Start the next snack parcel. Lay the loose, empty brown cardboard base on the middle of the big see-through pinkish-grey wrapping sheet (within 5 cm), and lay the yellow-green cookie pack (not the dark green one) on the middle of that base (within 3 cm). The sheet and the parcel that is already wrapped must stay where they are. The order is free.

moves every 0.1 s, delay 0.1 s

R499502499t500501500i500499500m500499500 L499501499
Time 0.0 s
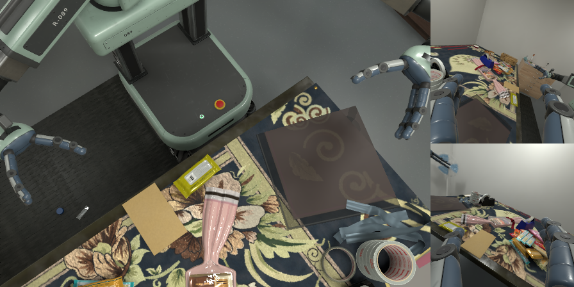C572 R414680293580510441449462423126t500425646i512574647m488574647e379668345 L582660322428514432432465565126t500575645i512426647m488426647e605650377

R503505493502501501500t500512500i500488500m500488500
R508510484505503503500
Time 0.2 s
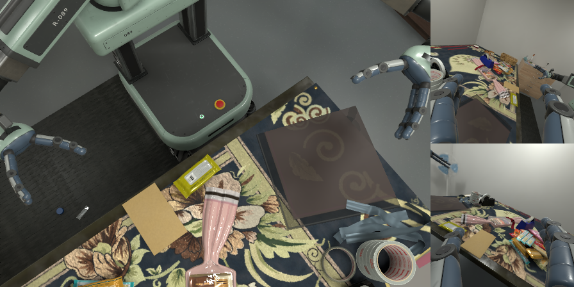C572 R414680292580511441449462423125t500428646i512570647m488570647e380668345 L582660322428514432432465565126t500575645i512426647m488426647e605650377

R516516472509505505500t500511499i500489499m500489499
R523522462512507508500t500507499i500490499m500490499
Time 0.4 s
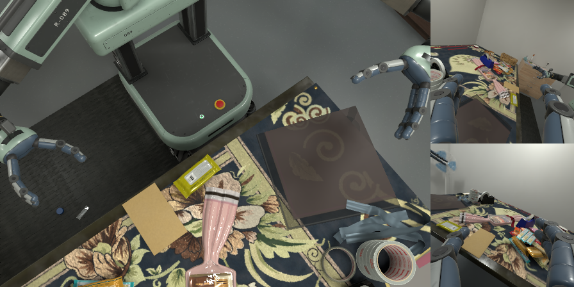C572 R417683288578516440448464423107t500437646i512561647m488561647e383668342 L582660322428514432432465565126t500575645i512426647m488426647e605650377

R528526457515508509500t500506500i500489500m500489500
R531529458516509510500t500506500i500488500m500488500
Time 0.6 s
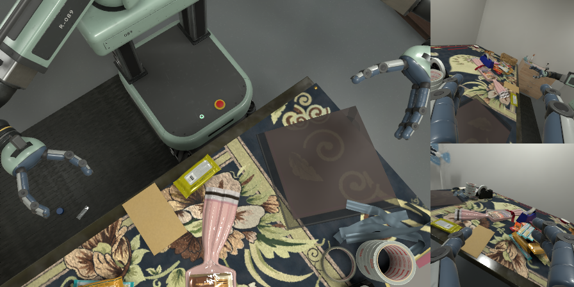C572 R422687280574525438446468422097t500441645i512555646m488555646e388667337 L582660322428514432432465565126t500575645i512426647m488426647e605650377

R533529462517510511500t500506500i500488500m500488500
R534528467517510511500t500507500i500495500m500495500
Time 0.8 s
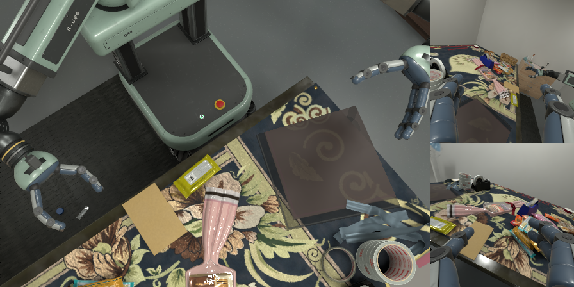C572 R427693273569536438444473422087t500444646i512548647m488548647e395666331 L582660321428514432432465565126t500575645i512426647m488426647e605650377

R535527472517510511500t500508500i500495500m500495500
R536527477517510511500t500509500i500496500m500496500
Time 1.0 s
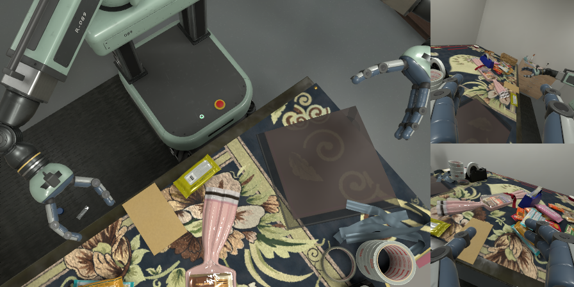C572 R434698268563548438441478423080t500449646i512546647m488546647e403664327 L582660322428514432432465565126t500575645i512426647m488426647e605650377

R537526483517510511500t500499500i500499500m500499500
R537524489517510511500t500505500i500492500m500492500
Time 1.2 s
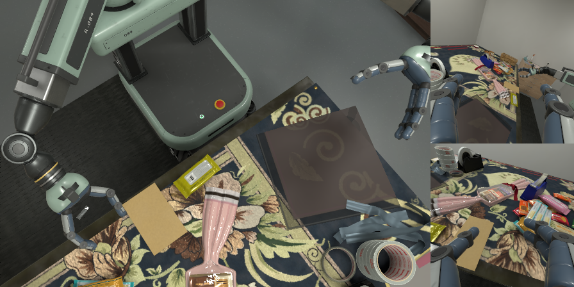C572 R440703264555558440437482424074t500452646i512544647m488544647e412663323 L582660322428514432432465565126t500575645i512426647m488426647e605650377

R538522495516509511500t500503500i500499500m500499500
R538521500516509511500
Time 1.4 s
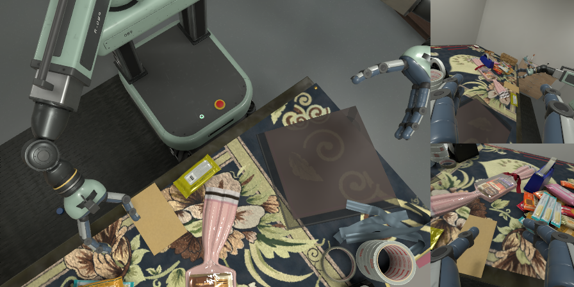C572 R447707263548568444434485426069t500454646i512540647m488540647e421662320 L582660322428514432432465565126t500575645i512426647m488426647e605650377

R538519506516509510500t500503500i500499500m500499500
R537516510516509510500i500501500m500501500
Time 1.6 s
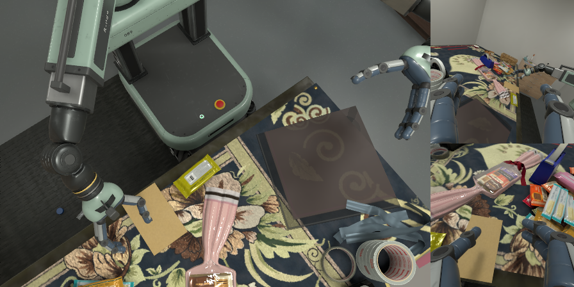C572 R454711264540576449431488429069t500455646i512541647m488541647e430661318 L582660322428514432432465565126t500575645i512426647m488426647e605650377

R531513512513508509500
R524510511510506507500
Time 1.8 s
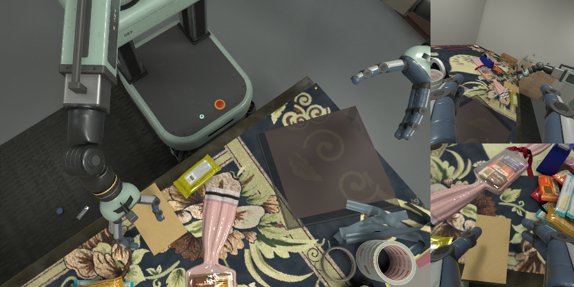C572 R460713266532583454428490431068t500456646i512541647m488541647e438660318 L582660321428514432432465565126t500575645i512426647m488426647e605650377

R514507508507504504500
hold
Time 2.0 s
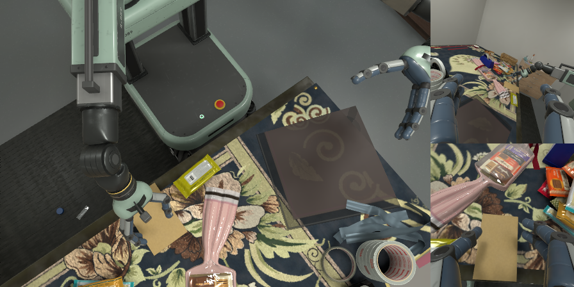C572 R464715268528586457426491433068t500457646i512542647m488542647e443659318 L582660321428514432432465565126t500575645i512426647m488426647e605650377

hold
R500501500
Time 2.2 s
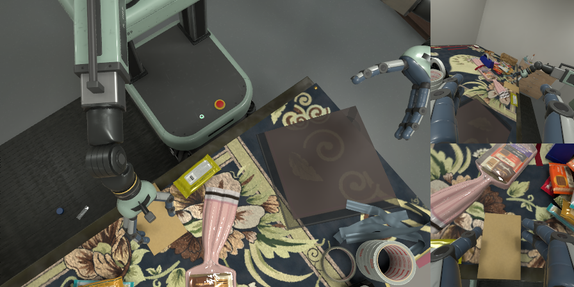C572 R464715269528587458426492433068t500457646i512542647m488542647e443659317 L582660322428514432432465565126t500575645i512426647m488426647e605650377

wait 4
R498503499
hold
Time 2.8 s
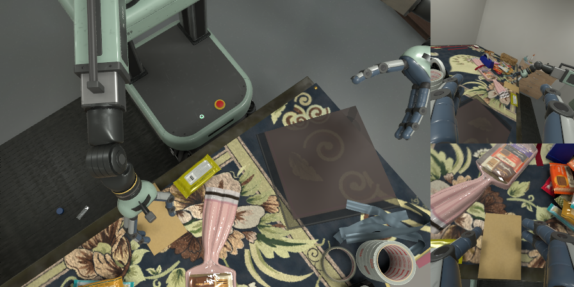C572 R464715269528587458426492433068t500457646i512542647m488542647e444659317 L582660322428514432432465565126t500575645i512426647m488426647e605650377

hold
hold
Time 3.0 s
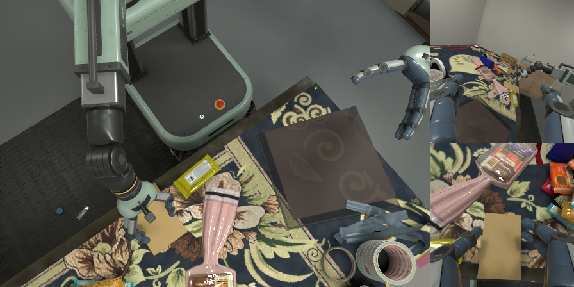C572 R464715268528587458426492433068t500457646i512542647m488542647e443659317 L582660321428514432432465565126t500575645i512426647m488426647e605650377

R500502498
R504505492499500499500
R510510484
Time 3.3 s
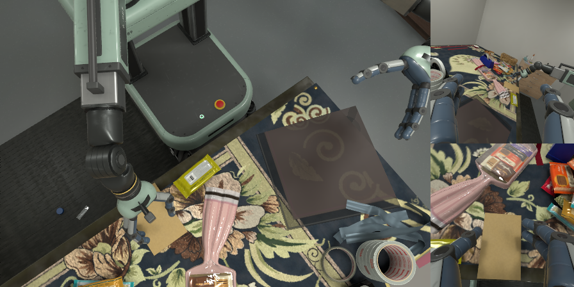C572 R464715268528586458426492433068t500457646i512542647m488542647e444660317 L582660322428514432432465565126t500575645i512426647m488426647e605650377

R516515473498500498500
R520520467497500498500
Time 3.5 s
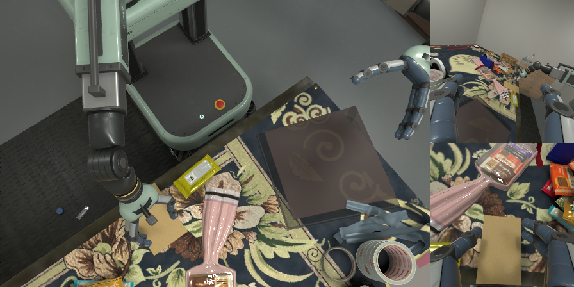C572 R466717265529586457426492433068t500457646i512542647m488542647e446662313 L582660322428514432432465565126t500575645i512426647m488426647e605650377

R518526469
R514530477498499499500
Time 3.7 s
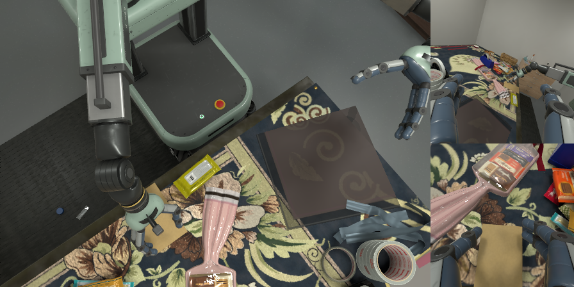C572 R470721259530585456426491434068t500457646i512542647m488542647e448666307 L582660321428514432432465565126t500575645i512426647m488426647e605650377

R508529487
R503524494499500499500
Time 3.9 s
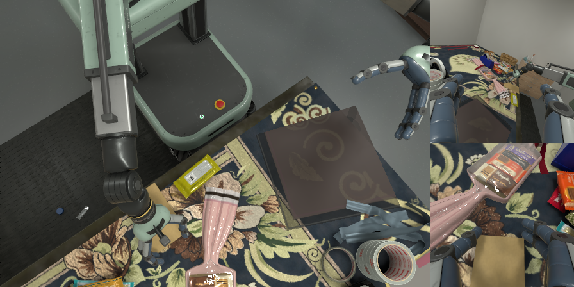C572 R473726255530584455426491433068t500457646i512542647m488542647e450671304 L582660321428514432432465565126t500575645i512426647m488426647e605650377

R500515498
hold
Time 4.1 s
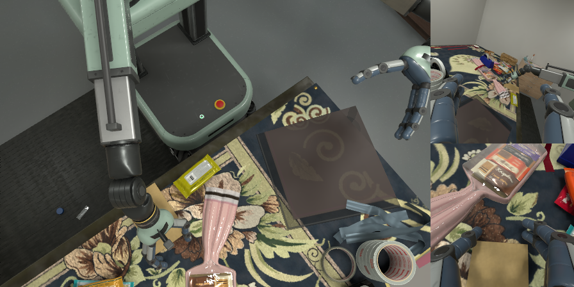C572 R473730254531584455426491433068t500457646i512542647m488542647e450673304 L582660321428514432432465565126t500575645i512426647m488426647e605650377

hold
hold
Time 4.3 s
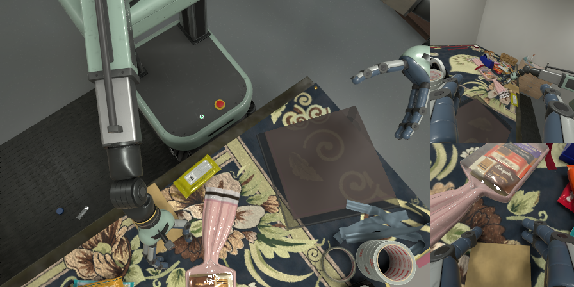C572 R473731254531584455426491433068t500457646i512542647m488542647e450674304 L582660322428514432432465565126t500575645i512426647m488426647e605650377

R499503500
R499505500
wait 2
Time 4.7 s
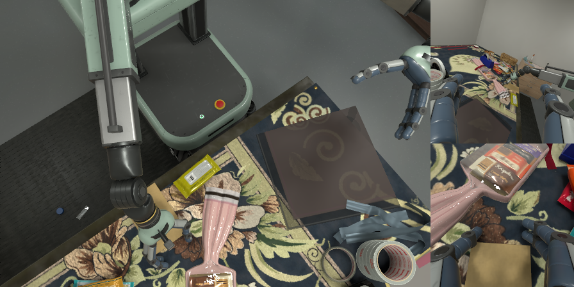C572 R473731254531584455426492433068t500457646i512542647m488542647e450674304 L582660322428514432432465565126t500575645i512426647m488426647e605650377

R493503507
R487502516t500499500
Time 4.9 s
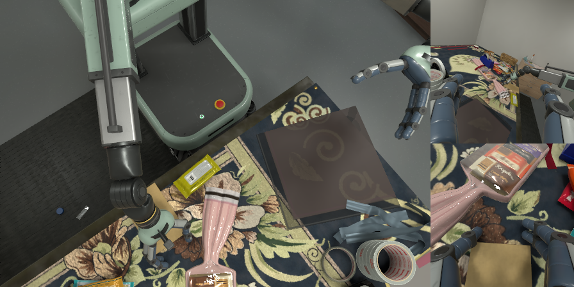C572 R473731254531584455426492434068t500457646i512542647m488542647e449674305 L582660322428514432432465565126t500575645i512426647m488426647e605650377

R482502524
R481502526
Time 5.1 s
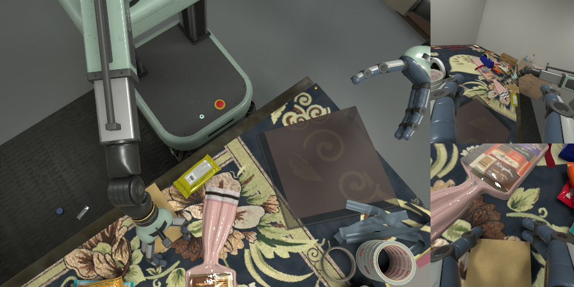C572 R471731257531584455426492434068t500457645i512542647m488542647e447674309 L582660321428514432432465565126t500575645i512426647m488426647e605650377

R482502524
R484502519
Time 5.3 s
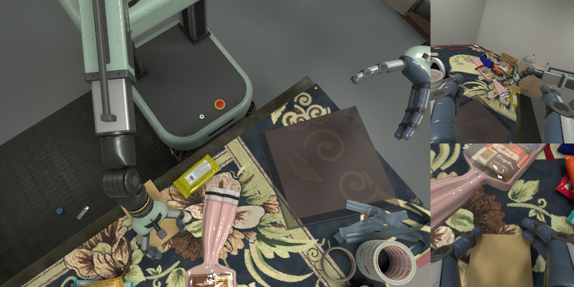C572 R468731262531584455426492434068t500457645i512542647m488542647e444673313 L582660322428514432432465565126t500575645i512426647m488426647e605650377

R490502512
hold
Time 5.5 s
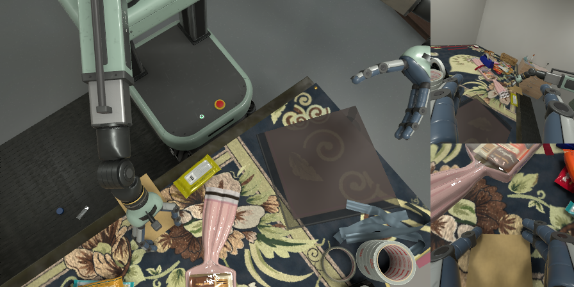C572 R465731265531584455426491434068t500457645i512542647m488542647e443673316 L582660322428514432432465565126t500575645i512426647m488426647e605650377

hold
hold
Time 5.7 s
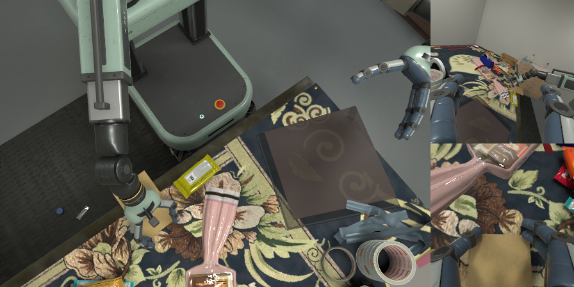C572 R464731266531584455426492434068t500457645i512542647m488542647e442673316 L582660322428514432432465565126t500575645i512426647m488426647e605650377

hold
R499494500499496501500t500508500i500492500m500492500
R498487501497491502500t500512500i500488500m500488500
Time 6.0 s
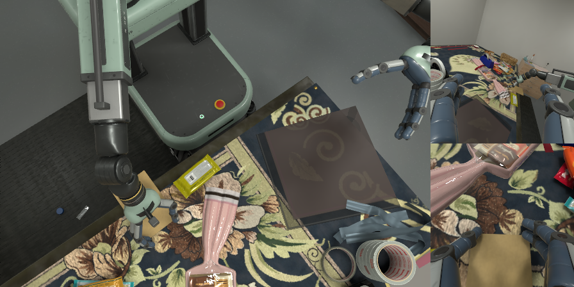C572 R464730266531584455427491433066t500458646i512541647m488541647e442673316 L582660321428514432432465565126t500575645i512426647m488426647e605650377

R495482503495486503500t500512500i500488500m500488500
R492482505493483504500t500512500i500488500m500488500
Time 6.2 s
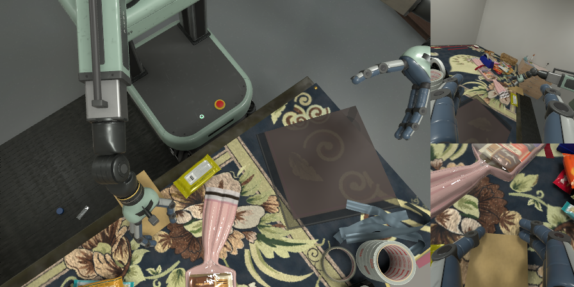C572 R464727267533583455432488427049t500466646i512532647m488532647e441670317 L582660321428514432432465565126t500575645i512426647m488426647e605650377

R488487508492481505500t500504499i500497499m500497499
R485492511491481505500t500515496i500489497m500489497
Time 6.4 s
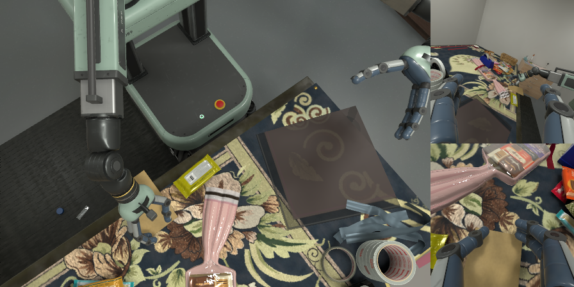C572 R462724268536582455442482421039t500472645i512527647m488527647e438668318 L582660322428514432432465565126t500575645i512426647m488426647e605650377

R483495512491480505500t500502500i500498500m500498500
R483497513492480504500t500511498i500492499m500492499
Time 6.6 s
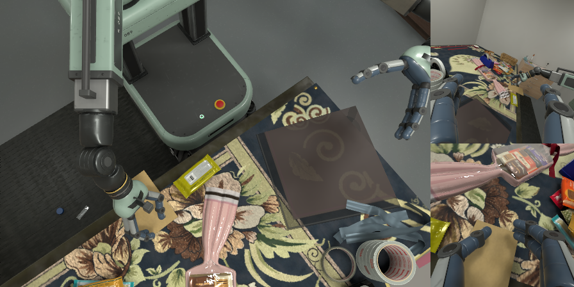C572 R459722270539580455453476415028t500478644i512523645m488523645e435668321 L582660322428514432432465565126t500575645i512426647m488426647e605650377

R483499513492480504500t500498502i500499502m500499502
R482500513492480504500t500506499i500496499m500496499
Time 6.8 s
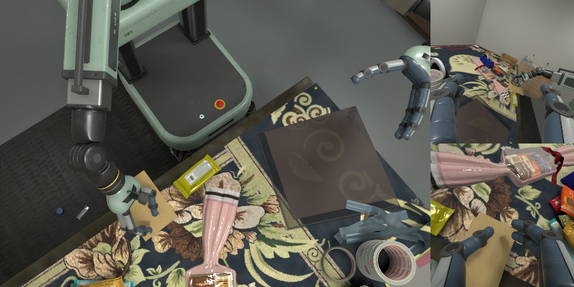C572 R457722273542579456464470411024t500480644i512521646m488521646e431668322 L582660322428514432432465565126t500575645i512426647m488426647e605650377

R482500513491481505500t500496502i500501501m500501501
R482499513491481505500
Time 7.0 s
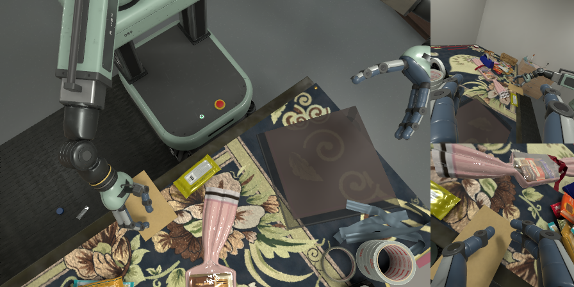C572 R453722275545578457476464410023t500480644i512521646m488521646e427668324 L582660322428514432432465565126t500575645i512426647m488426647e605650377

R482499513490481504500t500496501
R482500513490481504500
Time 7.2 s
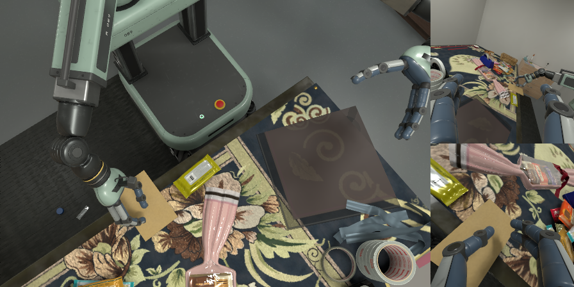C572 R450721278548577458488458410028t500477646i512522646m488522646e423668326 L582660322428514432432465565126t500575645i512426647m488426647e605650377

R482500513490481504500
R482500513489481504500
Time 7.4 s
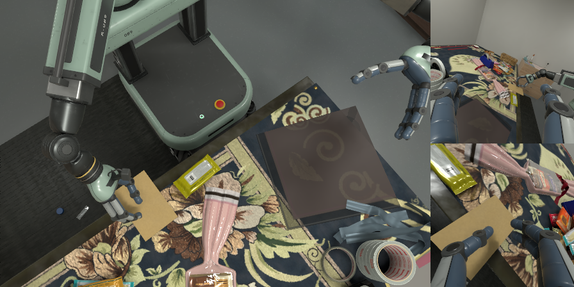C572 R447721280551575459500452412029t500476645i512522647m488522647e419669328 L582660322428514432432465565126t500575645i512426647m488426647e605650377

R482500512489481504500
R482501512488482504500
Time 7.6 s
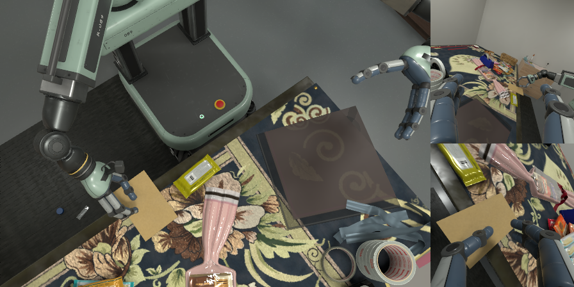C572 R444720283554574460512446417029t500476645i512522647m488522647e416669329 L582660322428514432432465565126t500575645i512426647m488426647e605650377

R482501513488482504500
R482501513488482504500
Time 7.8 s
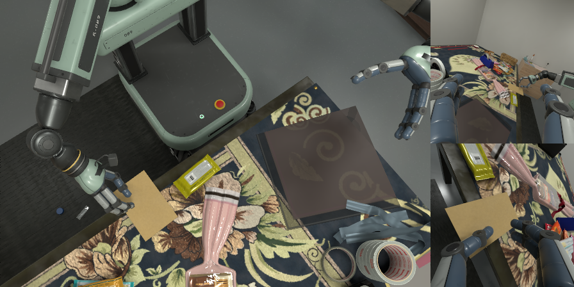C572 R441720285557572460522440423029t500476645i512522647m488522647e412670331 L582660322428514432432465565126t500575645i512426647m488426647e605650377

R483502512489482504500
R483504512489482504500
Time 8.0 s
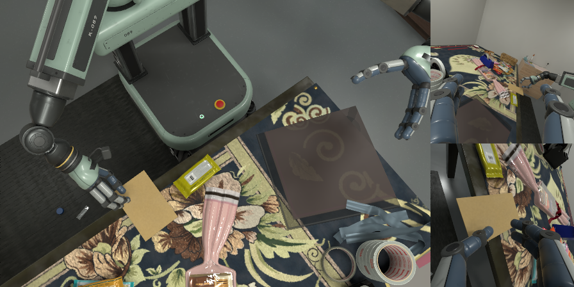C572 R438720288560571462532435431029t500476645i512522647m488522647e409670332 L582660322428514432432465565126t500575645i512426647m488426647e605650377

R484507511488482503500
R485510510487482503500
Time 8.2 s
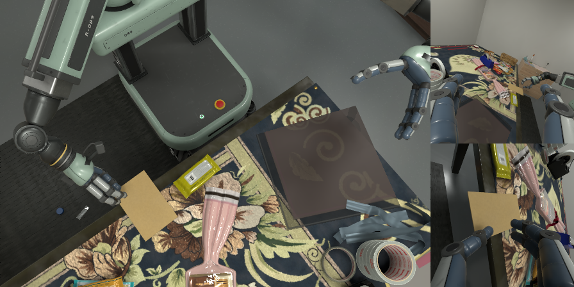C572 R435721290562569463541431440029t500476645i512522647m488522647e405672333 L582660322428514432432465565126t500575645i512426647m488426647e605650377

R487517508487482503500
R490523506487483503500
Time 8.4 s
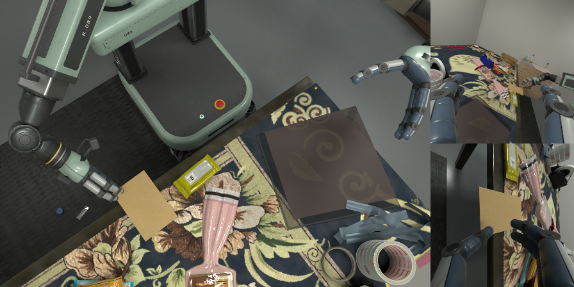C572 R433723292565567465548428451029t500476645i512522647m488522647e402675333 L582660322428514432432465565126t500575645i512426647m488426647e605650377

R493529503488484503500
R499531500489485503500
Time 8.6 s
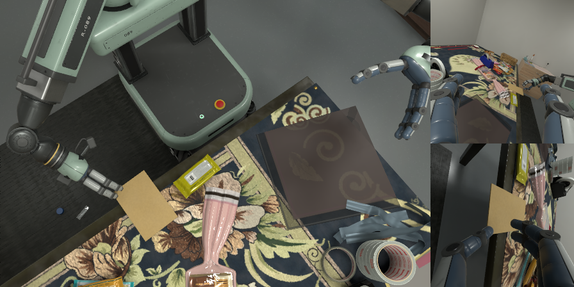C572 R432728293568566466554425462029t500476645i512522647m488522647e399679333 L582660322428514432432465565126t500575645i512426647m488426647e605650377

R507524496492490502500
R514514492
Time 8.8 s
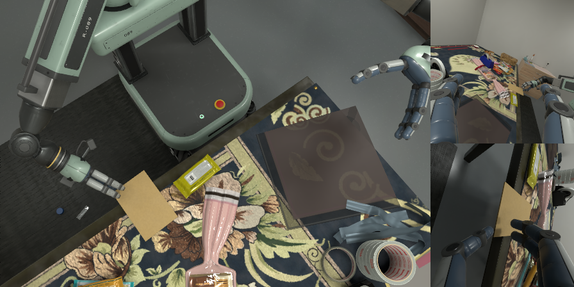C572 R433733292569565468558424471029t500476645i512522647m488522647e399684331 L582660322428514432432465565126t500575645i512426647m488426647e605650377

R513506494
R507502496
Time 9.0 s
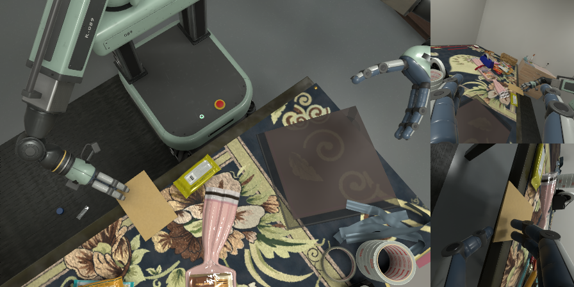C572 R436734291569564468558423473029t500476645i512522647m488522647e401685330 L582660322428514432432465565126t500575645i512426647m488426647e605650377

R501501499500500500500
hold
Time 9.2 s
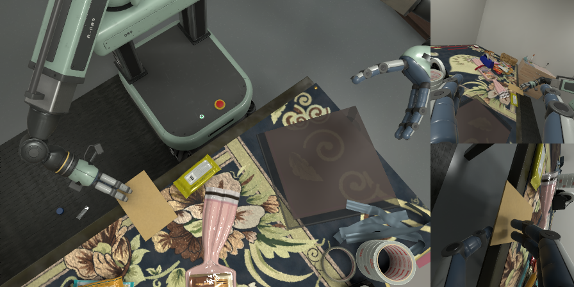C572 R436734291569564468558424473029t500476645i512522647m488522647e402685330 L582660322428514432432465565126t500575645i512426647m488426647e605650377

hold
Rt500505500i500495500m500495500
hold
Ri500495500m500495500
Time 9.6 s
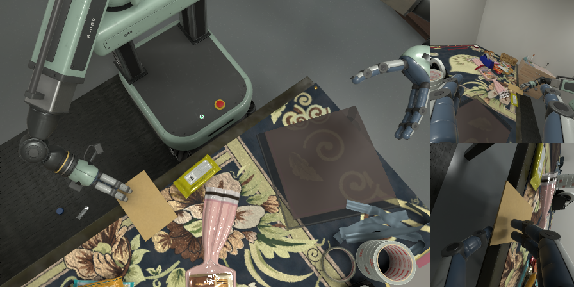C572 R436734291569564468558424473025t500478645i512520647m488520647e401685330 L582660322428514432432465565126t500575645i512426647m488426647e605650377

Rt500505500i500495500m500495500
Rt500505500i500495500m500495500
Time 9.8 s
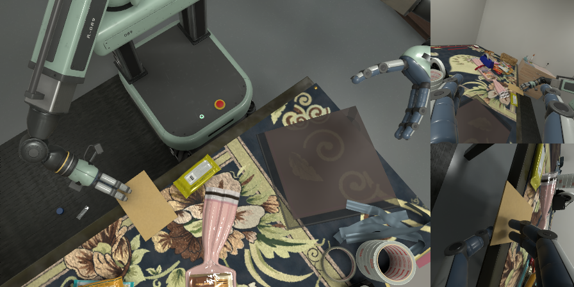C572 R436734291569564468558424473019t500481645i512517647m488517647e401685330 L582660322428514432432465565126t500575645i512426647m488426647e605650377

Rt500505500i500495500m500495500
Rt500505500i500495500m500495500
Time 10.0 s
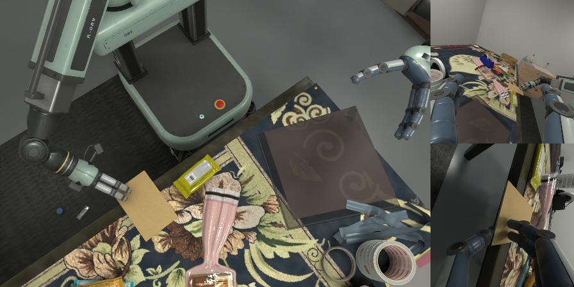C572 R436734291569564468558424473013t500484645i512514647m488514647e401685330 L582660322428514432432465565126t500575645i512426647m488426647e605650377

Rt500505500i500495500m500495500
Rt500501500i500499500m500499500
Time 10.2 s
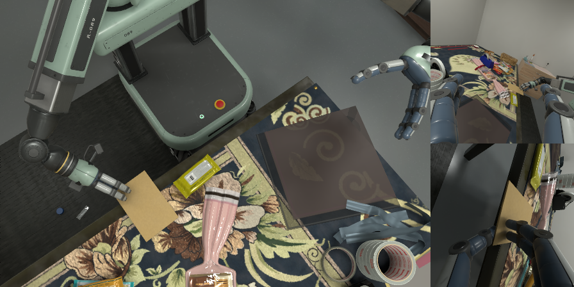C572 R436734291569564468558423473009t500486646i512512647m488512647e401685330 L582660322428514432432465565126t500575645i512426647m488426647e605650377

Rt500505498i500495498m500496498
Rt500511495i500491496m500491496
Rt500515493i500488495m500488495
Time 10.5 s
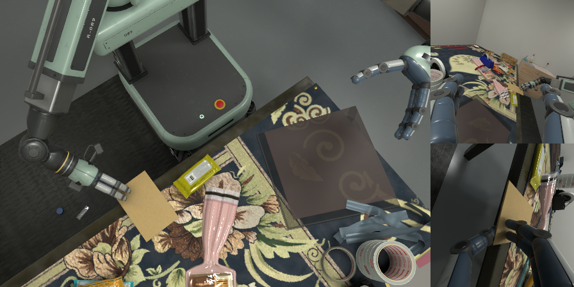C572 R436734291569564468558423473008t500487646i512512647m488512647e401685330 L582660322428514432432465565126t500575645i512426647m488426647e605650377

R500500499
R500491499500500500500i500487495m500487495
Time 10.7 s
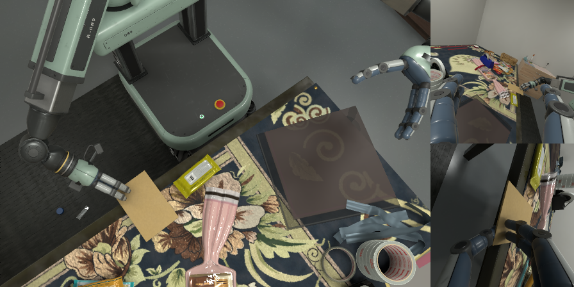C572 R436734291570564468558423473007t500488645i512512647m488512647e401685330 L582660322428514432432465565126t500575645i512426647m488426647e605650377

R502480498500500499500
R503465497499500498500
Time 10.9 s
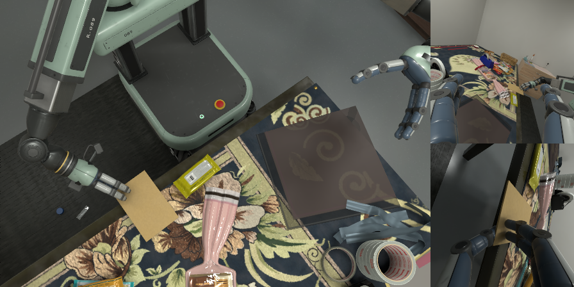C572 R436731291570563467557423473004t500490644i512511647m488511647e401683330 L582660322428514432432465565126t500575645i512426647m488426647e605650377

R505455497499500497500
R506447497499500497500
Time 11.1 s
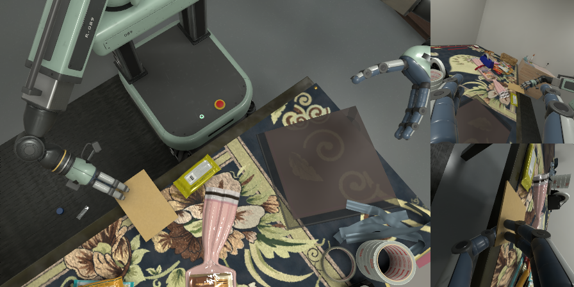C572 R437725290571562467556422474000t500492643i512509646m488509646e402677330 L582660322428514432432465565126t500575645i512426647m488426647e605650377

R506446497499500496500
R506447497498500496500
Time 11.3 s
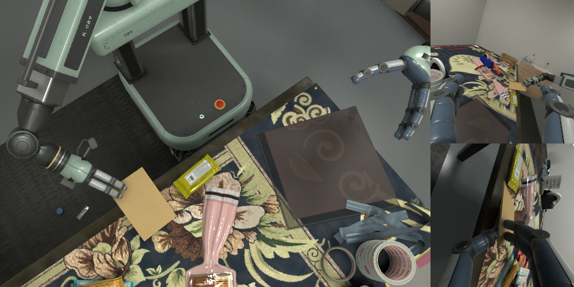C572 R438715290572561466555421474000t500493643i512509646m488509646e402669331 L582660322428514432432465565126t500575645i512426647m488426647e605650377

R505452497498500496500t500508497i500489495m500489495
R504461497498500496500
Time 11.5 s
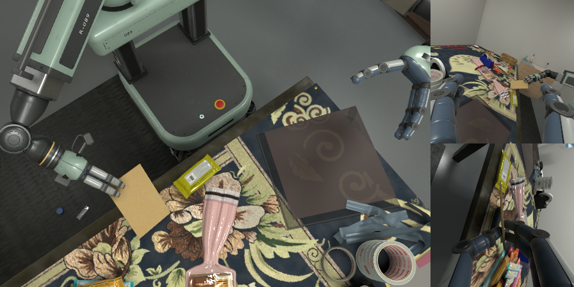C572 R439705289573559466553419475000t500494642i512509646m488509646e403663331 L582660322428514432432465565126t500575645i512426647m488426647e605650377

R503472498
R501485498
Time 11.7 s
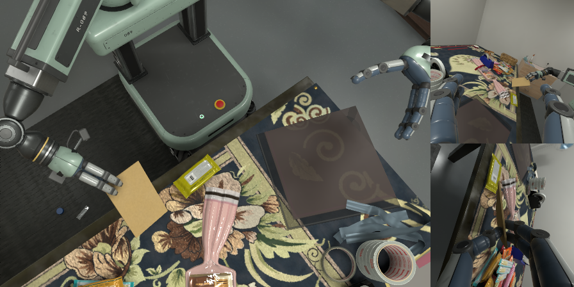C572 R440698289574557465552418476000t500494642i512509646m488509646e403659331 L582660322428514432432465565126t500575645i512426647m488426647e605650377

R500495499t500506498
hold
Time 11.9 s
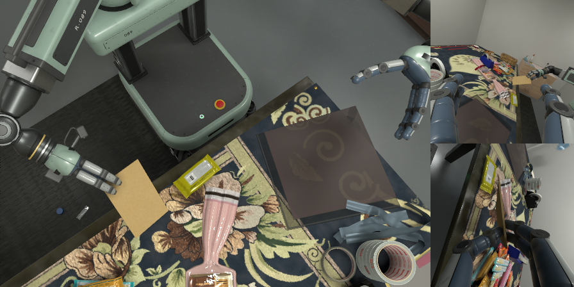C572 R440695289575556465551417476000t500494642i512509646m488509646e403658331 L582660322428514432432465565126t500575645i512426647m488426647e605650377

hold
R511500494
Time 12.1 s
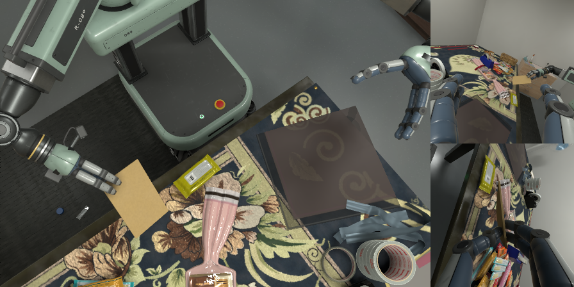C572 R440695289575556465551417476000t500494643i512509646m488508646e403658331 L582660322428514432432465565126t500575645i512426647m488426647e605650377

R524499487
R541498481500501500500
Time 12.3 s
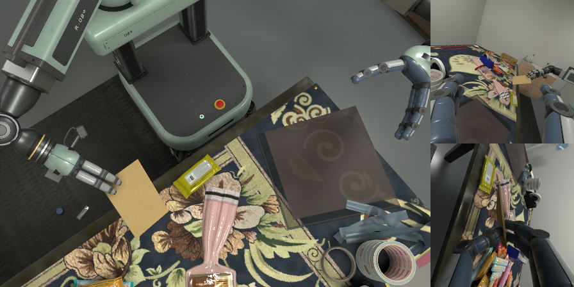C572 R443695287575556465551417476000t500494643i512509646m488508646e406657330 L582660322428514432432465565126t500575645i512426647m488426647e605650377

R551497479500502500500
R558496480500503500500
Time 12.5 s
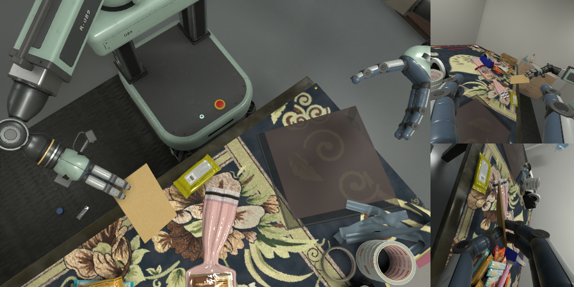C572 R451694284575556465551417476000t500494643i512509646m488508646e413657327 L582660322428514432432465565126t500575645i512426647m488426647e605650377

R561496482t500506498i500488494
R563496486500502500500
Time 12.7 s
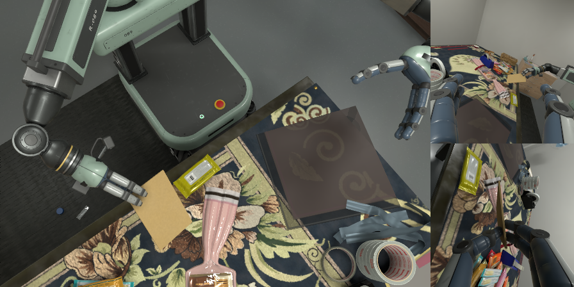C572 R461693280574557464551418475000t500494643i512509646m488508646e422656325 L582660321428514432432465565126t500575645i512426647m488426647e605650377

R564496491500502500500
R565496496500503500500
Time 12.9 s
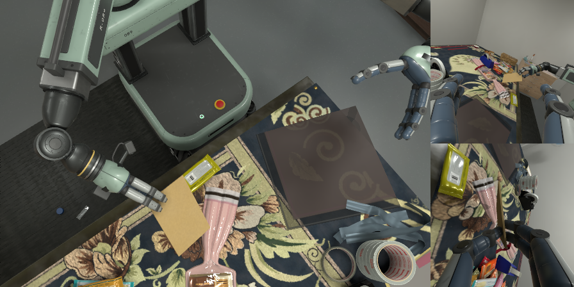C572 R473692278573557463551418474000t500493643i512508646m488508646e431655324 L582660321428514432432465565126t500575645i512426647m488426647e605650377

R565497500500503500500
R565498504
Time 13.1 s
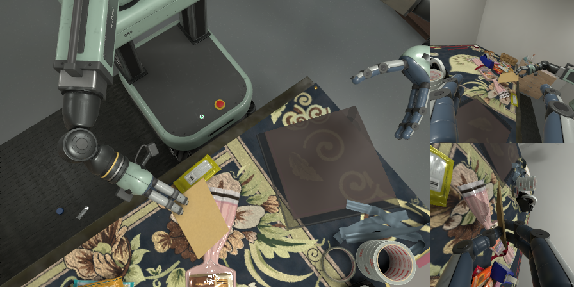C572 R485691277573557462551418473000t500493643i512508646m488508646e441654324 L582660321428514432432465565126t500575645i512426647m488426647e605650377

R564499507500502500500
R564499510500502500500
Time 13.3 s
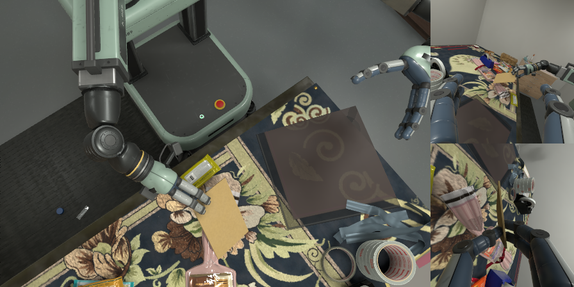C572 R497691278572557461550418473000t500493643i512508646m488508646e450654325 L582660322428514432432465565126t500575645i512426647m488426647e605650377

R563500512500503500500
R563501516
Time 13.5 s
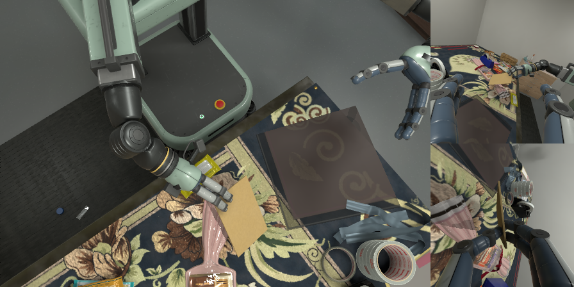C572 R509691280571558460550418472000t500493643i512508646m488508646e460653327 L582660321428514432432465565126t500575645i512426647m488426647e605650377

R562502519500502499500t500505499m500488494
R561503522500502499500
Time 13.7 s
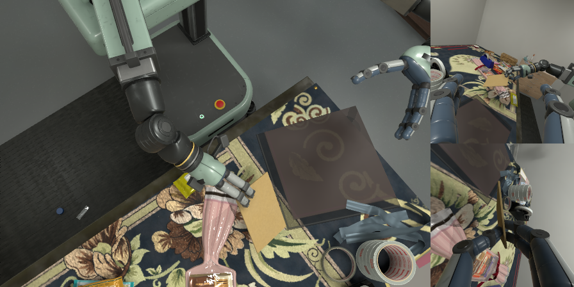C572 R520691283570558459550419471000t500493643i512508646m488508646e469653330 L582660321428514432432465565126t500575645i512426647m488426647e605650377

R559504524500502500500
R558505527500502500500
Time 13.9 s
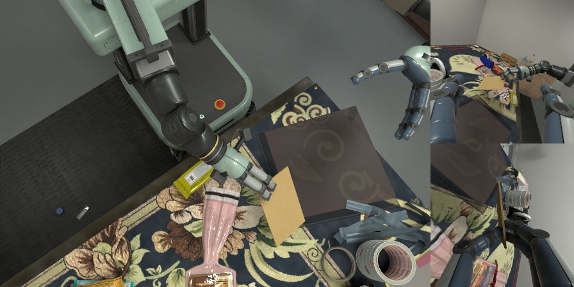C572 R532691287570558458549418470000t500493643i512508646m488508646e478654334 L582660321428514432432465565126t500575645i512426647m488426647e605650377

R556505531500502500500t500507497i500487494
R553506536500502500500
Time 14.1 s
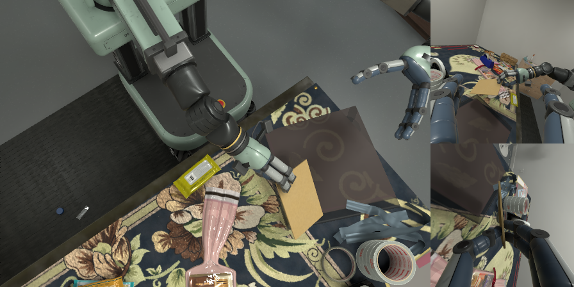C572 R542692292569558457549419469000t500492644i512508646m488508646e487654338 L582660321428514432432465565126t500575645i512426647m488426647e605650377

R550506540500502500500
R546507544500502500500
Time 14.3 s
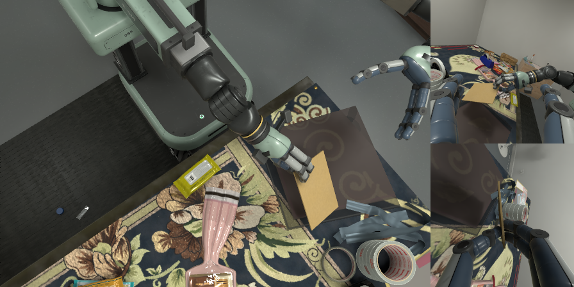C572 R552693298568558456549419469000t500493644i512507646m488508646e494655344 L582660321428514432432465565126t500575645i512426647m488426647e605650377

R543509545501502500500
R535517540
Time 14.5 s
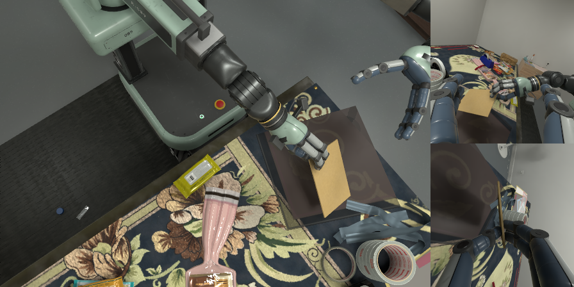C572 R561694306567559455549419468000t500493644i512507646m488508646e501656351 L582660321428514432432465565126t500575645i512426647m488426647e605650377

R527527533
R514536521
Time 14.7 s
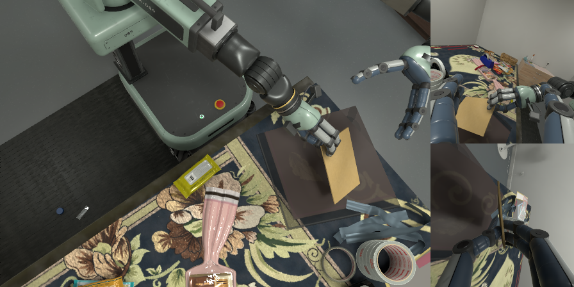C572 R567697314567559455549419467000t500493644i512507646m488508646e506659356 L582660322428514432432465565126t500575645i512426647m488426647e605650377

R503541511501500501500
R493539506502500503500
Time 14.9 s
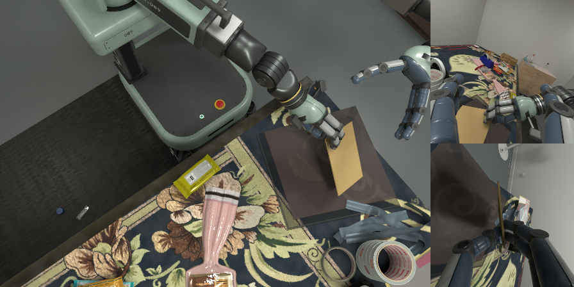C572 R570704318567559455549419467000t500492644i512507646m488508646e507664358 L582660322428514432432465565126t500575645i512426647m488426647e605650377

R488535506503500504500
R486532507504500505500
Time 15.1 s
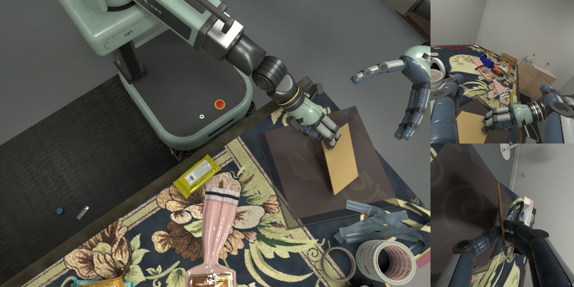C572 R569711319566561455550420466000t500492644i512507646m488508646e507668359 L582660321428514432432465565126t500575645i512426647m488426647e605650377

R486531507504500505500
R489530506504500506500
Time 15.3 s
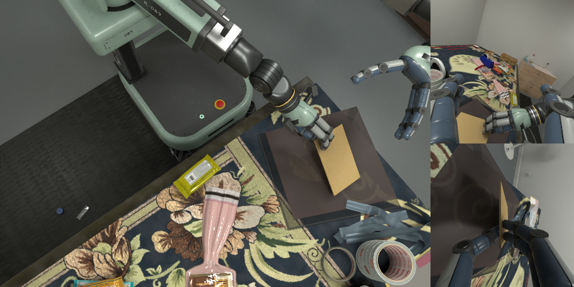C572 R566716320564564457552423464000t500491644i512507646m488507645e506671359 L582660322428514432432465565126t500575645i512426647m488426647e605650377

R491529504504500505500t500510496i500490495m500489495
R493527503503500505500
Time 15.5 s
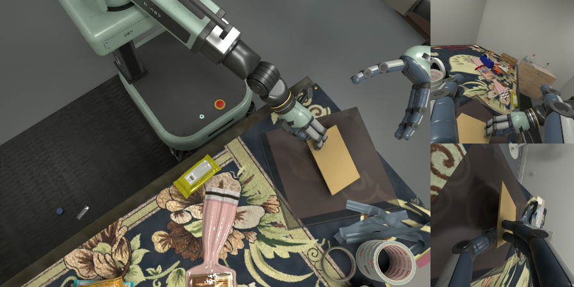C572 R565722322562567458555425463000t500490645i512506645m488507645e506674359 L582660322428514432432465565126t500575645i512426647m488426647e605650377

R494524502503500504500
R496517501m500490496
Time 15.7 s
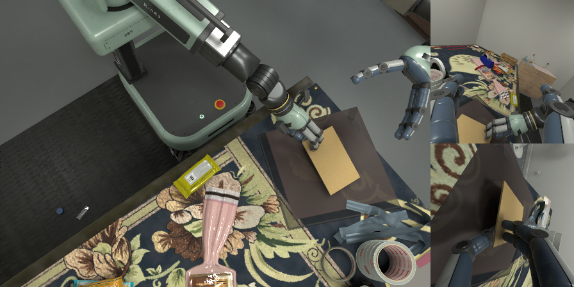C572 R563726322560569459557427461002t500488646i512507645m488507645e506676359 L582660322428514432432465565126t500575645i512426647m488426647e605650377

R497509500502500502500
Rt500515493i500490496m500491496
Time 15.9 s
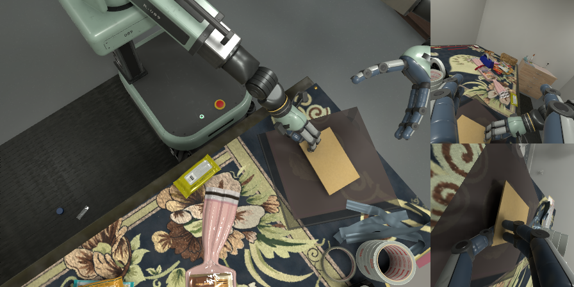C572 R563729322560569459557428461004t500486647i512507645m488507645e506678359 L582660322428514432432465565126t500575645i512426647m488426647e605650377

hold
hold
R500502499t500508497i500495498m500495498 Lt500488500i500512500m500512500
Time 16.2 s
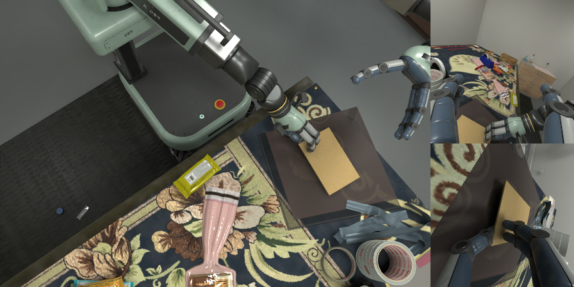C572 R563729322560569459557428461004t500486647i512508645m488508645e506678359 L582660322428514432432465565126t500575645i512426647m488426647e605650377

R501501498t500499500i500499500m500500501
R501499498502500504500t500497500i500502500m500502500 Lt500489500i500511500m500511500
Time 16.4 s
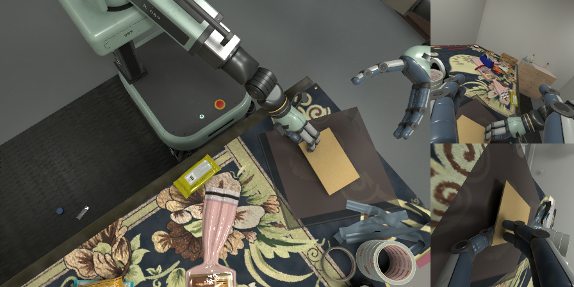C572 R563729322560569459557428461005t500485647i512508645m488508645e506678359 L582660322428514432432465565113t500566646i512435647m488435647e605650377

R500498499503500504500t500500499i500501500m500501500 Lt500493499i500510499m500510499
R498498500504500505500t500499499i500503500m500503500 Lt500494500i500511500m500511500
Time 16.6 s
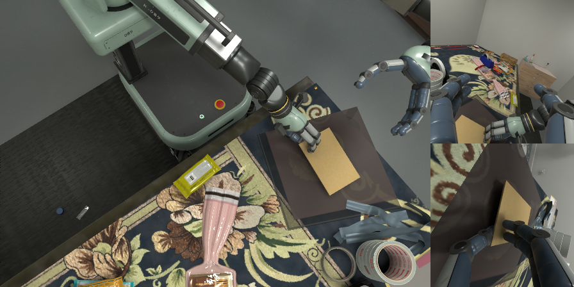C572 R563729322558571460559430460008t500483647i512509645m488509645e507676359 L582660321428514432432465565104t500562646i512440647m488440647e605650377

R496498501504500506500t500500499i500501500m500501500 Lt500494500i500511500m500511500
R494498502504500506500t500491500i500512501m500512501 Lt500493500i500510500m500510500
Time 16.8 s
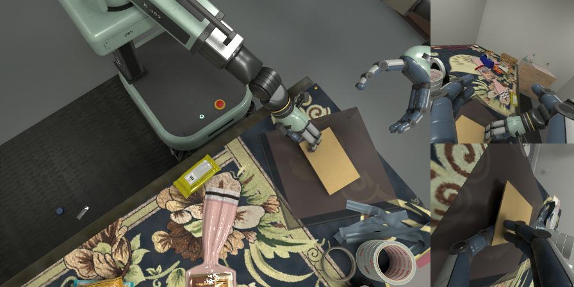C572 R563728323555574462561433458010t500483646i512510645m488510645e508675358 L582660321428514432432465565093t500558646i512447647m488447647e605650377

R493499504505500507500t500494499i500510501m500509501 Lt500493500i500505500m500505500
R491499505505500507500t500491499i500512501m500512501 Lt500492500i500504500m500504500
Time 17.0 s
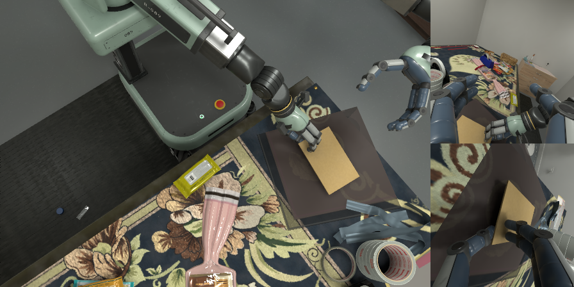C572 R562728324552577464564437456022t500478646i512517646m488517646e508673358 L582660321428514432432465565085t500554646i512452647m488452647e605650377

R490497505505500506500t500497499i500506500m500506500 Lt500497500i500501500m500501500
R490488505503500504500t500488499i500515500m500515500 Lt500497500i500507500m500507500
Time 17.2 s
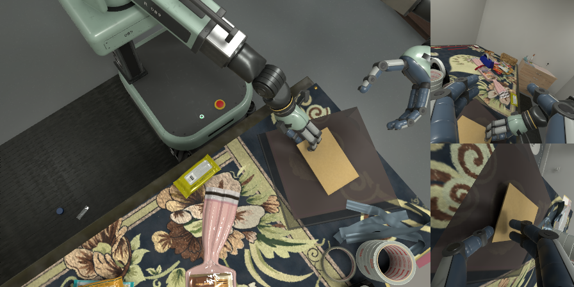C572 R560728325549581467566441454030t500475645i512522646m488522646e509671357 L582660321428514432432465565080t500550646i512453647m488453647e605650377

R490475503t500490500 Li500501500m500501500
R485462498500502501500 Lt500499500i500501500m500501500
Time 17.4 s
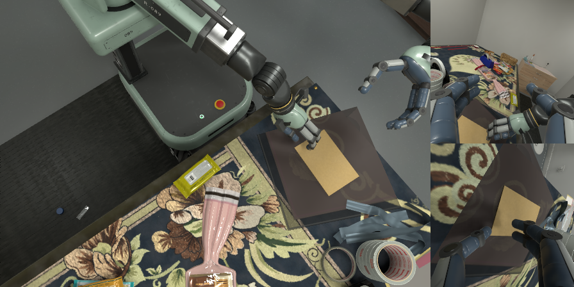C572 R558724326548582468567442454045t500468645i512530646m488530647e508667358 L582660321428514432432465565076t500550646i512456647m488456647e605650377

R478456490500504500500 L498501499t500489500i500507500m500507500
R470461477500507500500 L491506493501501498500t500497500i500499500m500499500
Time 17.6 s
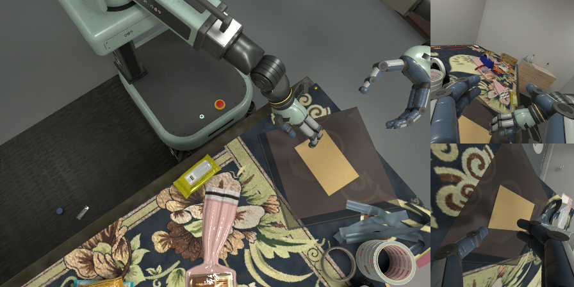C572 R555716324547582466566442452051t500465645i512534646m488534646e505661358 L582660321428514432432465565074t500548646i512456647m488456647e605650377

R464471465500510500500 L481512485501502495500
R460482457500512500500 L469519477502503492500
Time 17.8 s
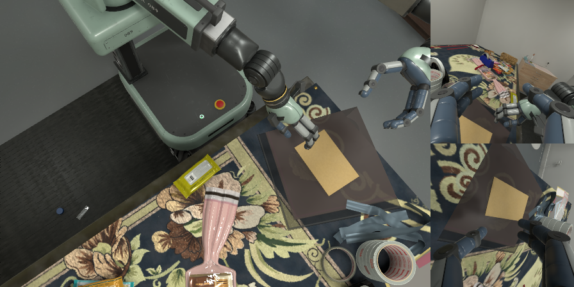C572 R549709319545582464564442449052t500465645i512534646m488534646e500656355 L580661319428516433432466565071t500545646i512457647m488457647e603650375

R458490454500513500500 L460523472502503490500
R456493454500513500500 L455526470503503489500
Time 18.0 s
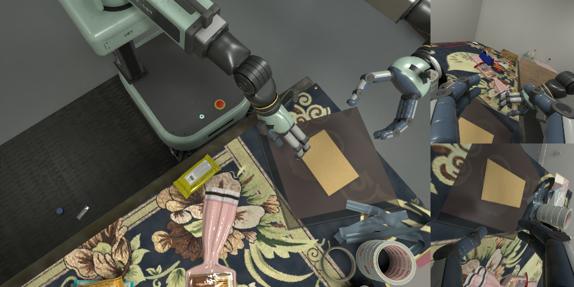C572 R541707311542582461559442444052t500465645i512534646m488534646e496654350 L573665315427521435431470566074t500546646i512455647m488455647e597651370

R454495456500513500500 L453528470503504488500t500501500
R452495458500513501500 L452529471503504488500
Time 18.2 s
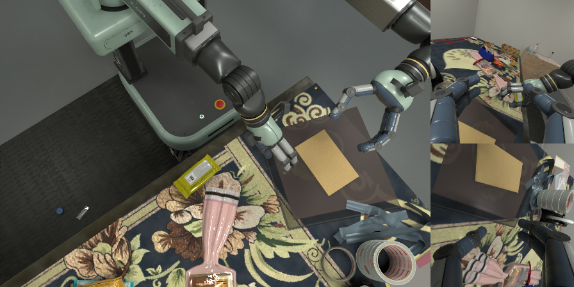C572 R533706302539582458554442439052t500465645i512534646m488534646e491653345 L565670309428528437431473567074t500546646i512455647m488455647e590652365

R450495460500513501500 L451529473503504488500
R448494462500513500500 L449528475503504487500
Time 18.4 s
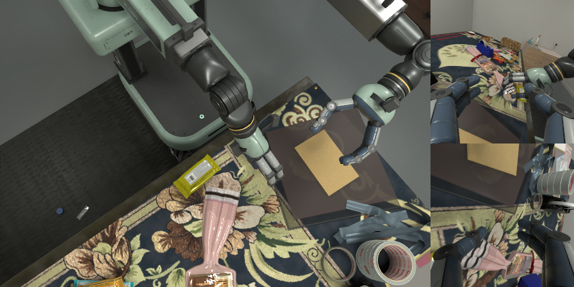C572 R524705295535582455550443435052t500465645i512534646m488534646e486652341 L556676304428534439431477569074t500546646i512455647m488455647e582653360

R447495465499513500500 L449528477503504487500
R446495467499513500500 L448529479503504487500
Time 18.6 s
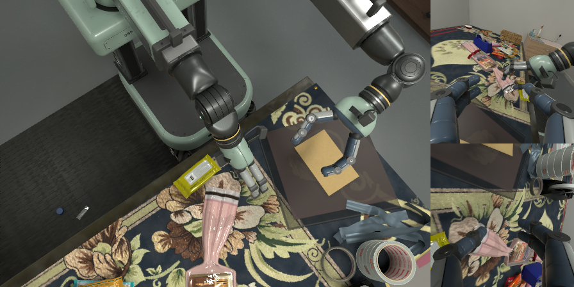C572 R514703288532582452544443431052t500465645i512534646m488534646e480651337 L547681300430541442431482570075t500547646i512455647m488455647e574654355

R445495469500513501500 L447530482503504487500
R443495471500513501500 L446530484503504486500
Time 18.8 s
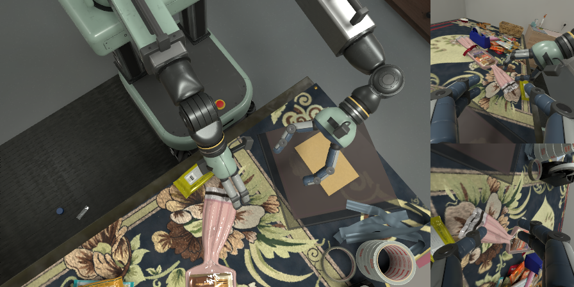C572 R505702283528582450538443428052t500465645i512534646m488534646e474651334 L537686297432548444432486572075t500547646i512455647m488455647e565655351

R442495474500513500500 L446529487503504486500
R441494476500513500500 L446529489503505486500
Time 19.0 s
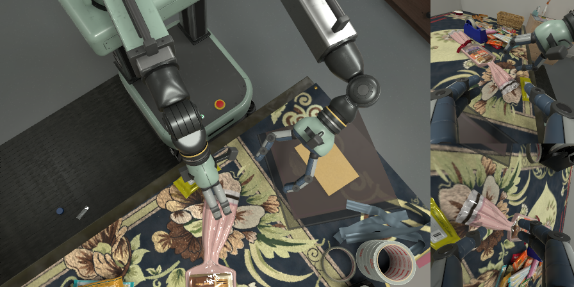C572 R494701278523582448533443425052t500465645i512534646m488534646e468650331 L528692294435554447433491573075t500547646i512455647m488455647e555656348

R440494478500513500500 L445529492503505486500
R441495481500513501500 L444529495503505486500
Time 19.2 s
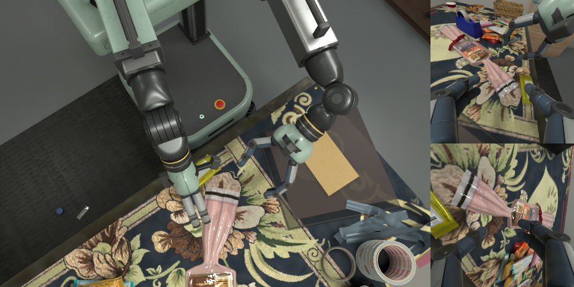C572 R483700274519582446526443422052t500465645i512534646m488534646e462649329 L518697292438561450434495575075t500547646i512455647m488455647e546658345

R444496485500512501500 L444529499503505486500
R455497489500510501500 L444529502504505485500
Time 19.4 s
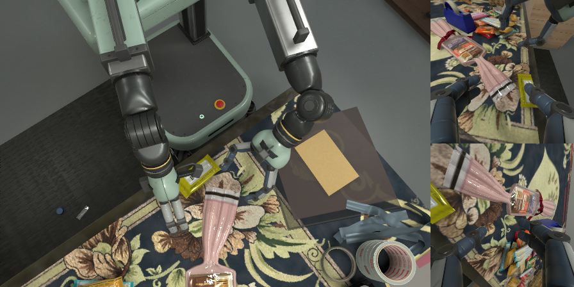C572 R473699271515582445520443420052t500465645i512534646m488534646e456648327 L508703292442567453437499577075t500547646i512455647m488455647e535659344

R467498492500507500500 L444529505504505485500
R481499495499504500500 L446527508503505485500
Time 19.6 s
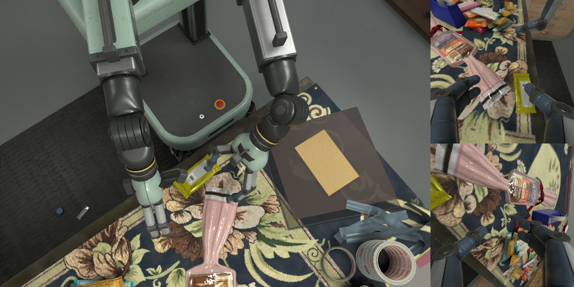C572 R466698269512582444516443419052t500465645i512534646m488534646e452648326 L498708293448573457439503579075t500547646i512455647m488455647e524660343

L450525511503505486500
L460520510503504488500
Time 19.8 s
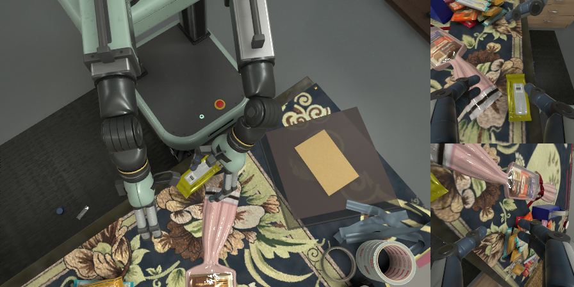C572 R464698269511582443515442420052t500465645i512534646m488534646e451648326 L489713295453579460442507581075t500547646i512455647m488455647e514661343

L471515508502503491500
L484509505
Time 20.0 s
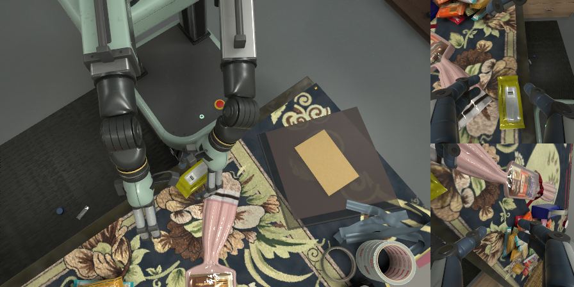C572 R464698269511582443515442420052t500465645i512534646m488534646e451648327 L483716297457582462444510583075t500547646i512455647m488455647e507662344

hold
hold
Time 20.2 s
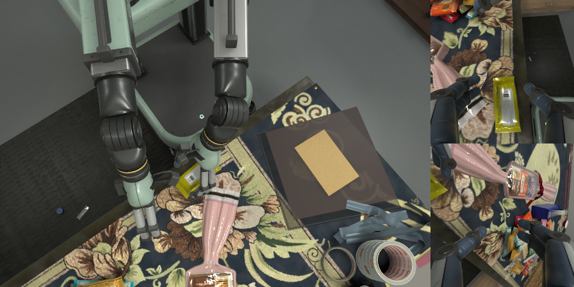C572 R464698269511582443515442420052t500465645i512534646m488534646e451648327 L482716297458583462445510583075t500547646i512455647m488455647e505662344

L499501499
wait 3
L499502499
hold
hold
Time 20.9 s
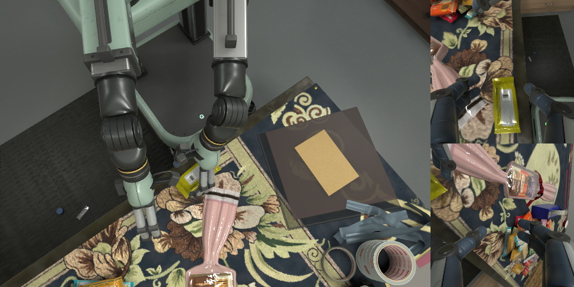C572 R464698269511582443515442420052t500465645i512534646m488534646e451648327 L481717297458583462445510583075t500547646i512455647m488455647e505663344

hold
L498511501
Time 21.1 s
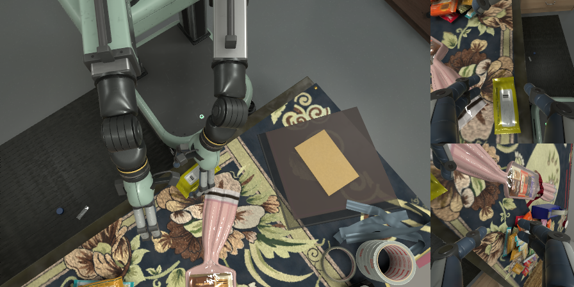C572 R464698269511582443515442420052t500465645i512534646m488534646e451648327 L481717297458583462445510583075t500547646i512455647m488455647e505663344

L498521502
L498530502
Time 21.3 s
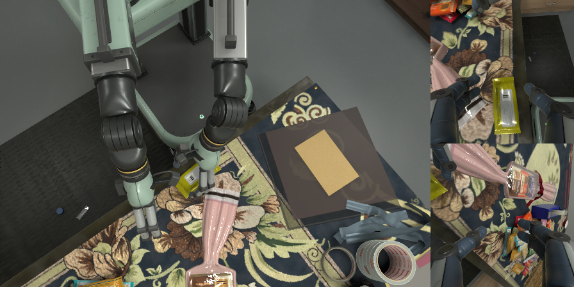C572 R464698269511582443515442420052t500465645i512534646m488534646e451648327 L481718297458583462445510583075t500547646i512455647m488455647e505665344

L499533501
L499529501
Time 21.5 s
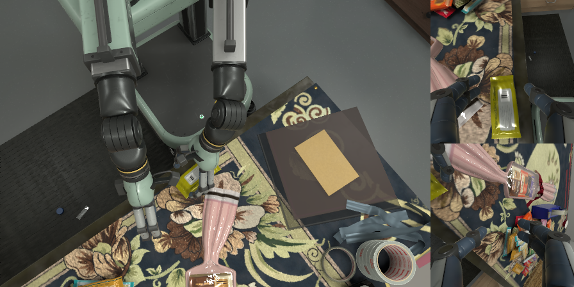C572 R464698269511582443515442420052t500465645i512534646m488534646e451648327 L481724298458583462445510583075t500547646i512455647m488455647e505670344

L500523500
L500514500
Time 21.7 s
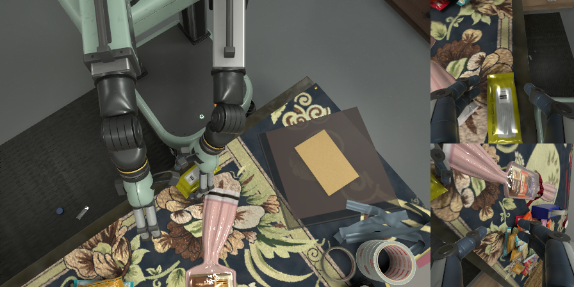C572 R464698269511582443515442420052t500465645i512534646m488534646e451648327 L481729298458583462445510583075t500547646i512455647m488455647e505674344

hold
hold
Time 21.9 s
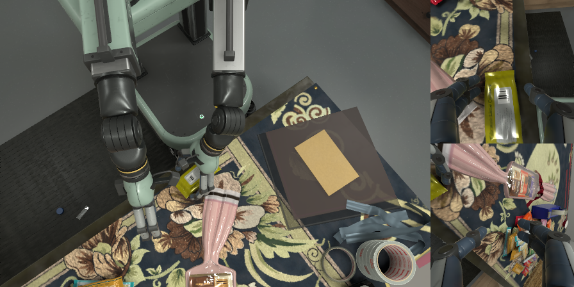C572 R464698269511582443515442420052t500465645i512534646m488534646e451648327 L481731298458583462445510583075t500547646i512455647m488455647e505675344

Lt500495500i500506500m500506500
L499502500500500499500t500489500i500512500m500512500
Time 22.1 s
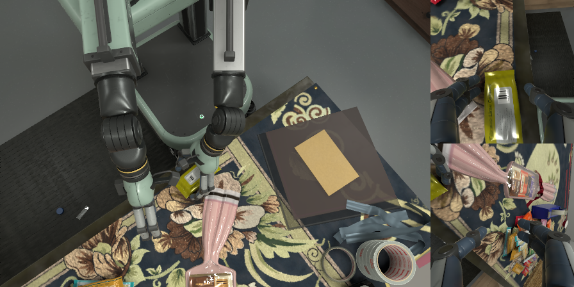C572 R464698269511582443515442420052t500465645i512534646m488534646e451648327 L481731298458583462445510583074t500546646i512455647m488455647e505675344

Lt500488500
Lt500498500i500501500m500501500
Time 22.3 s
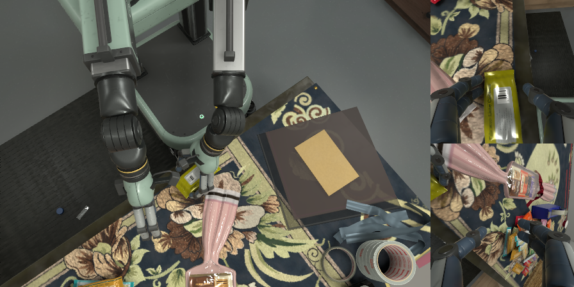C572 R464698269511582443515442420052t500465645i512534646m488534646e451648327 L481731298458583462445510583059t500539646i512464647m488463647e505675344

Lt500493499i500506499m500506499
Lt500487497i500511498m500512498
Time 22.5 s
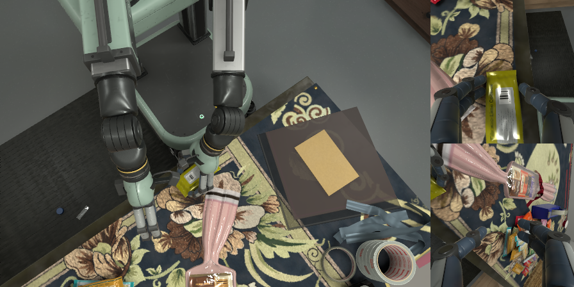C572 R464698269511582443515442420052t500465645i512534646m488534646e451648327 L481731298459583462445510583057t500538646i512464647m488463647e505674344

Lt500482496i500515497m500515497
Lt500484497i500512498m500515498
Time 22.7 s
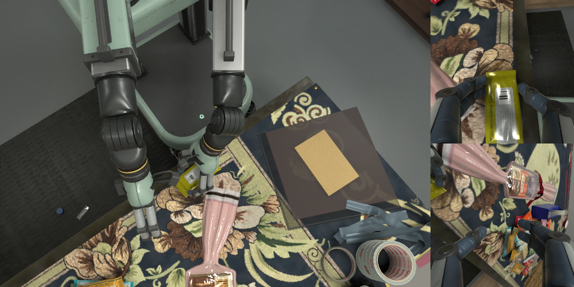C572 R464698269511582443515442420052t500465645i512534646m488534646e451648327 L481731298459583462445511583050t500534645i512469646m488464646e505674344

Lt500488498i500508499m500513498
Lt500491499i500506500m500511499
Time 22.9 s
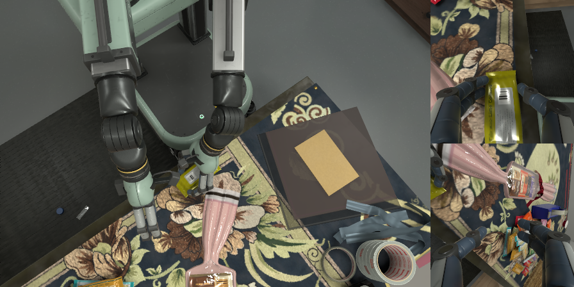C572 R464698269511582443515442420052t500465645i512534646m488534646e451648327 L481731298459583462445511583049t500533645i512470646m488464646e505674345

Lt500493499i500505500m500510499
Lt500495499i500503499m500508499
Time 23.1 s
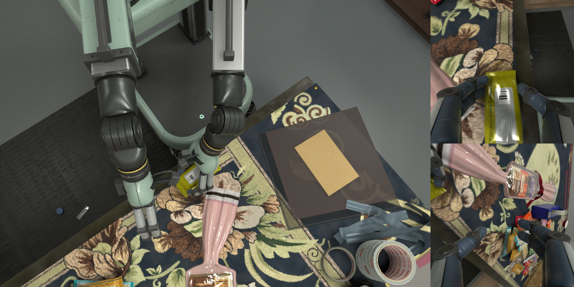C572 R464698269511582443515442420052t500465645i512534646m488534646e451648327 L481731298459583462445511583050t500534645i512470646m488464647e505674345

Lt500496500i500502500
Lt500497500i500501500m500506500
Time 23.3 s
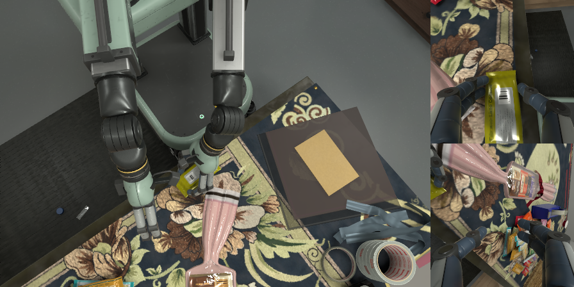C572 R464698269511582443515442420052t500465645i512534646m488534646e451648327 L481731298459583462445511583050t500534645i512470646m488464647e505674345

L499501499t500497500
L498493500
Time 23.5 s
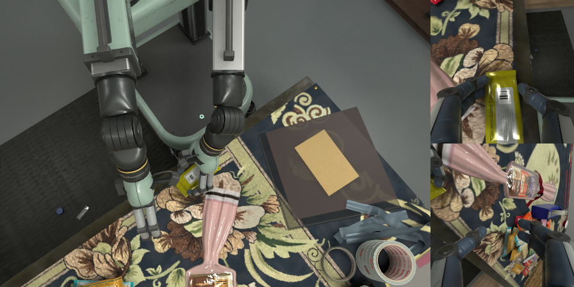C572 R464698269511582443515442420052t500465645i512534646m488534646e451648327 L481731298459583462445511583051t500535646i512470646m488464647e505674345

L497481501t500497499
L496468503t500498499i500499500m500505499
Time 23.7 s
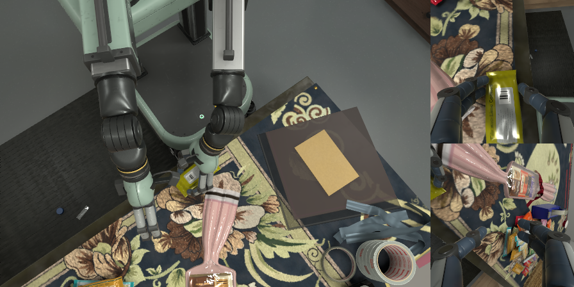C572 R464698269511582443515442420052t500465645i512534646m488534646e451648327 L481728298459583462445511583051t500535646i512470646m488465647e504672345

L496461504
L496464503t500498500
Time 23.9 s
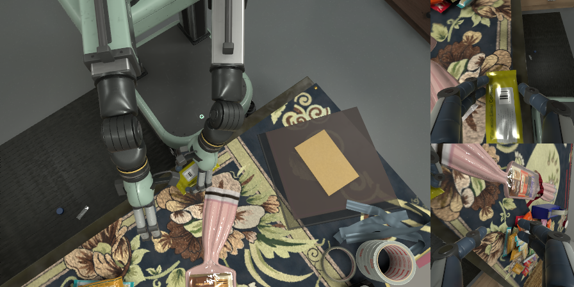C572 R464698269511582443515442420052t500465645i512534646m488534646e451648327 L480721299459583462445511583051t500536645i512470646m488465647e504666346

L497472502t500496500i500501500m500505499
L498484501t500494499i500502500m500506499
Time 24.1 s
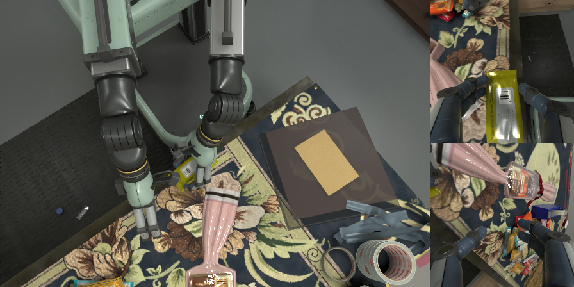C572 R464698269511582443515442420052t500465645i512534646m488534646e451648327 L480715300459583462445511583052t500536645i512469646m488465647e504661347

Lt500493499i500503500m500507499
Lt500494499i500502500
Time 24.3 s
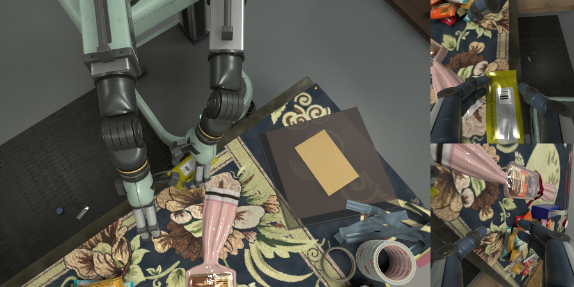C572 R464698269511582443515442420052t500465645i512534646m488534646e451648327 L479713300459583462445511583050t500535645i512470646m488465647e503660347

Lt500495500i500501500m500506500
Lt500496500
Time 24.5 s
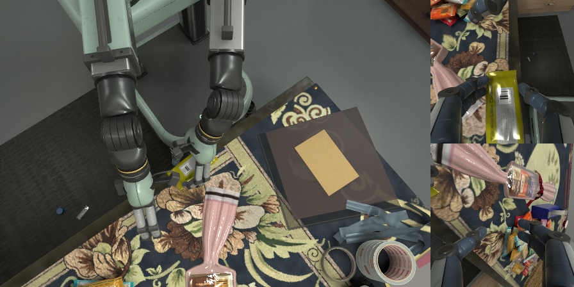C572 R464698269511582443515442420052t500465645i512534646m488534646e451648327 L479713300459583462445511583050t500535645i512470646m488465647e503660347

Li500499500m500505500
Lt500497499
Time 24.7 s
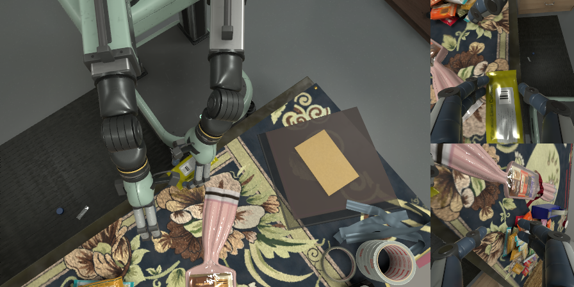C572 R464698269511582443515442420052t500465645i512534646m488534646e451648327 L479713300459583462445511583051t500536646i512470646m488465647e503660347

Lt500498499m500504499
L507500497500497500500
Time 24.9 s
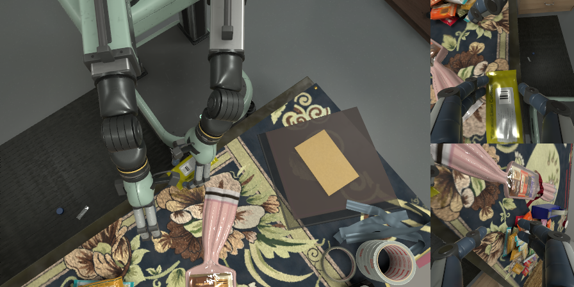C572 R464698269511582443515442420052t500465645i512534646m488534646e451648327 L479713300459583462445511583051t500536645i512470646m488465647e503660347

L516499494500492500500t500498500
L529497490500487500500t500496500m500505499
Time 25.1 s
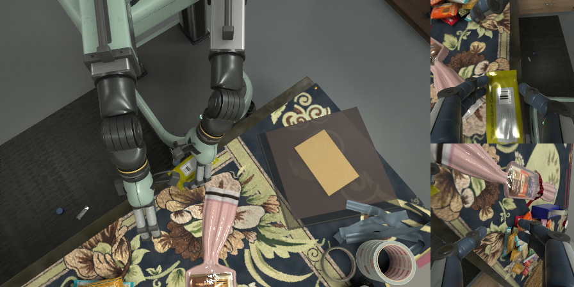C572 R464698269511582443515442420052t500465645i512534646m488534646e451648327 L482713299460583461442511581052t500536645i512470646m488465647e505659347

L539496488500483500500t500494500i500502500m500506499
L546496488501480500500t500494499
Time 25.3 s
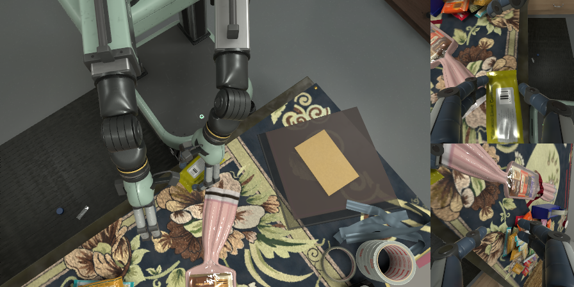C572 R464698269511582443515442420052t500465645i512534646m488534646e451648327 L489712297464583457434510575051t500536646i512470646m488465647e508659347

L549496490500479500500t500495499
L550497492500478499500t500496499i500501500m500505499
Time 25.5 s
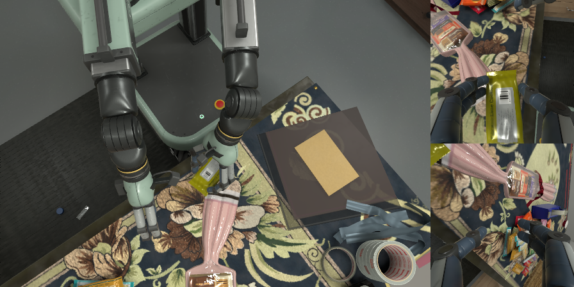C572 R464698269511582443515442420052t500465645i512534646m488534646e451648327 L498711295470583453425510565050t500535646i512470647m488465647e513658347

L550497494500478499500t500497500i500499500
L551498495500478499500m500504500
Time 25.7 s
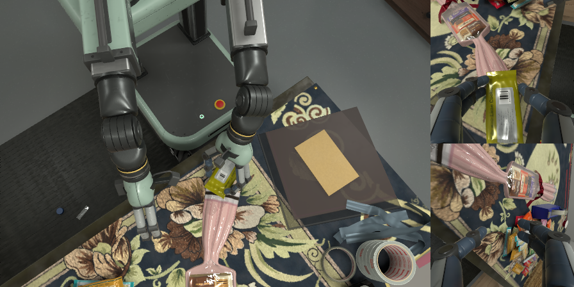C572 R464698269511582443515442420052t500465645i512534646m488534646e451648327 L507710294477583449417510554051t500536645i512470647m488465647e517657348

L552499496500479500500t500498500
L552501498500479500500
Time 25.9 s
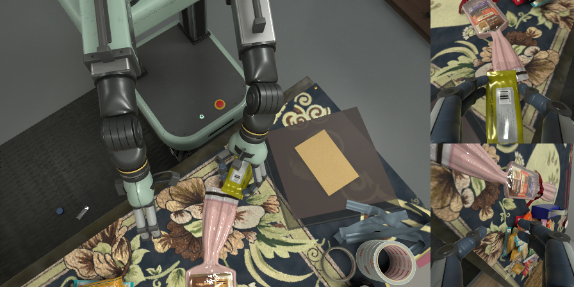C572 R464698269511582443515442420052t500465645i512534646m488534646e451648327 L517710293484583446410510543051t500536646i512469647m488465647e522657349

L552502500500479500500m500505499
L552502501500479499500
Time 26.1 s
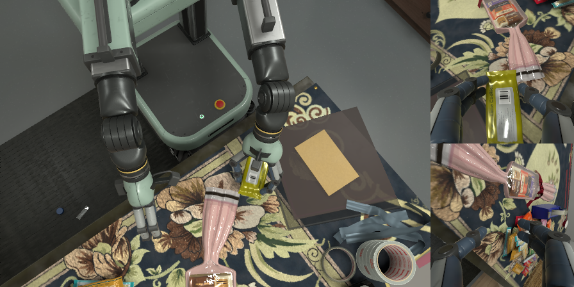C572 R464698269511582443515442420052t500465645i512534646m488534646e451648327 L527710293491583445405510530051t500536646i512469647m488465647e526657350

L552503503500478499500t500497499
L552504505500478499500
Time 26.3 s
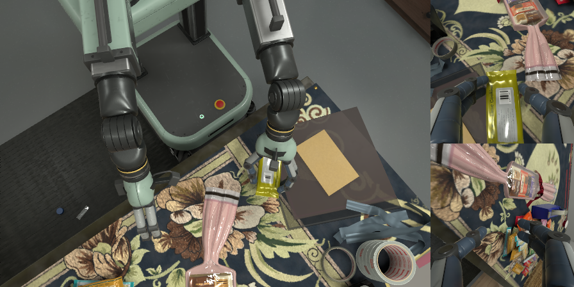C572 R464698269511582443515442420052t500465645i512534646m488534646e451648327 L537710293498583444402510517052t500536646i512469647m488465647e531657350

L552505507500478500500t500496499i500501500
L552505510500479500500t500495499m500505499
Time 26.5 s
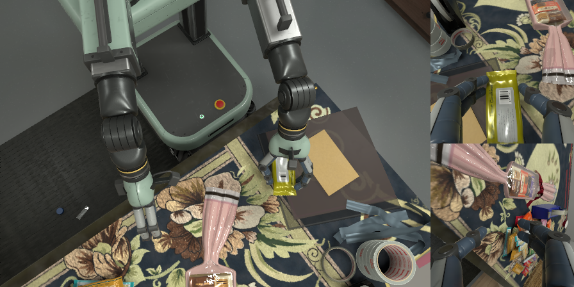C572 R464698269511582443515442420052t500465645i512534646m488534646e451648327 L547711294506583444401510504051t500536645i512469647m488465647e535658351

L551506513501479499500m500506499
L550506516501479499500
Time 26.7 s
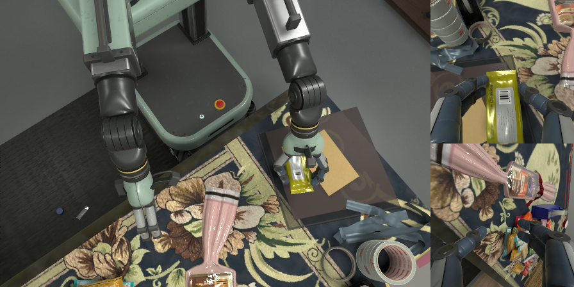C572 R464698269511582443515442420052t500465645i512534646m488534646e451648327 L557712297513583446401510491051t500536645i512470647m488465647e539658352

L550506517500479499500
L549511519500479499500
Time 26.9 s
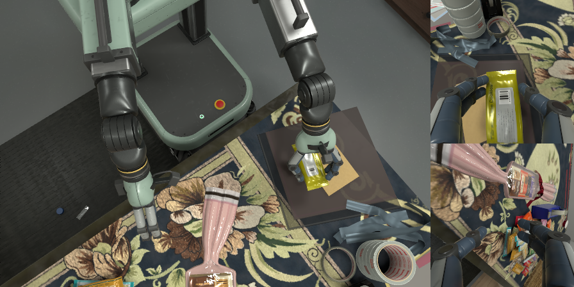C572 R464698269511582443515442420052t500465645i512534646m488534646e451648327 L566713300520583448403510478051t500536645i512470647m488465647e543659354

L545519520500480499500t500496500
L532530516500485500500m500505500
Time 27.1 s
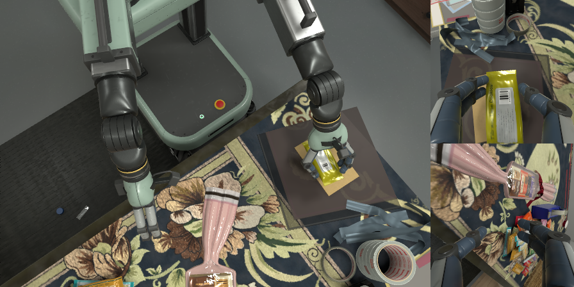C572 R464698269511582443515442420052t500465645i512534646m488534646e451648327 L575716304527583451407510465051t500536645i512470647m488465647e547661355

L517538509500491500500
L505536503
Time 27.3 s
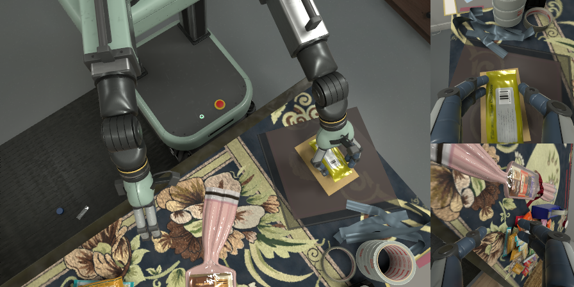C572 R464698269511582443515442420052t500465645i512534646m488534646e451648327 L579722306530583453409510459051t500535646i512470647m488465647e549667356

L500528500t500497500m500505499
L499517500
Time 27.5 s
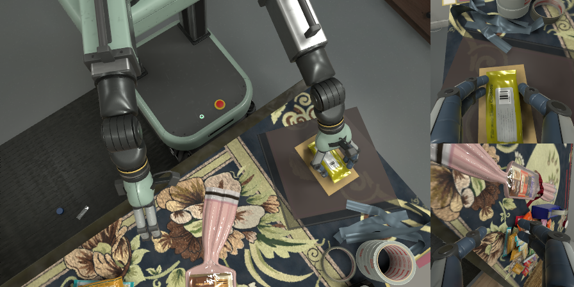C572 R464698269511582443515442420052t500465645i512534646m488534646e451648327 L580728306531583453410510458051t500536646i512470647m488465647e550671356

Li500499500
Lt500497499m500504499
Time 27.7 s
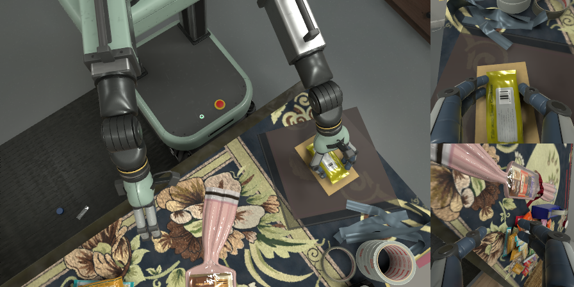C572 R464698269511582443515442420052t500465645i512534646m488534646e451648327 L580730306531583453410510458051t500536646i512470647m488465647e550673356

L499501499
Li500501500
Li500501500
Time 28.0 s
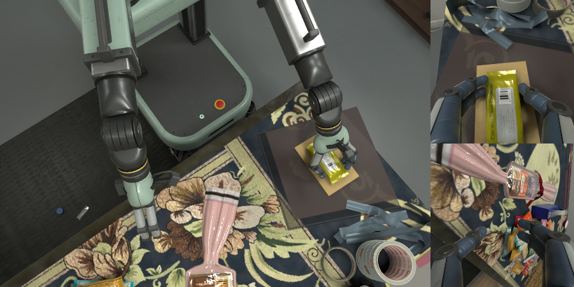C572 R464698269511582443515442420052t500465645i512534646m488534646e451648327 L580730306531583453410510458052t500536645i512469647m488465647e550673356

L499500499t500499500m500502500
Lt500501500i500499500m500499500
L499499499t500503500i500497500m500497500
L499499500t500505500i500494500m500495500
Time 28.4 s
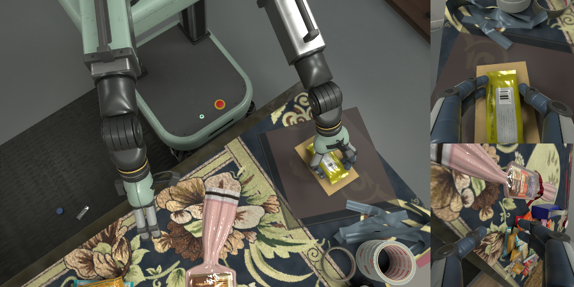C572 R464698269511582443515442420052t500465645i512534646m488534646e451648327 L580729306531583453410510458053t500537645i512469647m488464647e550673356

L499499500t500511500i500486500m500489500
L499498500t500509500m500491500
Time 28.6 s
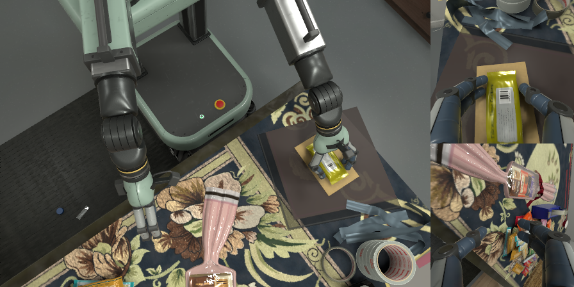C572 R464698269511582443515442420052t500465645i512534646m488534646e451648327 L580729306531583453410510458059t500540645i512466647m488462647e550672356

L499491501t500506500m500494500
L498481502
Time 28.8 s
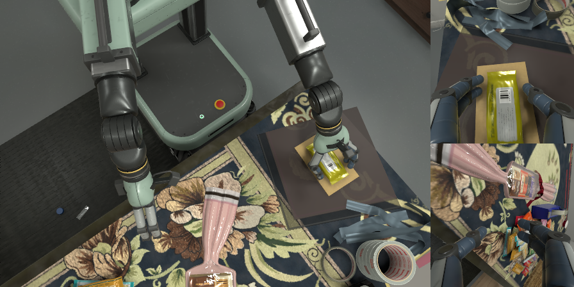C572 R464698269511582443515442420052t500465645i512534646m488534646e451648327 L580728306531583453410510458073t500546645i512457647m488455647e549671356

L494469507
L490459513i500499500
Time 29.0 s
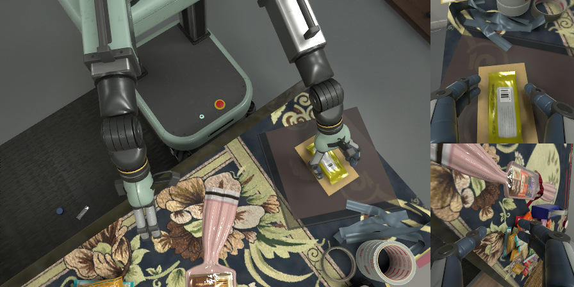C572 R464698269511582443515442420052t500465645i512534646m488534646e451648327 L579724307531583453410510458075t500547645i512455647m488454647e549667357

L486455520
L484454525
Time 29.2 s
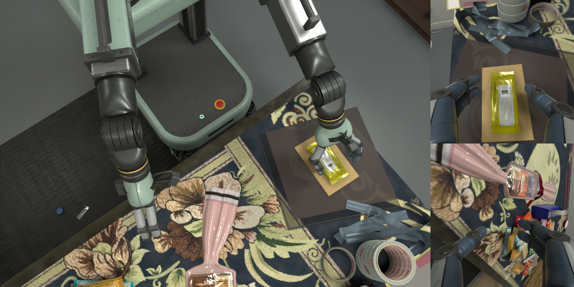C572 R464698269511582443515442420052t500465645i512534646m488534646e451648327 L577716310531583453410510458075t500547646i512455647m488454647e547660361

L483457526
L483461525
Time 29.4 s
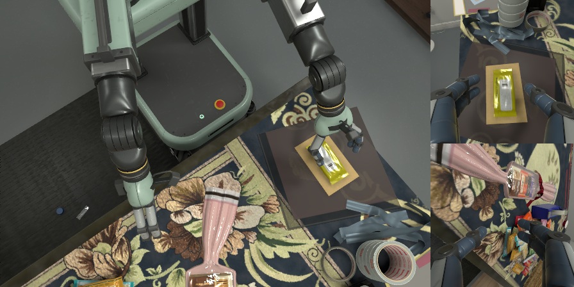C572 R464698269511582443515442420052t500465645i512534646m488534646e451648327 L575708314531583453410510458075t500547646i512455647m488454647e544653366

L486468520
L490477514
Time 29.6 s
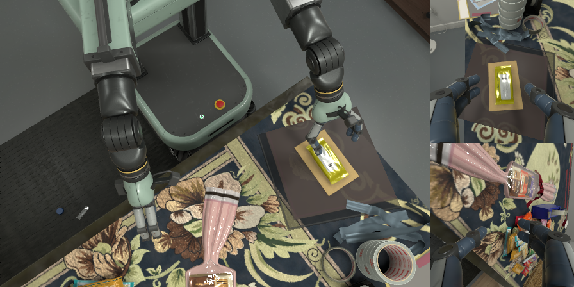C572 R464698269511582443515442420052t500465645i512534646m488534646e451648327 L572701319531583453410510458075t500547646i512455647m488454647e541648370

L494487508
hold
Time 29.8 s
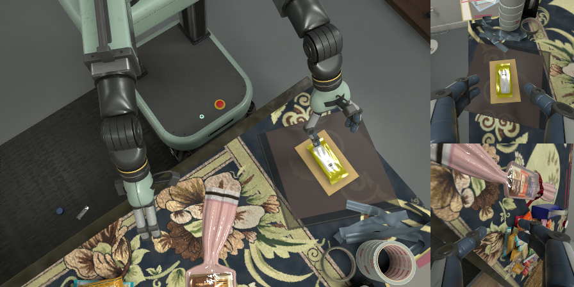C572 R464698269511582443515442420052t500465645i512534646m488534646e451648327 L570697322531583453410510458075t500547646i512455647m488454647e540645372

hold
hold
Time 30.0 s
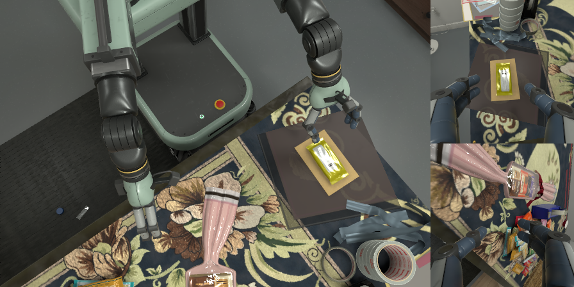C572 R464698269511582443515442420052t500465645i512534646m488534646e451648327 L570696322531583453410510458075t500547646i512455647m488454647e540645373

hold
hold
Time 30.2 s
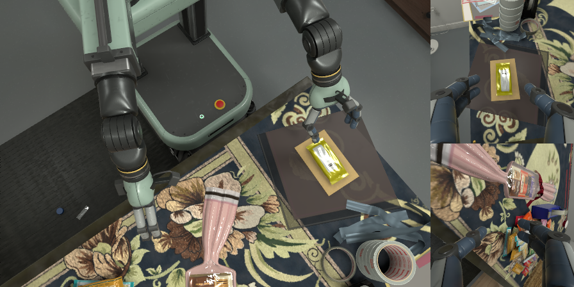C572 R464698269511582443515442420052t500465645i512534646m488534646e451648327 L570696322531583453410510458075t500547646i512455647m488454647e540645372

hold
hold
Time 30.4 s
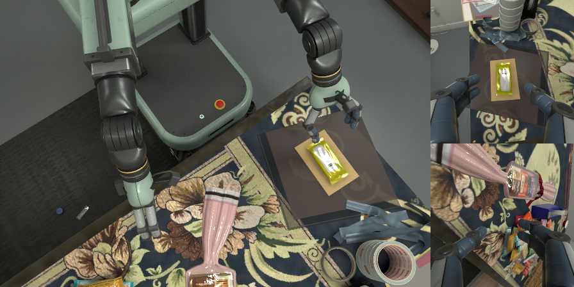C572 R464698269511582443515442420052t500465645i512534646m488534646e451648327 L570696322531583453410510458075t500547646i512455647m488454647e540645372

hold
hold
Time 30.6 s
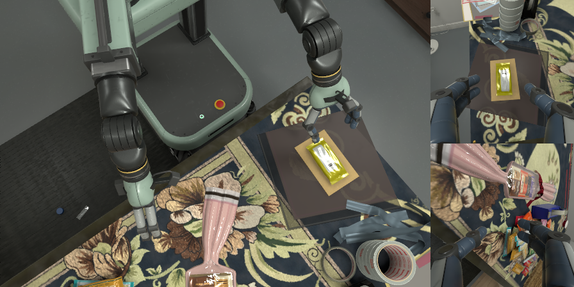C572 R464698269511582443515442420052t500465645i512534646m488534646e451648327 L570696322531583453410510458075t500547646i512455647m488454647e540645372

hold
hold
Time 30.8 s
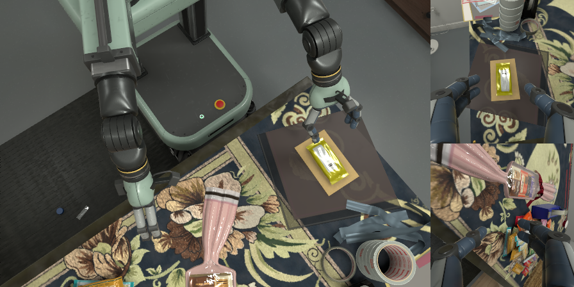C572 R464698269511582443515442420052t500465645i512534646m488534646e451648327 L570696322531583453410510458075t500547646i512455647m488454647e540645372

done
